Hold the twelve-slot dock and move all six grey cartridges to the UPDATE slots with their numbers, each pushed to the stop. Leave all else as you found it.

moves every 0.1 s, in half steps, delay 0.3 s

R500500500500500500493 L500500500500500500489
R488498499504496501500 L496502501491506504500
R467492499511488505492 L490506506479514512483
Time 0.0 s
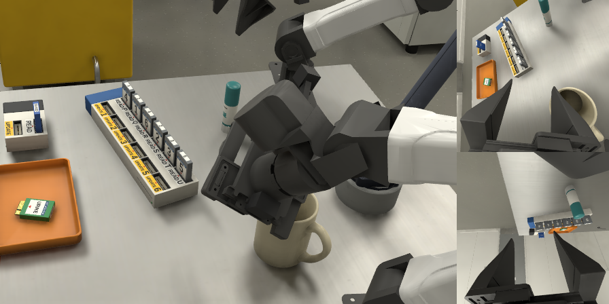C539 R510631507441573466548497412075 L516637417466576556588547491075

R445494490521470505500 L481512510460526522500
R424498483532450505493 L468514514439540536489
R407498474538432506500 L462512516425552545500
R401502464538416506493 L458516515416560547490
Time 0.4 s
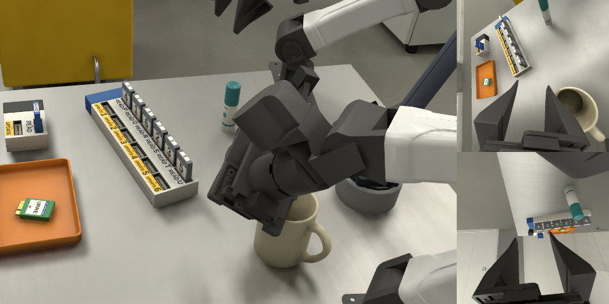C539 R509631506443574465550498413060 L516639417467577554588547487054

R407504455534406505500 L460520516410566546500
R420506446527398500493 L460522516409570544489
R427510441521396496500 L462520516408572539500
R430510438517394496493 L462516516408572537489
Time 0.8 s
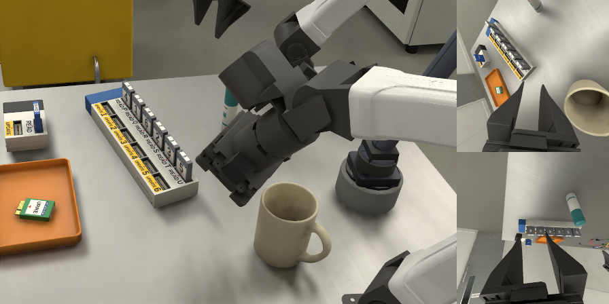C539 R500634501458582460573504432046 L512639423463584540572553455033

R436512439514394493500 L460512516406574535500
R437516441512394492493 L459510518407574533489
R438520446508394492500 L459508518405574533500
R440522448506396491500 L459506518405574531500
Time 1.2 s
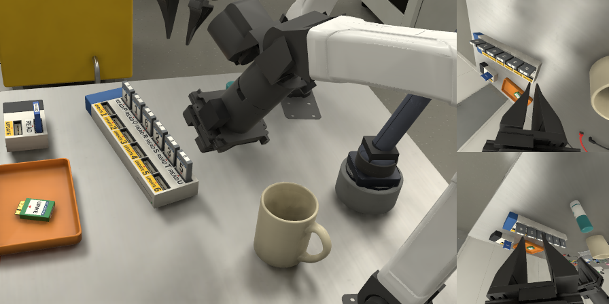C539 R490636495478587457593506464032 L508641428458588523547542423011

R442526455506404491500 L459506518403574530500
R446528464506416493500 L457504519404572528500
R455526470506432493500 L454504523402572528500
R464522478505448495500 L451502526401570530500
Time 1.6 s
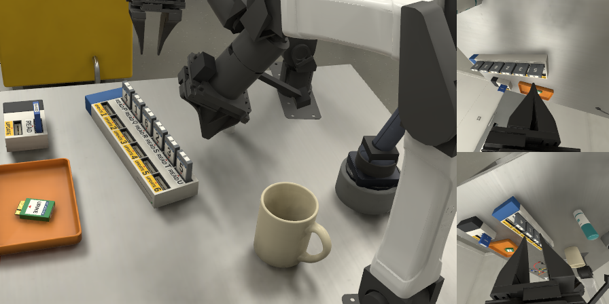C539 R478640486504591459599502513025 L502643436448585504509510401000

R474514486 L452502534401568530500
R483508492503480497500 L452504543405566531500
R491504496 L455502546411560532500
R492502498 L457500546417554533500
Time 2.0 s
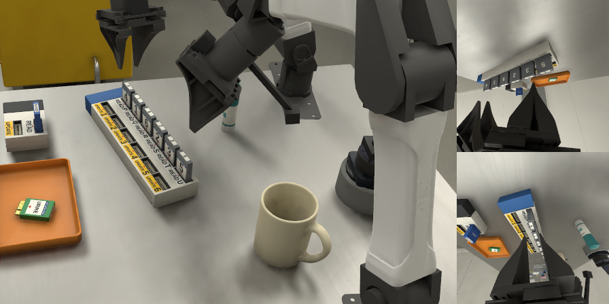C539 R471644482518591463591499541025 L497644443437577491479472406000

L465502539433542526500
R494504499 L473508537455530519500
R494504499502496500500 L481508531
L487504522486510507500
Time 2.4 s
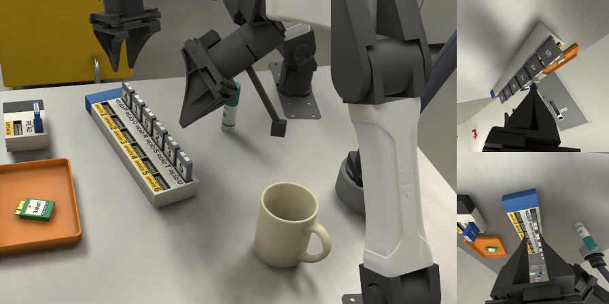C539 R469644481520591464589498545025 L492647449425564484462438432000

hold
L493498515497504505500
L493500513
hold
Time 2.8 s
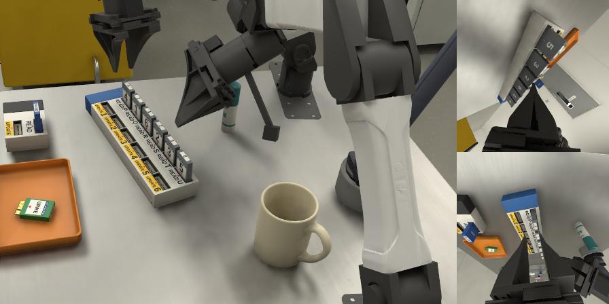C539 R469644481520591464589498545025 L491648452421558482459427445000

hold
R497512495501500504500 L489518504497502505500
R502524492500506508500 L479544493493500505500
R504550491502506511500 L474564488
R508578492503506507500 L474578486495498503500
R504578493503504507500 L481578484494498501500
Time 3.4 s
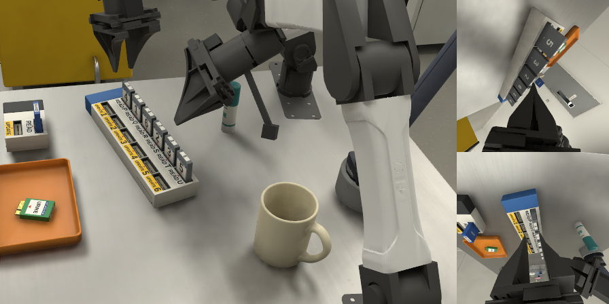C539 R469644481520591464589498545025 L490648453421558482459427445000

R495566495500504508494 L488566481492498498500
R494548499501502506500 L495548485492498498500
R500534502502502502500 L498534489492500498500
R503520503502502498500
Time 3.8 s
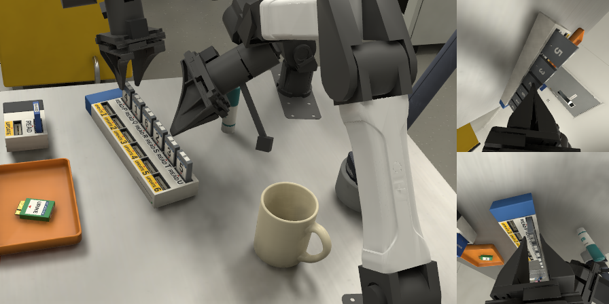C539 R472654480521591465590496544025 L488654451420557482459426446000

hold
hold
R505510503503502497481 L498524491
hold
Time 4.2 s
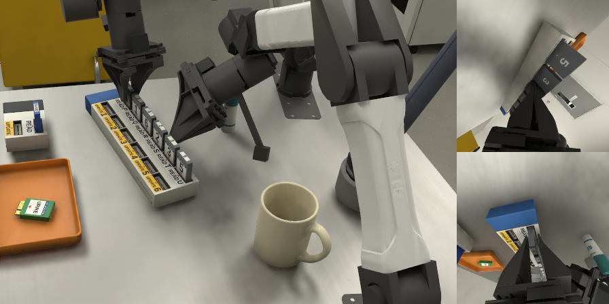C539 R472659480520592465590498544019 L488657450421558481459426447000

hold
hold
hold
hold
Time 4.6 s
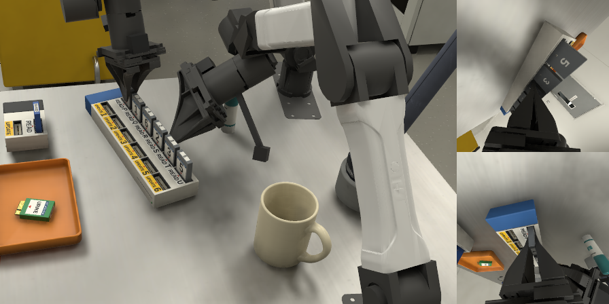C539 R472659480520592465590497544008 L488658450421558481459426447000

L509534498498502491500
L520548502501502484500
L534578503504502472500
R506506501502502498500 L549606502505502460500
R506478501498506500500 L562636499504500452500
R506448501496508501500 L575660496505500442500
R502432500493510505500 L577666494503500439500
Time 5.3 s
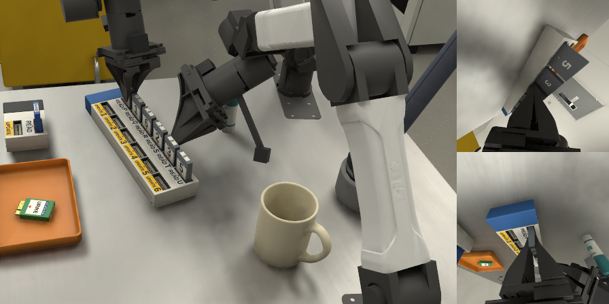C539 R472659481520591465590497543008 L489659451422560482457427446000

R498422500490508510500
R497422497
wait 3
R498448502507506516500
R499464504516506520500
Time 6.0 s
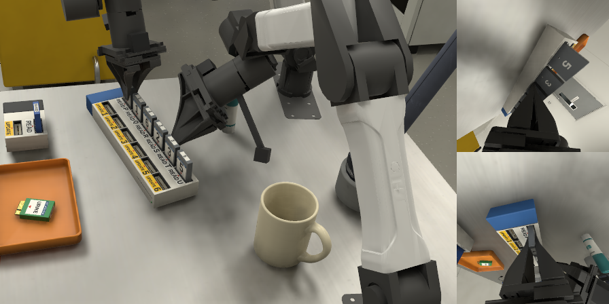C539 R472658481520591464590497542008 L489659451422560482457428447000

R503478495504500509500
R507492487485496495500
R502498492476496487500
R497496497478498487500
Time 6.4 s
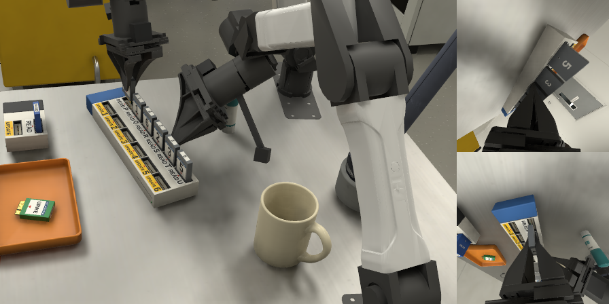C539 R472653481515593465591501542008 L489660451422560482457428447000

R496498501491500494500
R498500500503500503500
R503500495507500506500
R502500498509500506500
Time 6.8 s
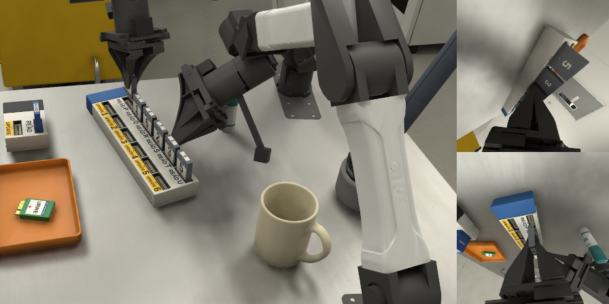C539 R472652481517590460591501541008 L489660451422560482457428447000

R502500498507500506500
hold
R503494505503502503500
R509478506505500497500
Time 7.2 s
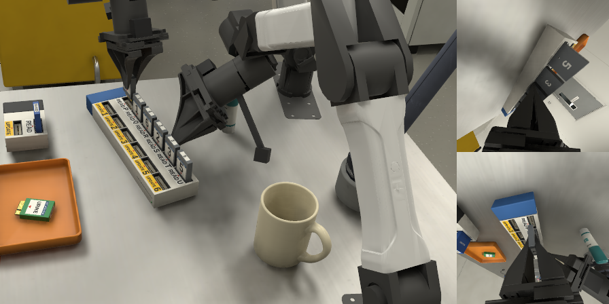C539 R472652480517591462591501542008 L489660451422560482457428447000

R515458507506498489500
R516440501509500488500
R508426490508502490500
R505442460505504495500
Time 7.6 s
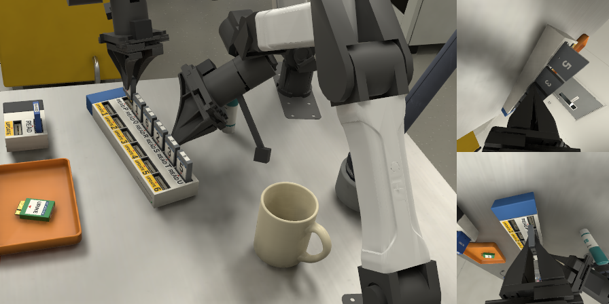C539 R473653480517591463590500543008 L489660451422560482457428447000

R507466428501506494500
R515486393499510494500
R521496367497512495500
R524502362501512496500
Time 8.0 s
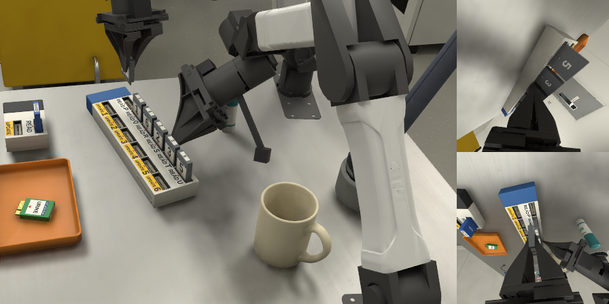C539 R472642478517591463590500543008 L489660451422560482457428447000

R524508370502510498500
R519524396504508499500
R510546424504506501500
R497564448503504505500
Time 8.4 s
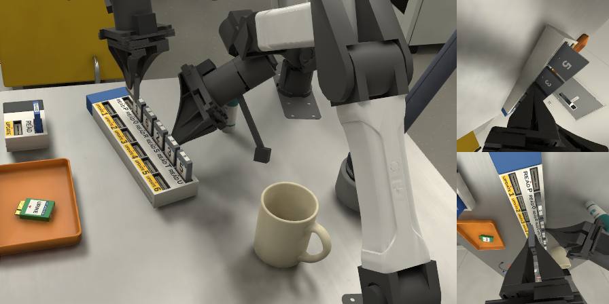C539 R477641461519591463590498543008 L489660451422560482457428447000

R487576464498502510500
R490586481
R497588495502502502500
R503570503504502499500
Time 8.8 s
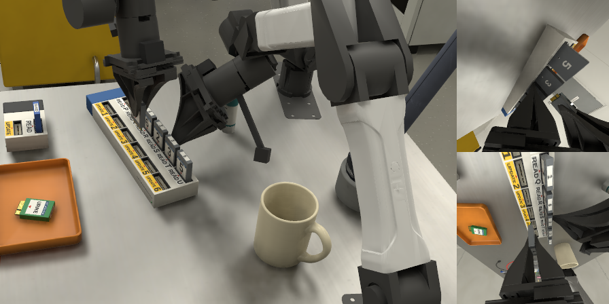C539 R480644449519591463590499544008 L489660451422560482457428447000

R507550506507502495500
R507536506
hold
hold
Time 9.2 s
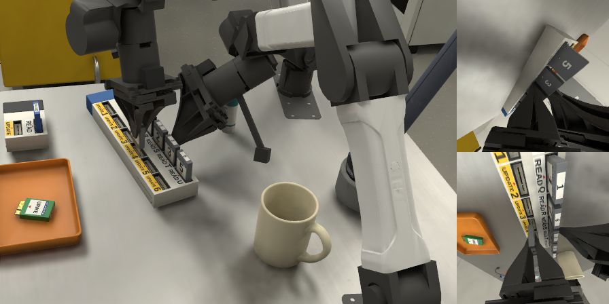C539 R480654449518591463590500544008 L489660451422560482457428447000

hold
R506520501
R509518498505500495500
R509518496
hold
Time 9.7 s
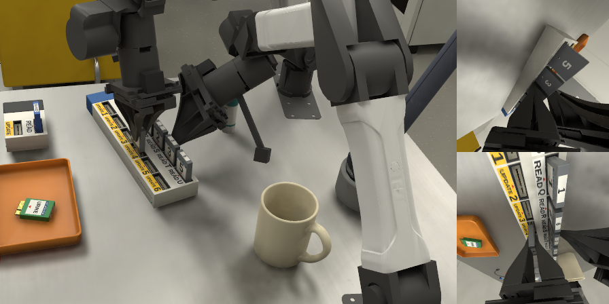C539 R480655449519591464590499544008 L489660451422560482457428447000

R507516495
hold
hold
R504520501503502495506
R503528503506502493500
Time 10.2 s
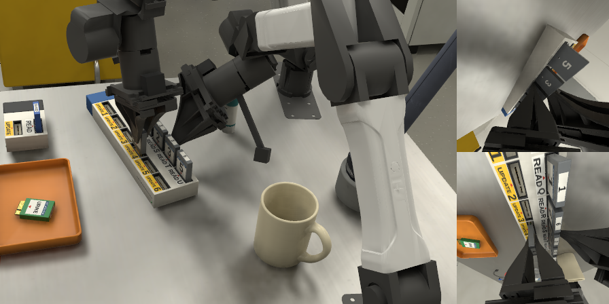C539 R481656449519591464590498544008 L489660451422560482457428447000

R506548518508504490500
R512568531513508488500
R519584543518508485500
R526602551524506483500
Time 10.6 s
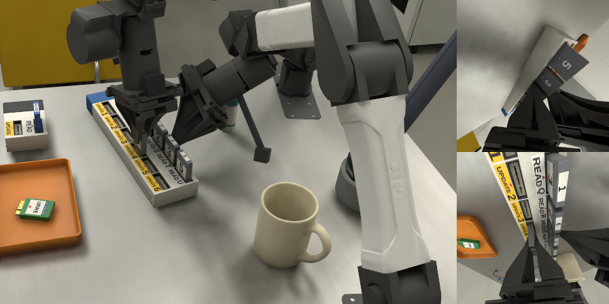C539 R481656448520591464590498544008 L489660451422560482457428447000

R537622563535502479500
R542628569542498476500
R524570540523500487500
R500502508501504496500
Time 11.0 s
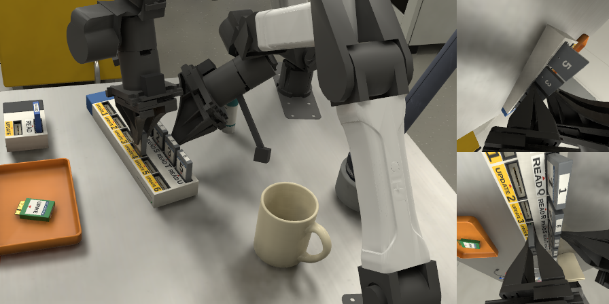C539 R481657449519591463590499543008 L489660451422560482457428447000

R496486501496506499500
R500490502496506499500
R500492502
hold
R500492502498504500490
R500486502496502501500
R498480502495500505500
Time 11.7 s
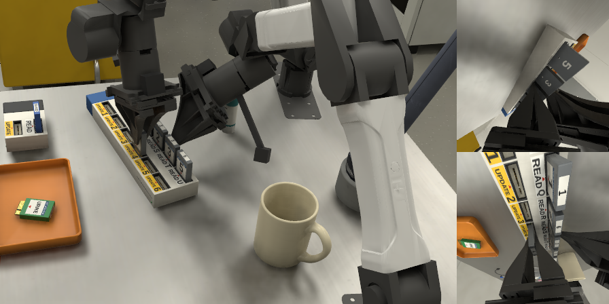C539 R480656449519590461590499543008 L489660451422560482457427447000

R498478502
hold
hold
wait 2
R498480502
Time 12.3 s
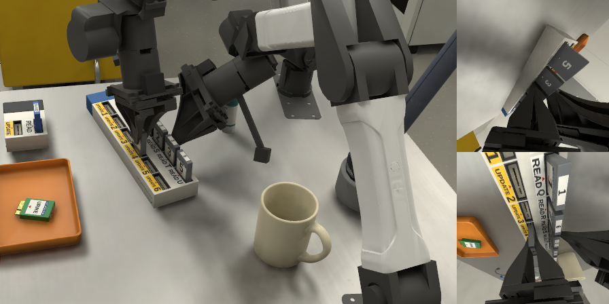C539 R480656449519590461590500543008 L489660451422560482457427447000

R495482505497502505500
R494484509501504506500
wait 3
R494484507
hold
hold
R499504506502502500506
R503524507505502495500
R505550513514500493500
R506574520524500491500
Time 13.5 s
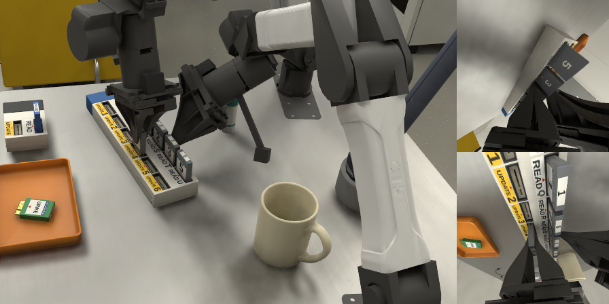C539 R480656449518591462591500542008 L489660451422560482457427447000

R510590529531500488500
R516602538536500487500
R528616557541498482500
R538616568541498480500
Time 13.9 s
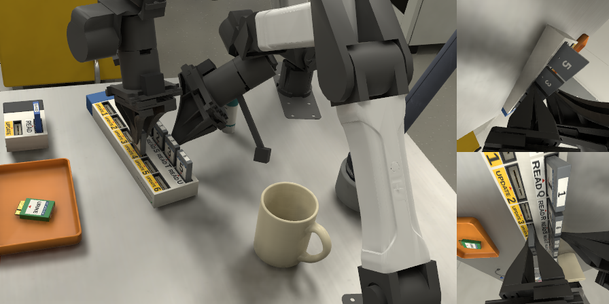C539 R480657449519591462590499543008 L489660451422560482457427447000

R518546539521500490500
R499472506499504504500
R494456499494504507500
R495456497
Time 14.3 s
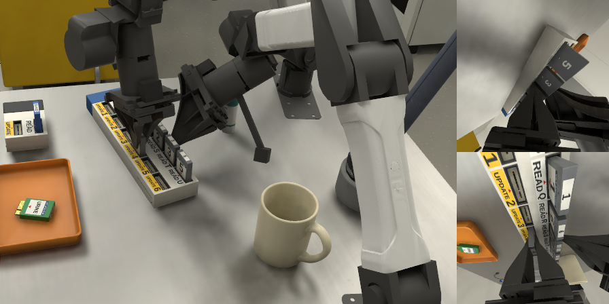C539 R481659449520592465590497543008 L489660451422560482457427447000

hold
hold
R494462499496504507513
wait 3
R494468499497504505504
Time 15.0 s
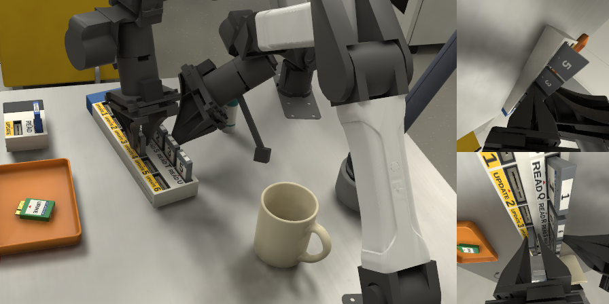C539 R481658449520591464590497543021 L489660451422560482456427447000

R499456504500502502500
R504438509502502500500
R503420515502500500500
R502412521500498502500
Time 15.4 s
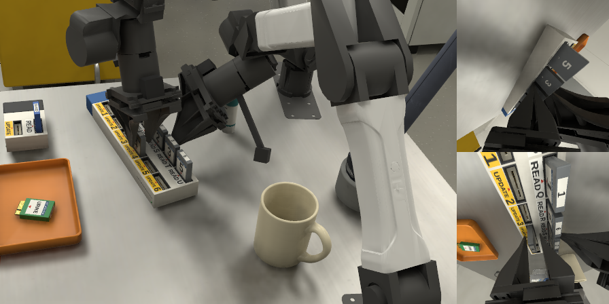C539 R481657449520591464590497542025 L489660451422560482456427447000

R504426540498496502500
R504446558496492501500
R496464583493492503500
R491476598491490504500
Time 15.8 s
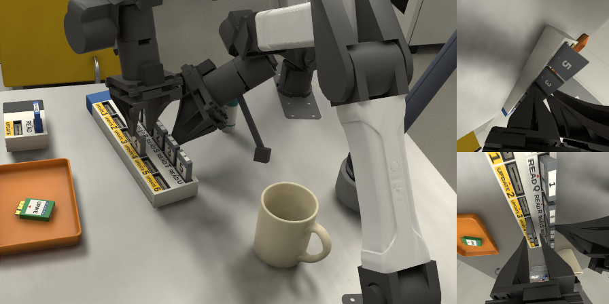C539 R481651450521591465590496542025 L489660451422560482456427447000

R496492603493492503500
R500506592493494503500
R493530560493496505500
R483556529492496507500
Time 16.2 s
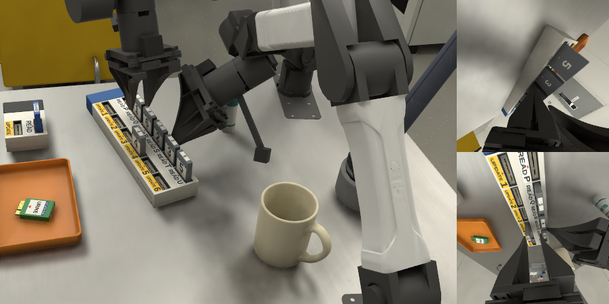C539 R478646461519591464590498542025 L489660451422560482456427447000

R482568508492498507500
R482568496493498505494
R491556496494498501500
R498544498497498497500
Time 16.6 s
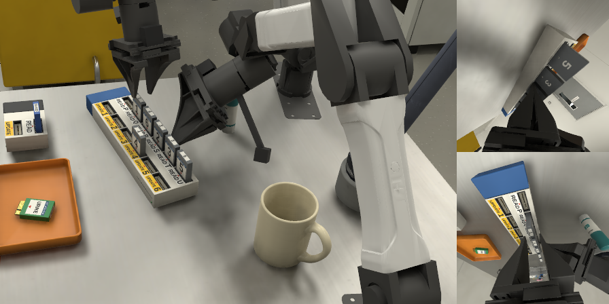C539 R478651472520591464591497542025 L489660451422560482456427447000

R502532500
hold
hold
R504516501499498496481
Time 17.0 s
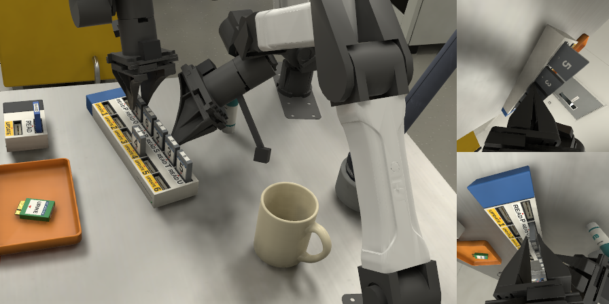C539 R477657472518591463591499542019 L489660451422560482456427447000

hold
hold
hold
hold
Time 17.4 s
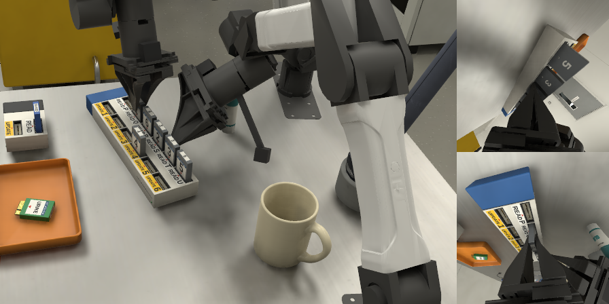C539 R477657472519591463591499542009 L489660451422560482456427447000

hold
R506476501495504497500
R507440504492508498500
R503422503489508502500
R496412499488508508500
R494410499488508510500
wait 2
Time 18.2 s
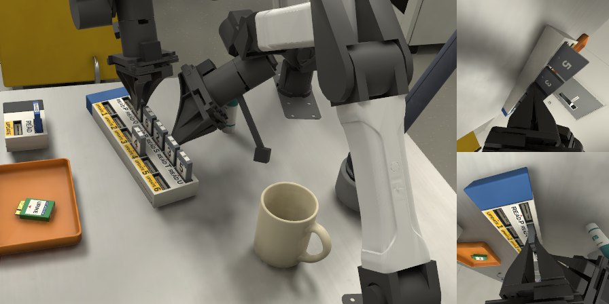C539 R478657472519591462591498542008 L489660451422560482456427447000

hold
R515478505504498491500
R518472510511494486500
R503460515513494488500
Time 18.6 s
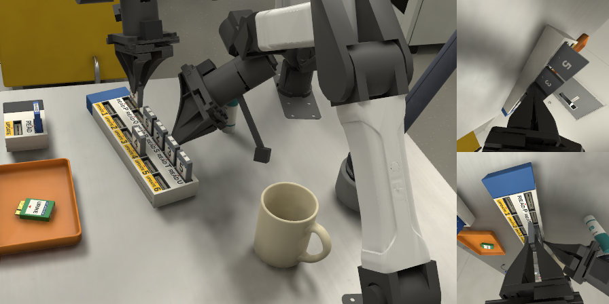C539 R476647472514590459591504540008 L489660451422560482456427447000

R477458520510492494500
R449472526506492501500
R426488529502492509500
R414506526499494514500
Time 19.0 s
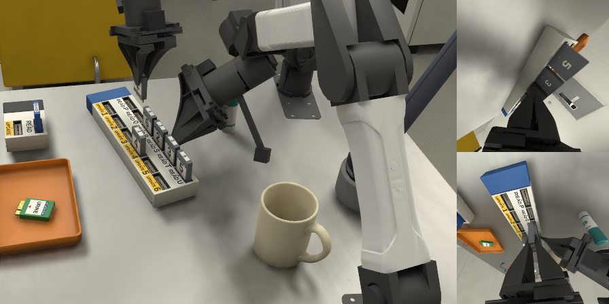C539 R477644472517590460591501541008 L489660451422560482456427447000

R416526521499496514500
R436556511500496508500
R456582505502498502500
R469588501502498498500
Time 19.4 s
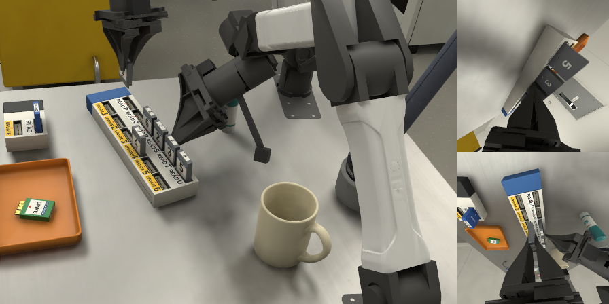C539 R470640475515591461591503542008 L489660451422560482456427447000

R485586503505498495500
R497572505506498491500
R499552506506498491500
R501536506
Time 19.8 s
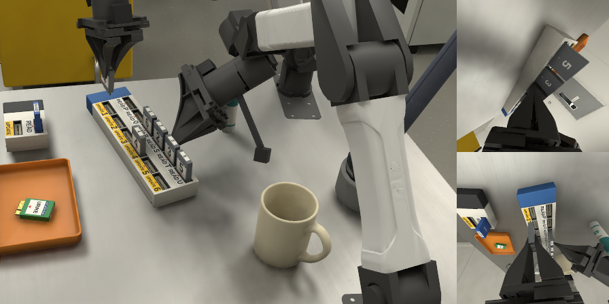C539 R463647476513591461591505542008 L489660451422560482456427447000

hold
hold
hold
R503520507503498497500
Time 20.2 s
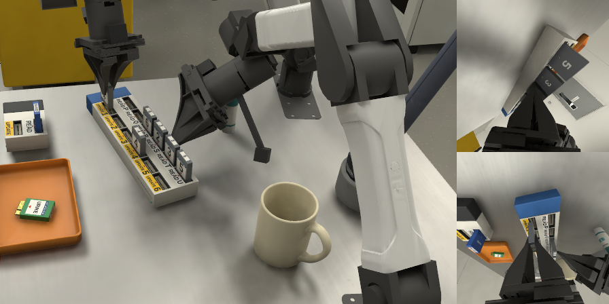C539 R463654476517591462591501542008 L489660451422560482456427447000

R507522506501496494500
R509524506
hold
R509524506
R507522506501498494500
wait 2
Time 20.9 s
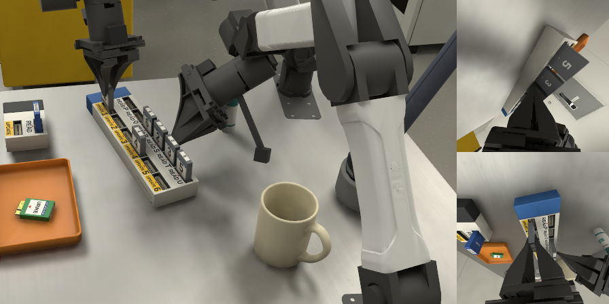C539 R464654476518591462590500543008 L489660451422560482456427447000

R505524503502500492506
R505532505504500491500
R508548510510500492500
R513564517514502493500
R517576524518502492500
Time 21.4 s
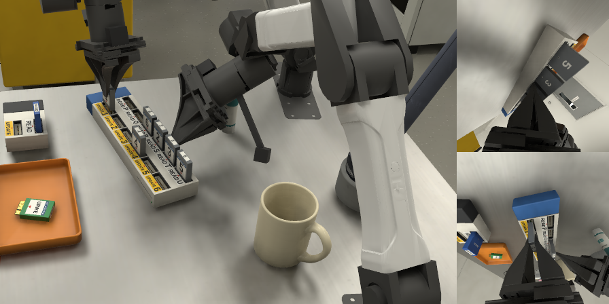C539 R464655476518591462590500543008 L489660451422560482456427447000

R522592531523502487500
R528612539527498481500
R530618541528498475500
R512556521515500487500
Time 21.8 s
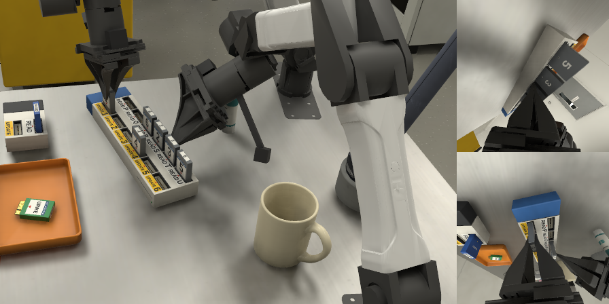C539 R464656476518591463590499543008 L489660451422560482456427447000

R496484501502504500500
R493468496499506504500
R491468496
hold
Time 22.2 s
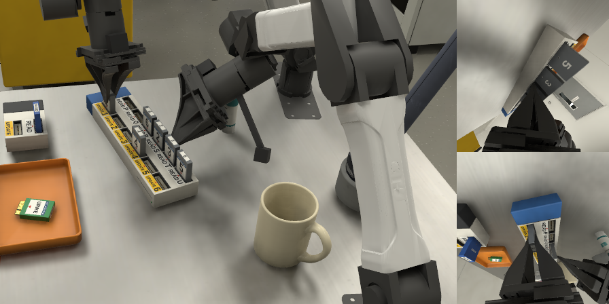C539 R464658476518591463590499543008 L489660451422560482456427447000

R490472498
R490472498501504506513
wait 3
R496476501501502504504
R503462505502502502500
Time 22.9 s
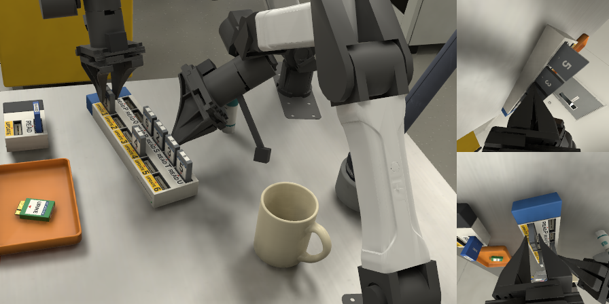C539 R464656476518591462591500542021 L489660451422560482456427447000

R510446508502500498500
R514428503
R520420492500502502500
R532434474497504503500
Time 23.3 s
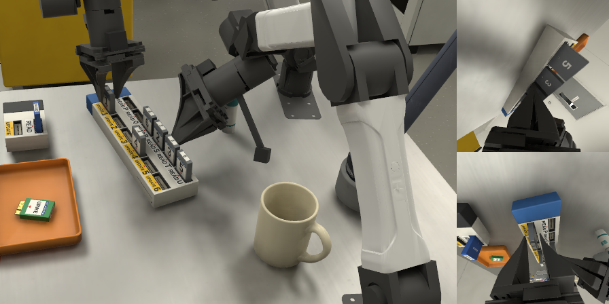C539 R464656476518591462591499541025 L489660451422560482456427447000

R549452455495506505500
R569468437
R587484429494508501500
R586498433496508499500
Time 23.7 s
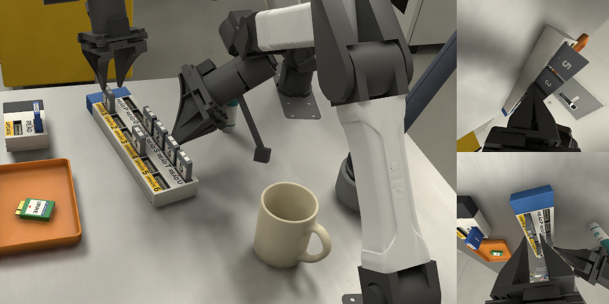C539 R466649475519591462591498541025 L489660451422560482456427447000

R570506444496508501500
R542522456495506505500
R521538468494504507500
R511556480495502503500
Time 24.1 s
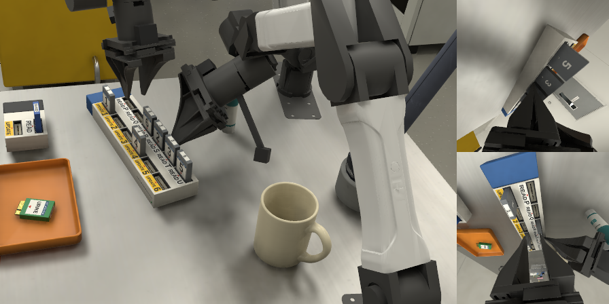C539 R478647466519591462591498542025 L489660451422560482456427447000

R506564489498502500494
R507554495500502498500
R509542498501502494500
R510530500
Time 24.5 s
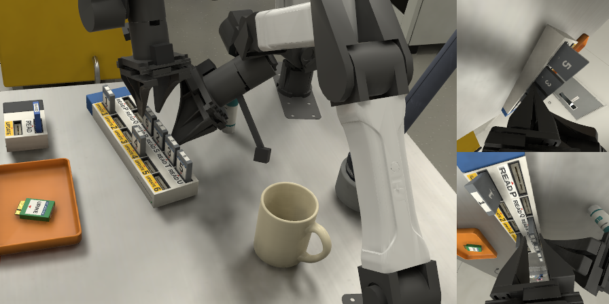C539 R483653463519591462591498542024 L489660451422560482456427447000

hold
hold
R508518500503500495481
hold
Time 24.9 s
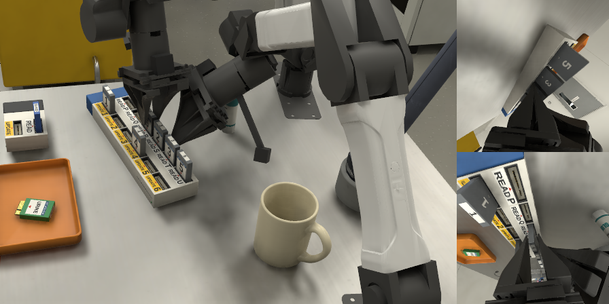C539 R483657463519591462591499542019 L489660451422560482456427447000

hold
hold
hold
hold
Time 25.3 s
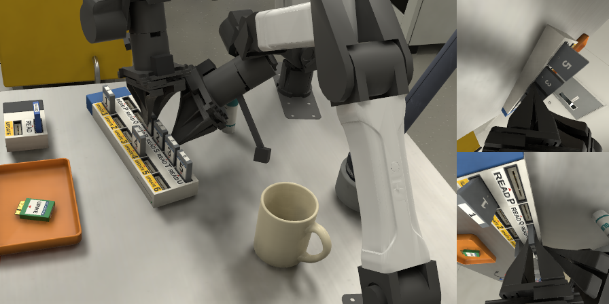C539 R483657463519591462591498542008 L489660451422560482456427447000

R506482501497504497500
R503448503492508500500
R508424508
R516404510492510498500
R521380507490508500500
R527362500492506500500
R525378481496508499500
R522428454503508497500
R523474415
R524498380508508490500
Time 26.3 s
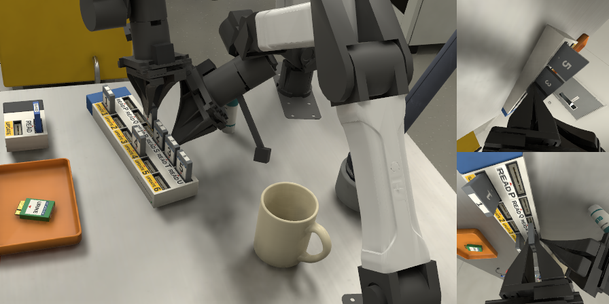C539 R483649463518590460591500540008 L489660451422560482456427447000

R527508369512508490500
R531510378514506491500
R524512391509506498500
R512522406502504502500
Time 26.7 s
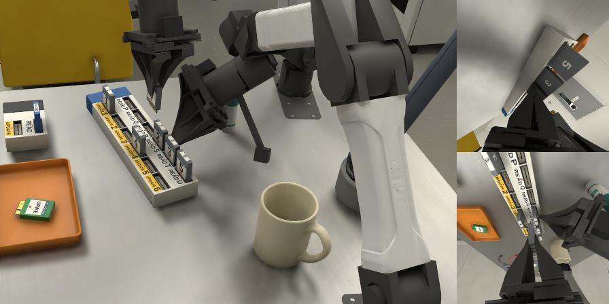C539 R486638454517590459591501540008 L489660451422560482456427447000

R502554433499502504500
R492582453497502505500
R488594471497502505500
R494596489500502500500
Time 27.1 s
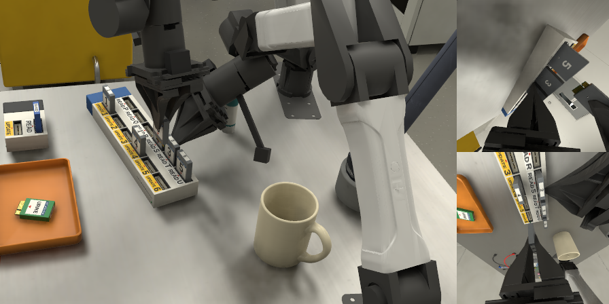C539 R490640436520590462591498542008 L489660451422560482456427447000

R500580500505502497500
R502556502507502495500
R502534502
hold
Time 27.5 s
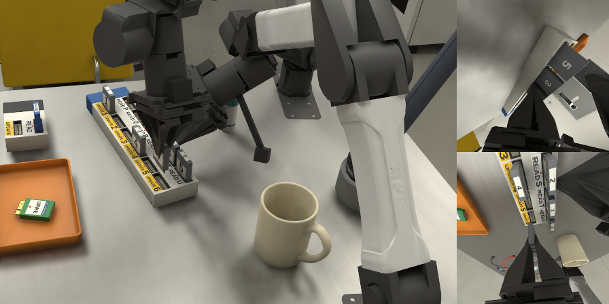C539 R491649432519590461590499543008 L489660451422560482456427447000

hold
hold
R502522498504500499500
R504522493502500498500
R504522493502498498500
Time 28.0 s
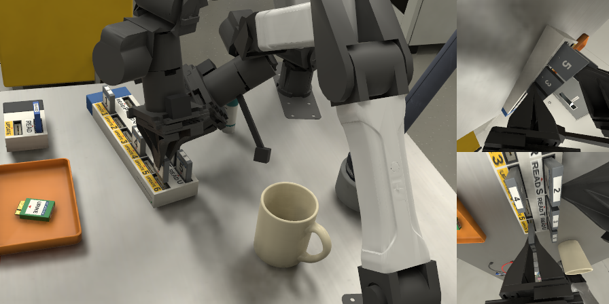C539 R491653432520590461590498543008 L489660451422560482456427447000

R504522493
hold
hold
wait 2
R505518497502496498500
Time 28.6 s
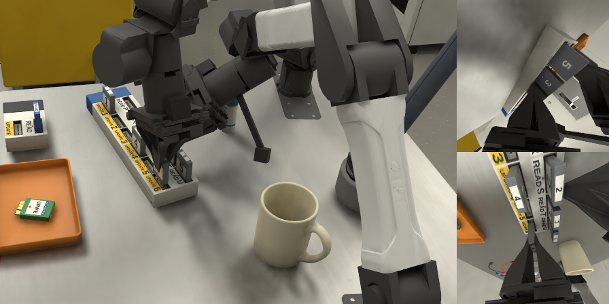C539 R491653431520590461590498543008 L489660451422560482456427447000

R505520497502494498500
R507520497
hold
hold
R507520495
R507522495
R507522495503494497500
R507522495
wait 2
R505516495502494498500
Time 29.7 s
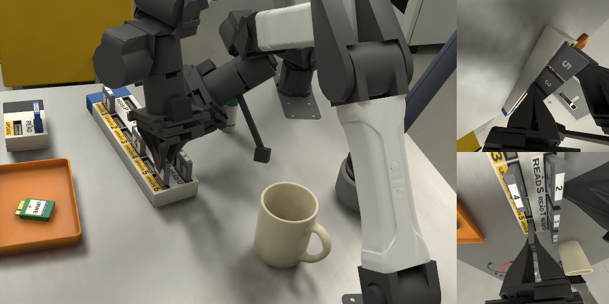C539 R492654431520590462590498544008 L489660451422560482456427447000

hold
R505516497502494498506
R504522499503496497500
R503530505505500495500
R506550522512504492500
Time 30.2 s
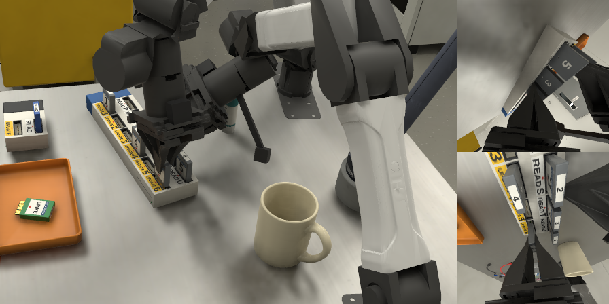C539 R492654431521590462590498544008 L489660451422560482456427447000

R512574539521508488500
R517594553528508486500
R525612565536506483500
R535638583549502480500
R539646592556500479500
R520578551530502486500
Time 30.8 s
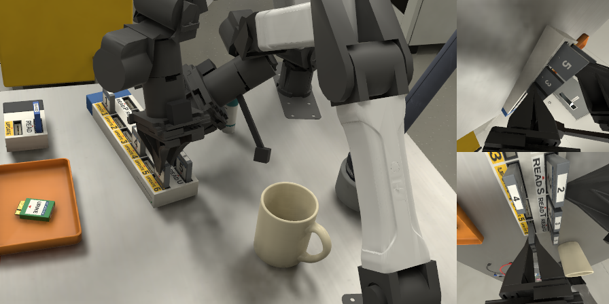C539 R491655431521590462590498544008 L489660451422560482456427447000

R497500505501506496500
R493482496492506498500
R497484497
R497488497
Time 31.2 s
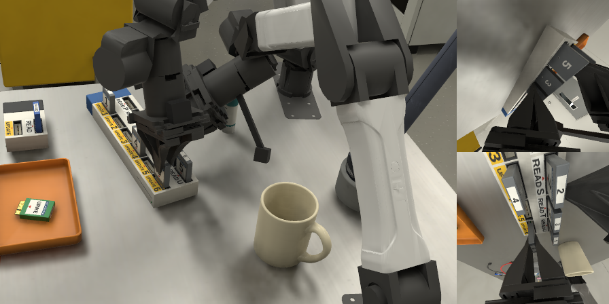C539 R492656432521590462590497544009 L489660451422560482456427447000

hold
R497490497496504499490
R497482497496502501500
R497476497493502505500
R497474497
R497474497493500505500
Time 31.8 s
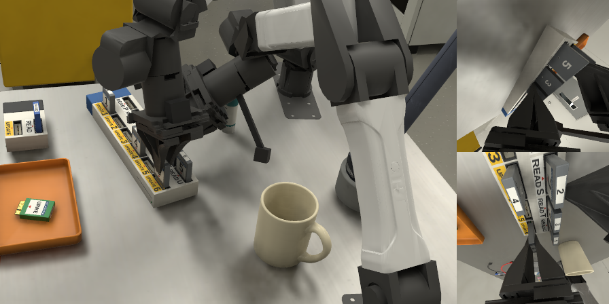C539 R491654431521589460590498543008 L489660451422560482456427447000

hold
hold
R496478501495504505500
R493478503497504505500
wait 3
R493486505499506504500
R493490505501506504500
R493492505
R493494505502506502500
hold
hold
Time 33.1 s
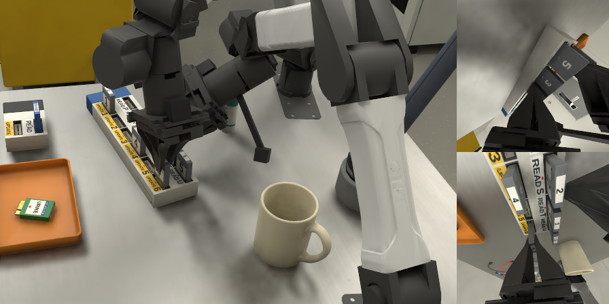C539 R491654432520589460590498543008 L489660451422560482456427447000

R497510503504504499506
R499530504509502496500
R503560513517498496500
R507588524528494496500
R512606537536492494500
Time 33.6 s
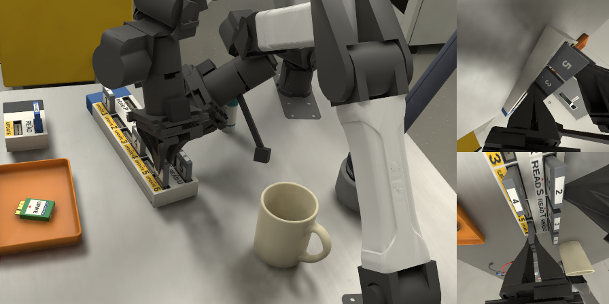C539 R491654432520590460591498542008 L489660451422560482456427447000

R517622555543494491500
R526638579552496487500
R531636593553498483500
R514556556526500491500
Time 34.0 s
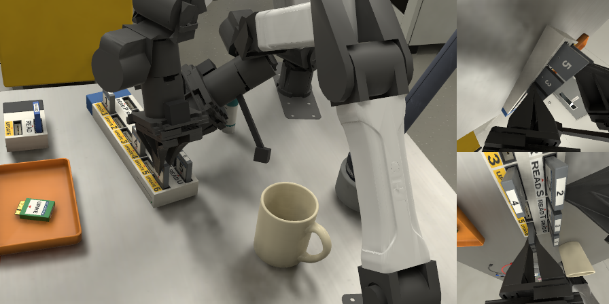C539 R491656432521590462590497543008 L489660451422560482456427447000

R497482514498502502500
R494462499491502504500
R496464499491502504500
hold
hold
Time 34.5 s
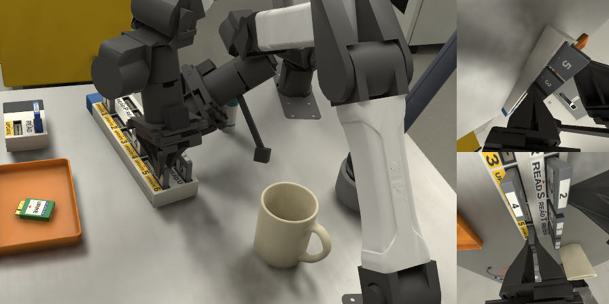C539 R491657432521590463590497542008 L489660451422560482456427447000

R498470502493500505513
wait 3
R501472506498500502504
R505458513500500500500
R506440520502500498500
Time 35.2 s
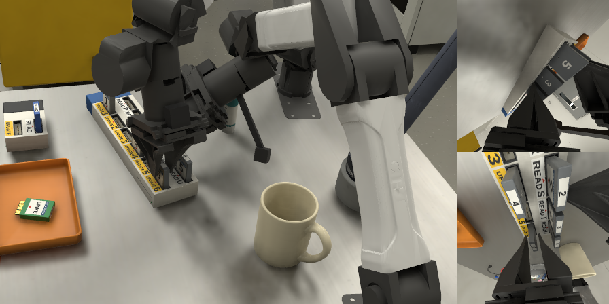C539 R491655431520590462590498543021 L489660451422560482456427447000

R499422524
R493418531497498503500
R489434549495496505500
R490454574495492505500
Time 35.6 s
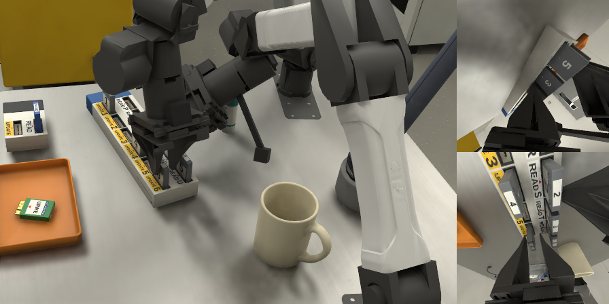C539 R492655433522591463590496543025 L489660451422560482456427447000

R489470596494490507500
R492488605497492505500
R491502598497494505500
R489514571494494507500
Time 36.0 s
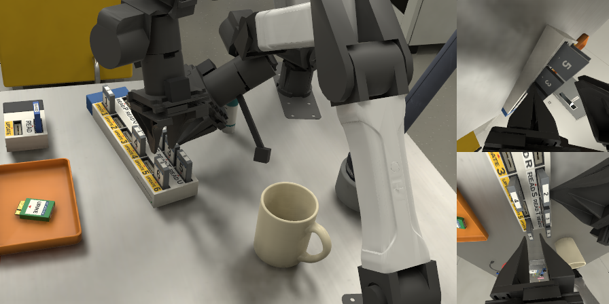C539 R490647437520591463591497542025 L489660451422560482456427447000

R485528540490496510500
R486548515490496508496
R489566502493498503500
R495564497496498499496
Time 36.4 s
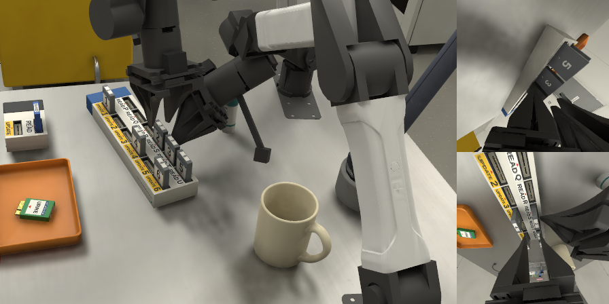C539 R488647451519591463591498542025 L489660451422560482456427447000

R500550498499498496500
R504540501501498494500
hold
hold
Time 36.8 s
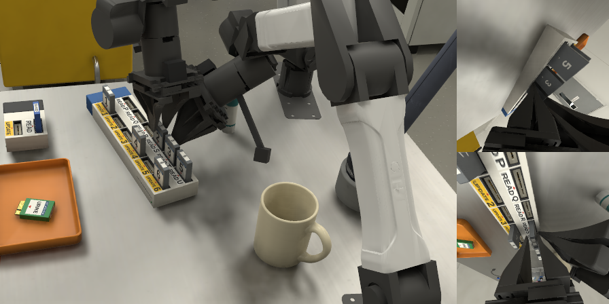C539 R488653455518591463591499542018 L489660451422560482456427447000

hold
R504516501501498496482
hold
hold
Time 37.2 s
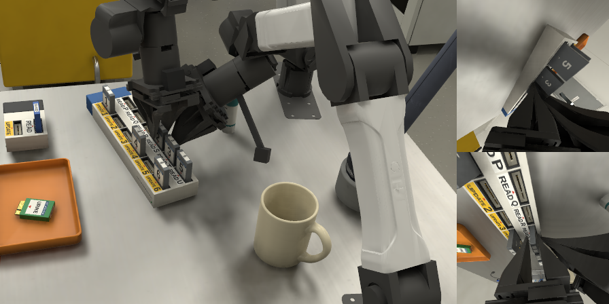C539 R487657455519591464591498542018 L489660451422560482456427447000

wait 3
R502478498494502499500
R504442499490508500500
R510418502
R515396507487510501500
R514376509487506501500
R509362514489502504500
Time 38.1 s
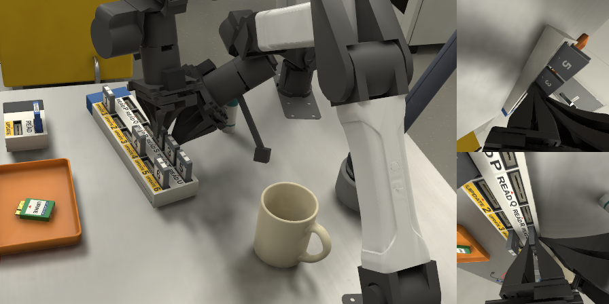C539 R488657455519591464591497542008 L489660451422560482456427447000

R488382526493496503500
R464440541501492496500
R439492564510488492500
R415518580514488491500
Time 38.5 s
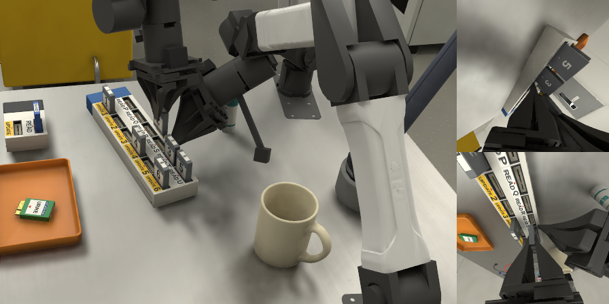C539 R487645455516590460591502541008 L489660451422560482456427447000

R409528570513490495500
R416530555508492500500
R430550532503494507500
R444574512500496510500
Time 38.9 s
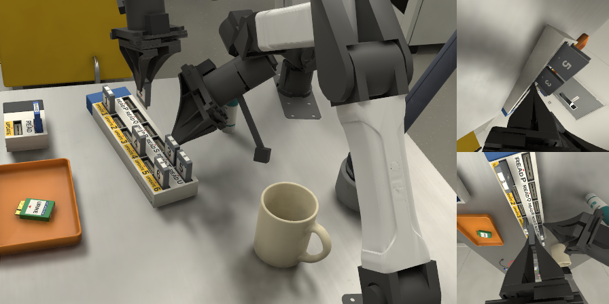C539 R478641463517591462591500541008 L489660451422560482456427447000

R463586502
R480590500
R495576505502498500500
R501554506505498497500
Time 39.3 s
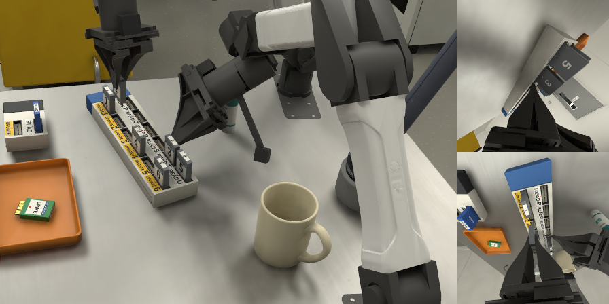C539 R468645468516592463591501541008 L489660451422560482456427447000

R501534506
hold
hold
hold
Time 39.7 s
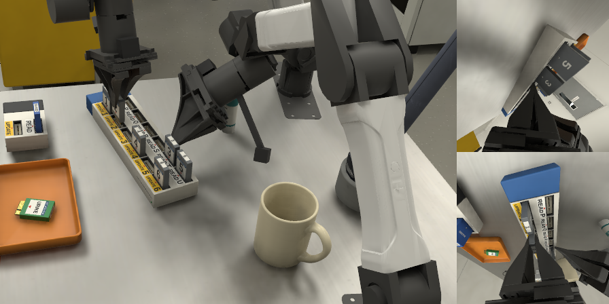C539 R469654468516592463591501542008 L489660451422560482456427447000

R503522505503498495506
R503524503
R504530501504500493500
R506536499504498491500
R512550503508496490500
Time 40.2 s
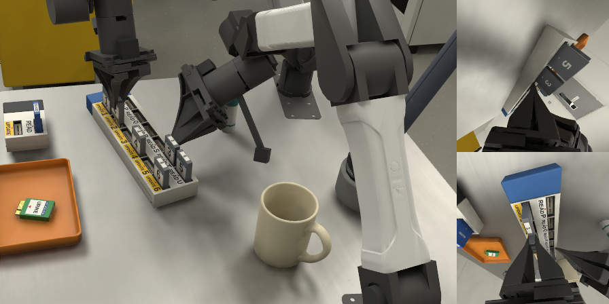C539 R468654468516592463591501542008 L489660451422560482456427447000

R517566508510492490500
R521580515515492487500
R525596526520492484500
R532616540527494477500
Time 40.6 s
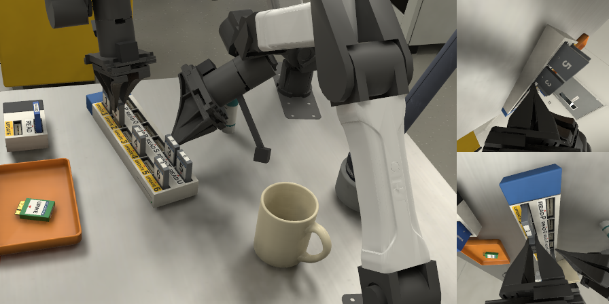C539 R469656468517592464591499542008 L489660451422560482456427447000

R533620546532496476500
R514554519515498489500
R493478492496500501506
R491462486491502504500
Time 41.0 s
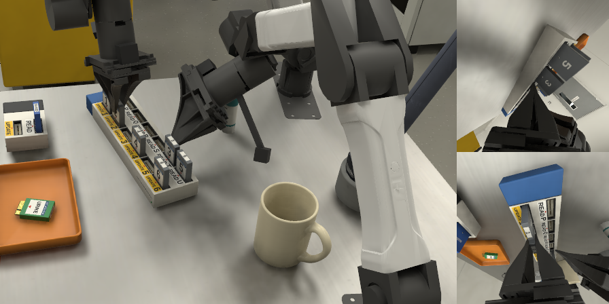C539 R469657468518592465590499543008 L489660451422560482456427447000

R489462485
R489464485492500507500
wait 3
R488468487492500507512
hold
R488468487
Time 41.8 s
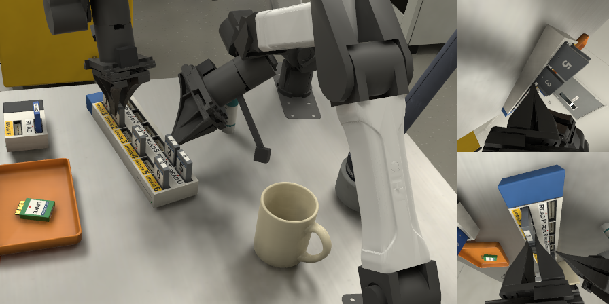C539 R469657468519592464591498542009 L489660451422560482456427447000

hold
R501464494496500501504
R510444500498500498500
R519424498499500496500
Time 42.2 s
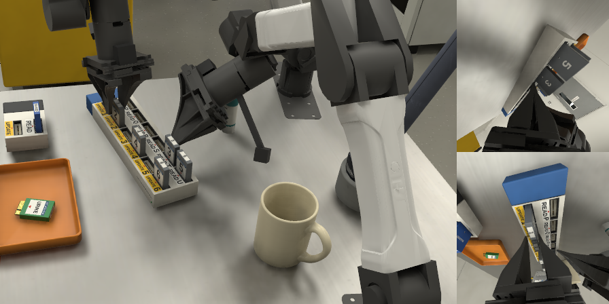C539 R468656467517591464591500542021 L489660451422560482456427447000

R527414488499504496500
R544424467497506497500
R563446438494508499500
R577464420492510500500
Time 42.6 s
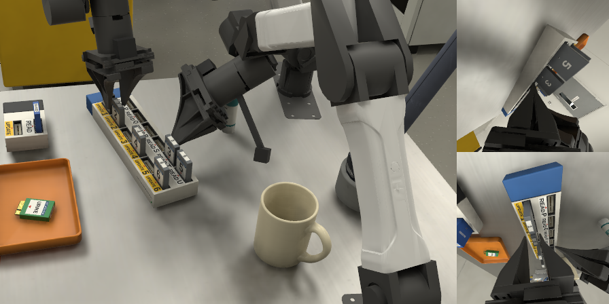C539 R468652468519591464590498543025 L489660451422560482456427447000

R579478419
R579490427492512498500
R569492435492514498500
R565490438
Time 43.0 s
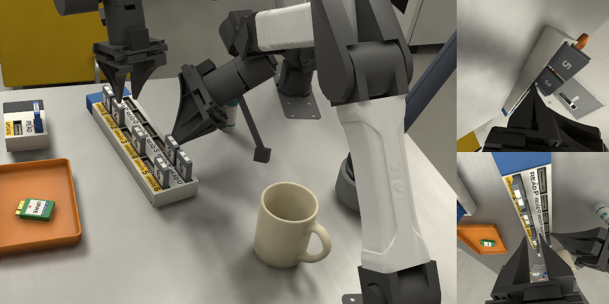C539 R475646460518591463591499543025 L489660451422560482456427447000

R565492436495510503500
R558510441499504504500
R541546452501500504500
R521572468503498503500
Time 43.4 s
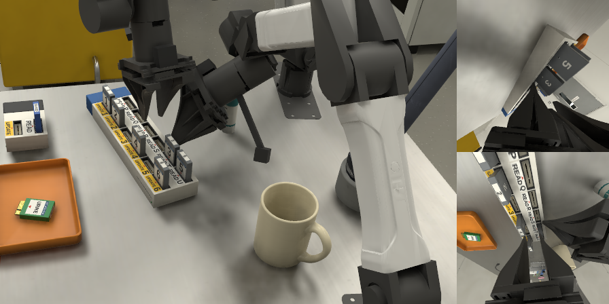C539 R485646453520591462591497541025 L489660451422560482456427447000

R507580485
R501570496504502501494
R503558505506502499500
R506542510507502497500
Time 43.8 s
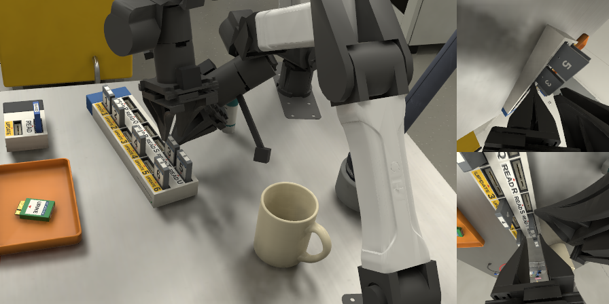C539 R494651445520590463590497543025 L489660451422560482456427447000

hold
hold
hold
R503518505505502497481
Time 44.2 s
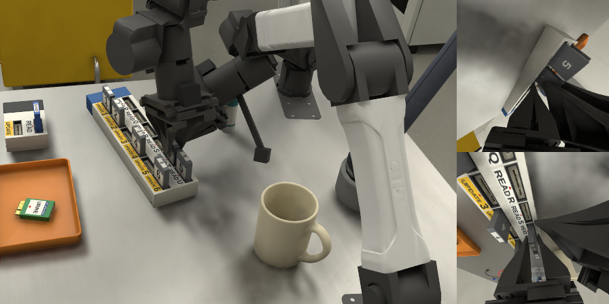C539 R494657445521591463590497543019 L489660451422560482456427447000

R503518505
hold
hold
hold
hold
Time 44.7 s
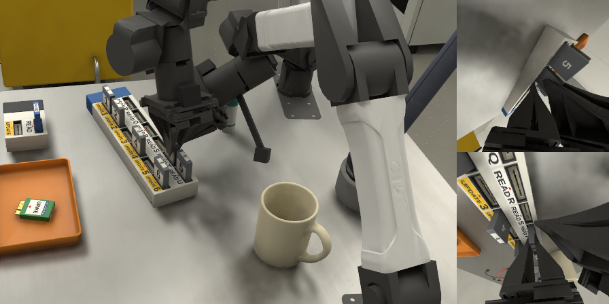C539 R494657445520591463590497543008 L489660451422560482456427447000

R503478505498504498500
R505440505492508500500
R508416510490510500500
R514396513
R513374517489506502500
R507360522489502502500
R488378534494498501500
R465434548501492494500
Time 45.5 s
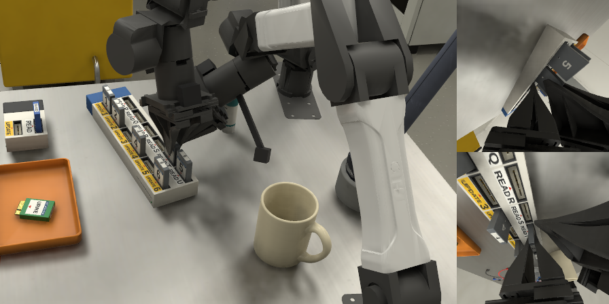C539 R494655446520591463591497542008 L489660451422560482457427447000

R435484566512488492500
R412512577516486493500
R405524567513488497500
R413530551508492500500
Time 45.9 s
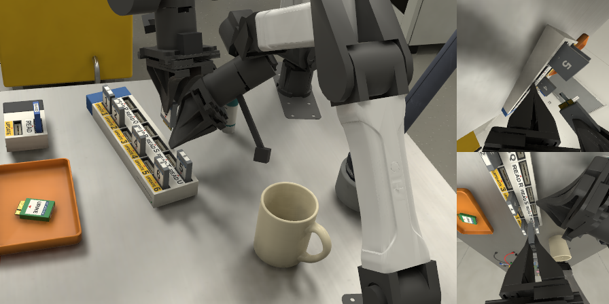C539 R490638448516589458591503541008 L489660451422560482456427447000

R432552528503494507500
R447578507498496510500
R466588499
R482594498499496506500
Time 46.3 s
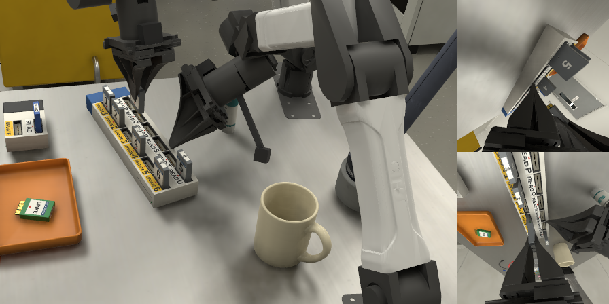C539 R477641457519591463591499542008 L489660451422560482457427447000

R495576503504498501500
R499554506505498497500
R499534506
hold
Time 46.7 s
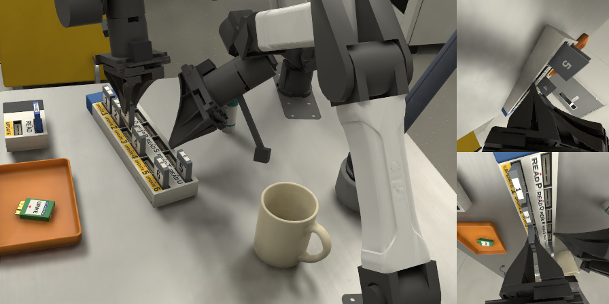C539 R475651459517591463591500542008 L489660451422560482456427447000

hold
R503522507
hold
hold
R504520501501498494500
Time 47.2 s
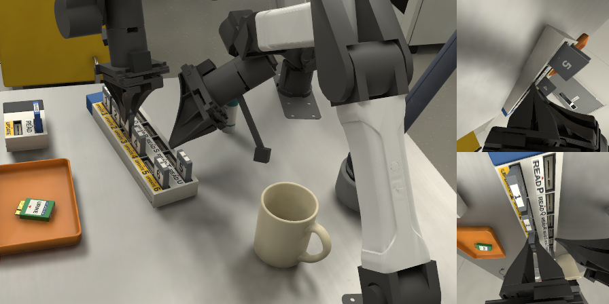C539 R474653459518591463591500542008 L489660451422560482456427447000

R505518495499500494500
R506518493498500491500
R506518493
hold
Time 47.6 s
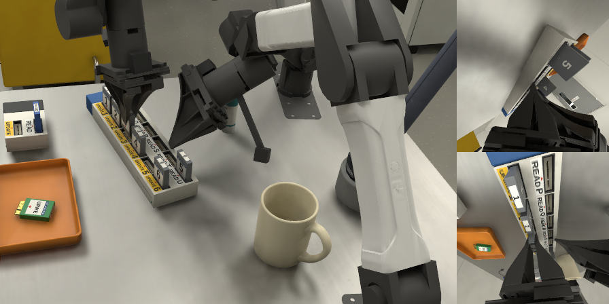C539 R475654459518591463591499542008 L489660451422560482457427447000

R505514495499500494500
hold
hold
R504518499501500494506
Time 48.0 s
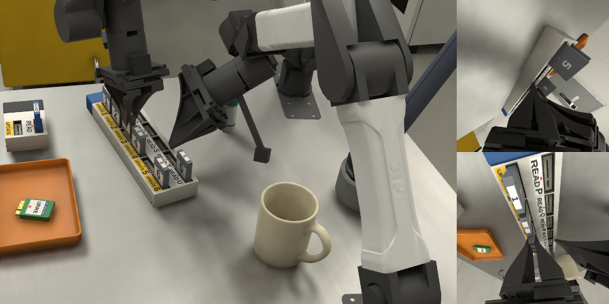C539 R475655458519591463591498542008 L489660451422560482457427447000

R505528503504500493500
R509544514511500494500
R515562524518500494500
R521578533524500493500
R526592542529500488500
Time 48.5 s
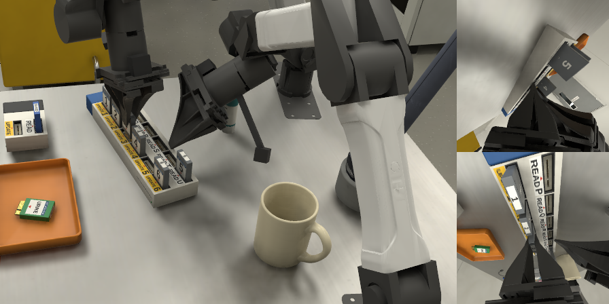C539 R475655458520591463590498543008 L489660451422560482457427447000

R533614554535498481500
R536618559536498477500
R519554533519502488500
R505480507502504500500
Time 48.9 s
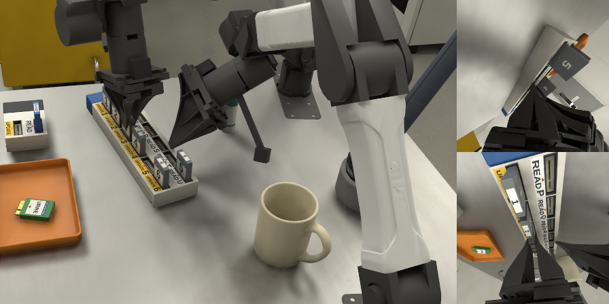C539 R475657458519591463590499543008 L489660451422560482456427447000

R502464498497504503500
R502464498
hold
R500468500
hold
R500470500499504504513
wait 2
R496470499
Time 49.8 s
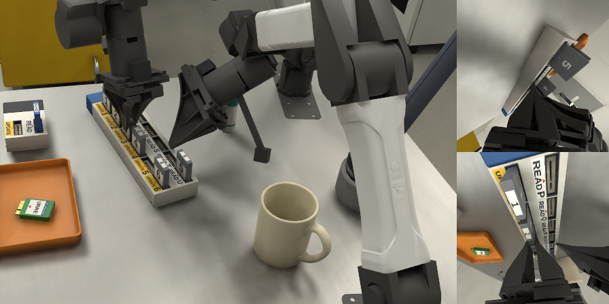C539 R475657458519591463590499543008 L489660451422560482457427447000

R496466499499504506504
R502450502499502506500
R507428506499502504500
R515414497499502504500
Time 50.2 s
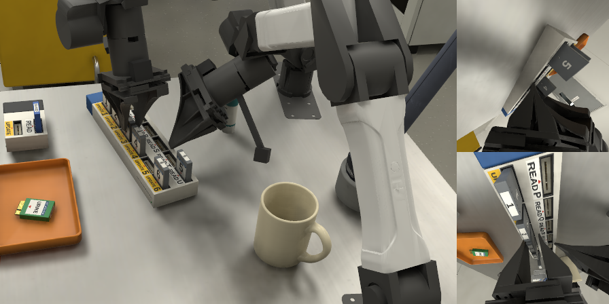C539 R476657458520591463591497542025 L489660451422560482457427447000

R522410482
R540428458497506503500
R562454432497508503500
R587472412498512502500
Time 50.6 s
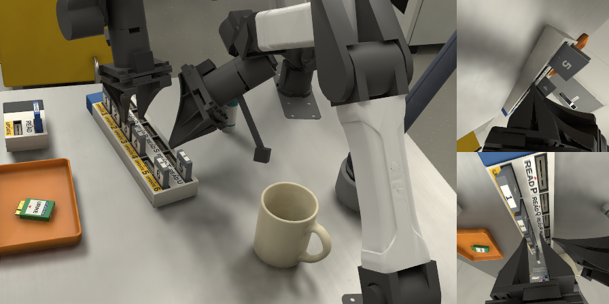C539 R476652459520591463591497542025 L489660451422560482457427447000

R601480403498514500500
R600490409498512500500
R584500422
R556532439500508502500
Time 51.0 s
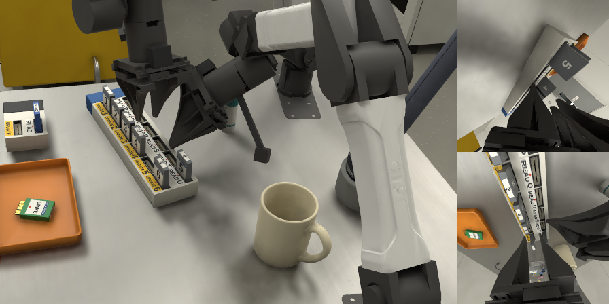C539 R485646449520591462590498543025 L489660451422560482457427447000

R531562453502504502500
R513576470502502502500
R501576484502502500494
R500570498504502499500
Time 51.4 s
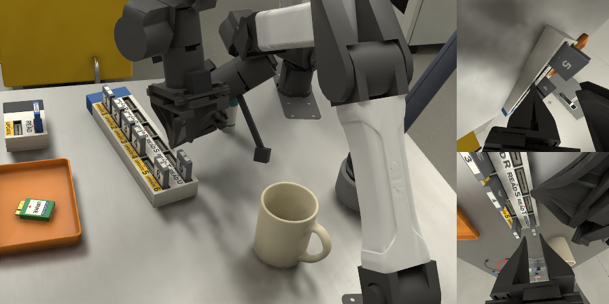C539 R498647437521590462590497543025 L489660451422560482457427447000

R504556509507502495500
R506538511
R504524509507504497500
hold
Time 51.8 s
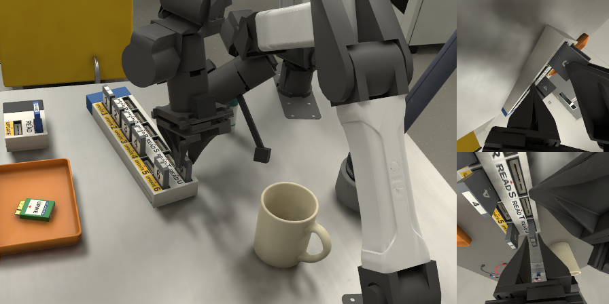C539 R500655435521590463590497543019 L489660451422560482457427447000

R503520505506502499481
hold
R503520507507502497500
hold
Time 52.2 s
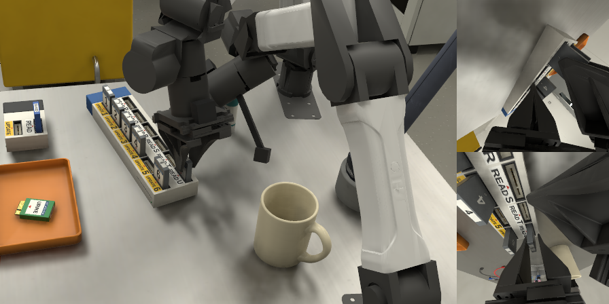C539 R500656436522590463590496543019 L489660451422560482457427447000

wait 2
R505476503498504498500
R506436501492508498500
R511412506490510498500
R514392511
R511374515492506498500
R504366519492502500500
R478386524496496499500
R450442530505492497500
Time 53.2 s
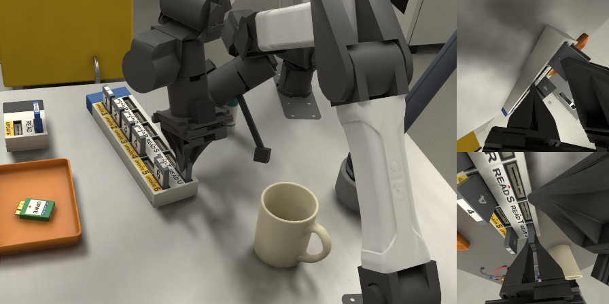C539 R500655436522590463590496542008 L489660451422560482457427447000

R427496533511490496500
R418532527515492497500
R428568513510494500500
R445586500503496505500
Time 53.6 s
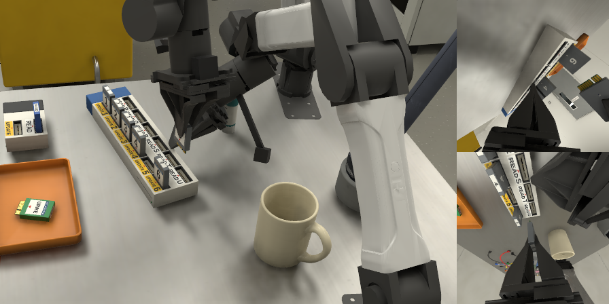C539 R497639437518589458591501542008 L489660451422560482457427447000

R462586496
R477584495
R489574504502498502500
R496558509504498499500
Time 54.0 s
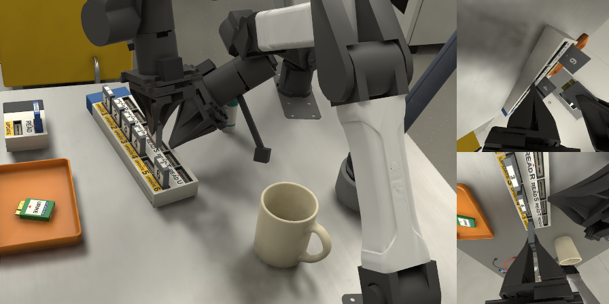C539 R487644440520591463591497542008 L489660451422560482457427447000

R494538509
R494528509
hold
R496522507504500499500
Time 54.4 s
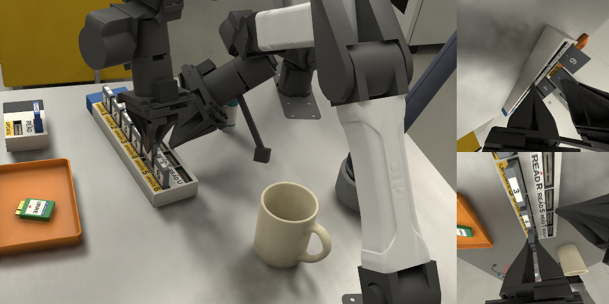C539 R486653440519591463590498543008 L489660451422560482457427447000

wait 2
R499520504505504497500
R500518500505506495500
R502518498
R502516498503506495500
R500514498503506497500
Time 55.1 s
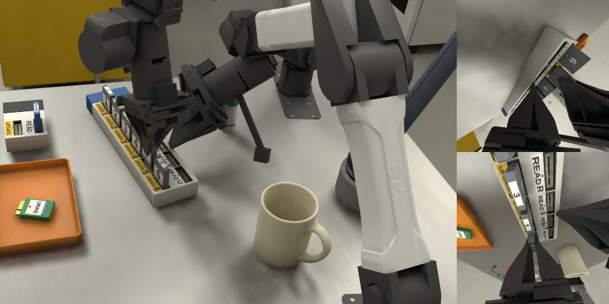C539 R486654440519591463590498543008 L489660451422560482457427447000

hold
hold
R500518500503502497506
R503526503505500495500
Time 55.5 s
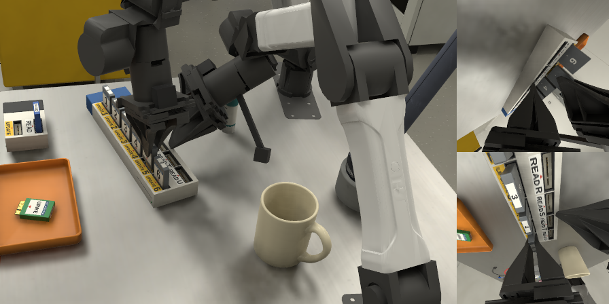C539 R486654440520591463591497542008 L489660451422560482457427447000

R509544514510498494500
R514564528513494495500
R520580539518494492500
R526598551527494488500
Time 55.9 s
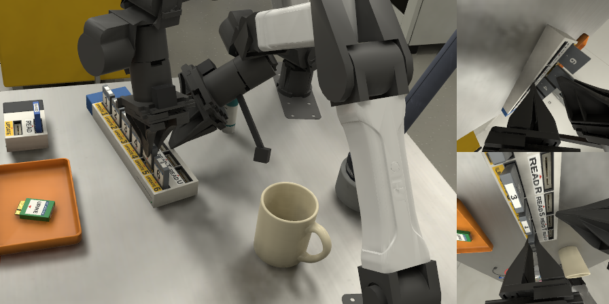C539 R486655440520591463591497541008 L489660451422560482457427447000

R535620567539496482500
R537626574545496479500
R521560537523500487500
R502480500498504498500
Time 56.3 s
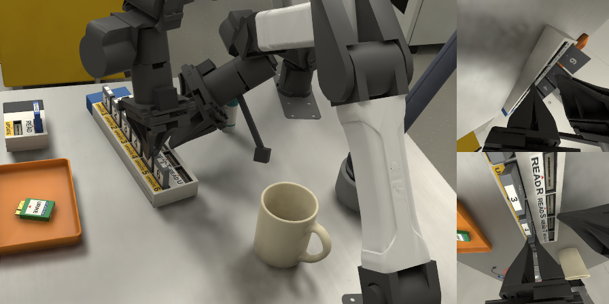C539 R486656440520591463590498543008 L489660451422560482457427447000

R500462492492504500500
R500460490
R500464492
hold
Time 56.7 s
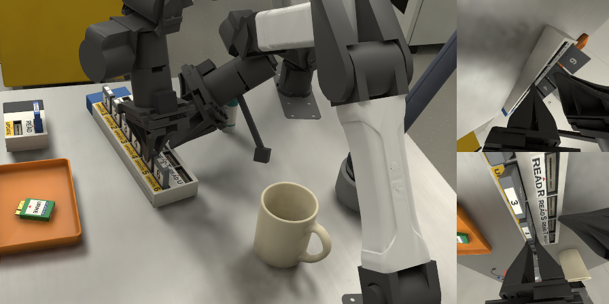C539 R486657440520591463590498543008 L489660451422560482457427447000

R499466494494504501513 L571656493504498444500
L556620496503500456500
R499466494494502501508 L537582498502500470500
R503462497 L527554500500500480500
R506452499496502499500 L516532499501500488500
R510442502496500499500 L506508501499500496500
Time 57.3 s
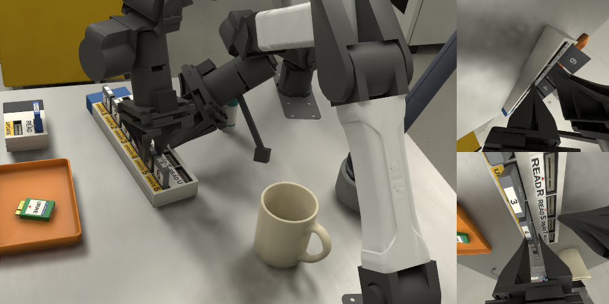C539 R486656440520591462591498542025 L489659451422560482457427447000

R509432504496500499500 L497486497498500502500
R500412508495498503500 L501468484496500499500
R485398511492496507530 L512450466493500492535
R456400507485492511500 L534424448492500490500
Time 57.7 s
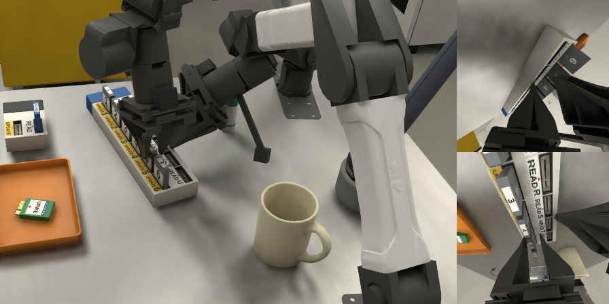C539 R487655441521591463590496542025 L489659451422559482457427447000

R428410503480492516540 L556400439494500490540
R418426503480494518521 L559400443499500494540
R424444502484498517500 L553412456504500501533
R449468499490498510500 L539440472
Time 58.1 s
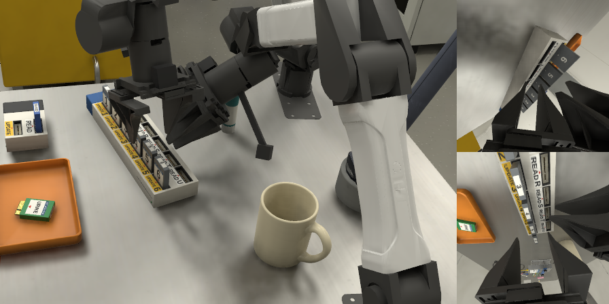C539 R484645441519590462590499543065 L489654448422559480457425449035

R474488496
L514488485500498500500
hold
hold
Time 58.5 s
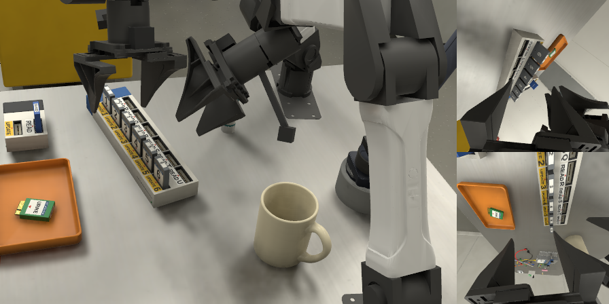C539 R473635442509588454590512542075 L495642443421559482457427447075

hold
hold
hold
hold
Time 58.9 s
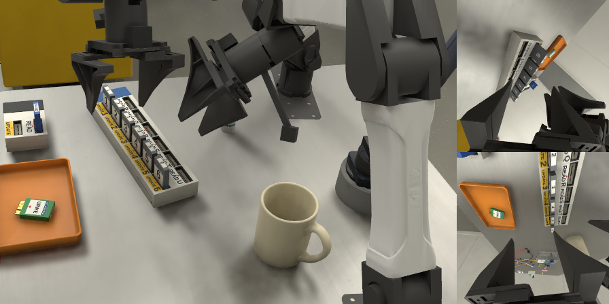C539 R472635442510588454590512542075 L496642443422559482457427447075

hold
hold
hold
hold
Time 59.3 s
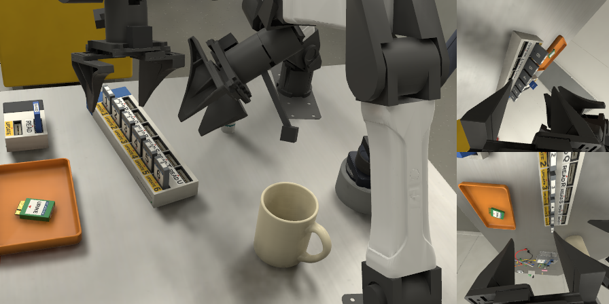C539 R472635442510588454590512542075 L496642443422559482457427447075

hold
hold
hold
hold
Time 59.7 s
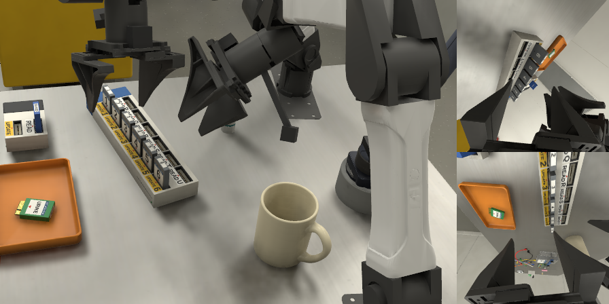C539 R472635442510588454590512542075 L496642443422559482457427447075

done
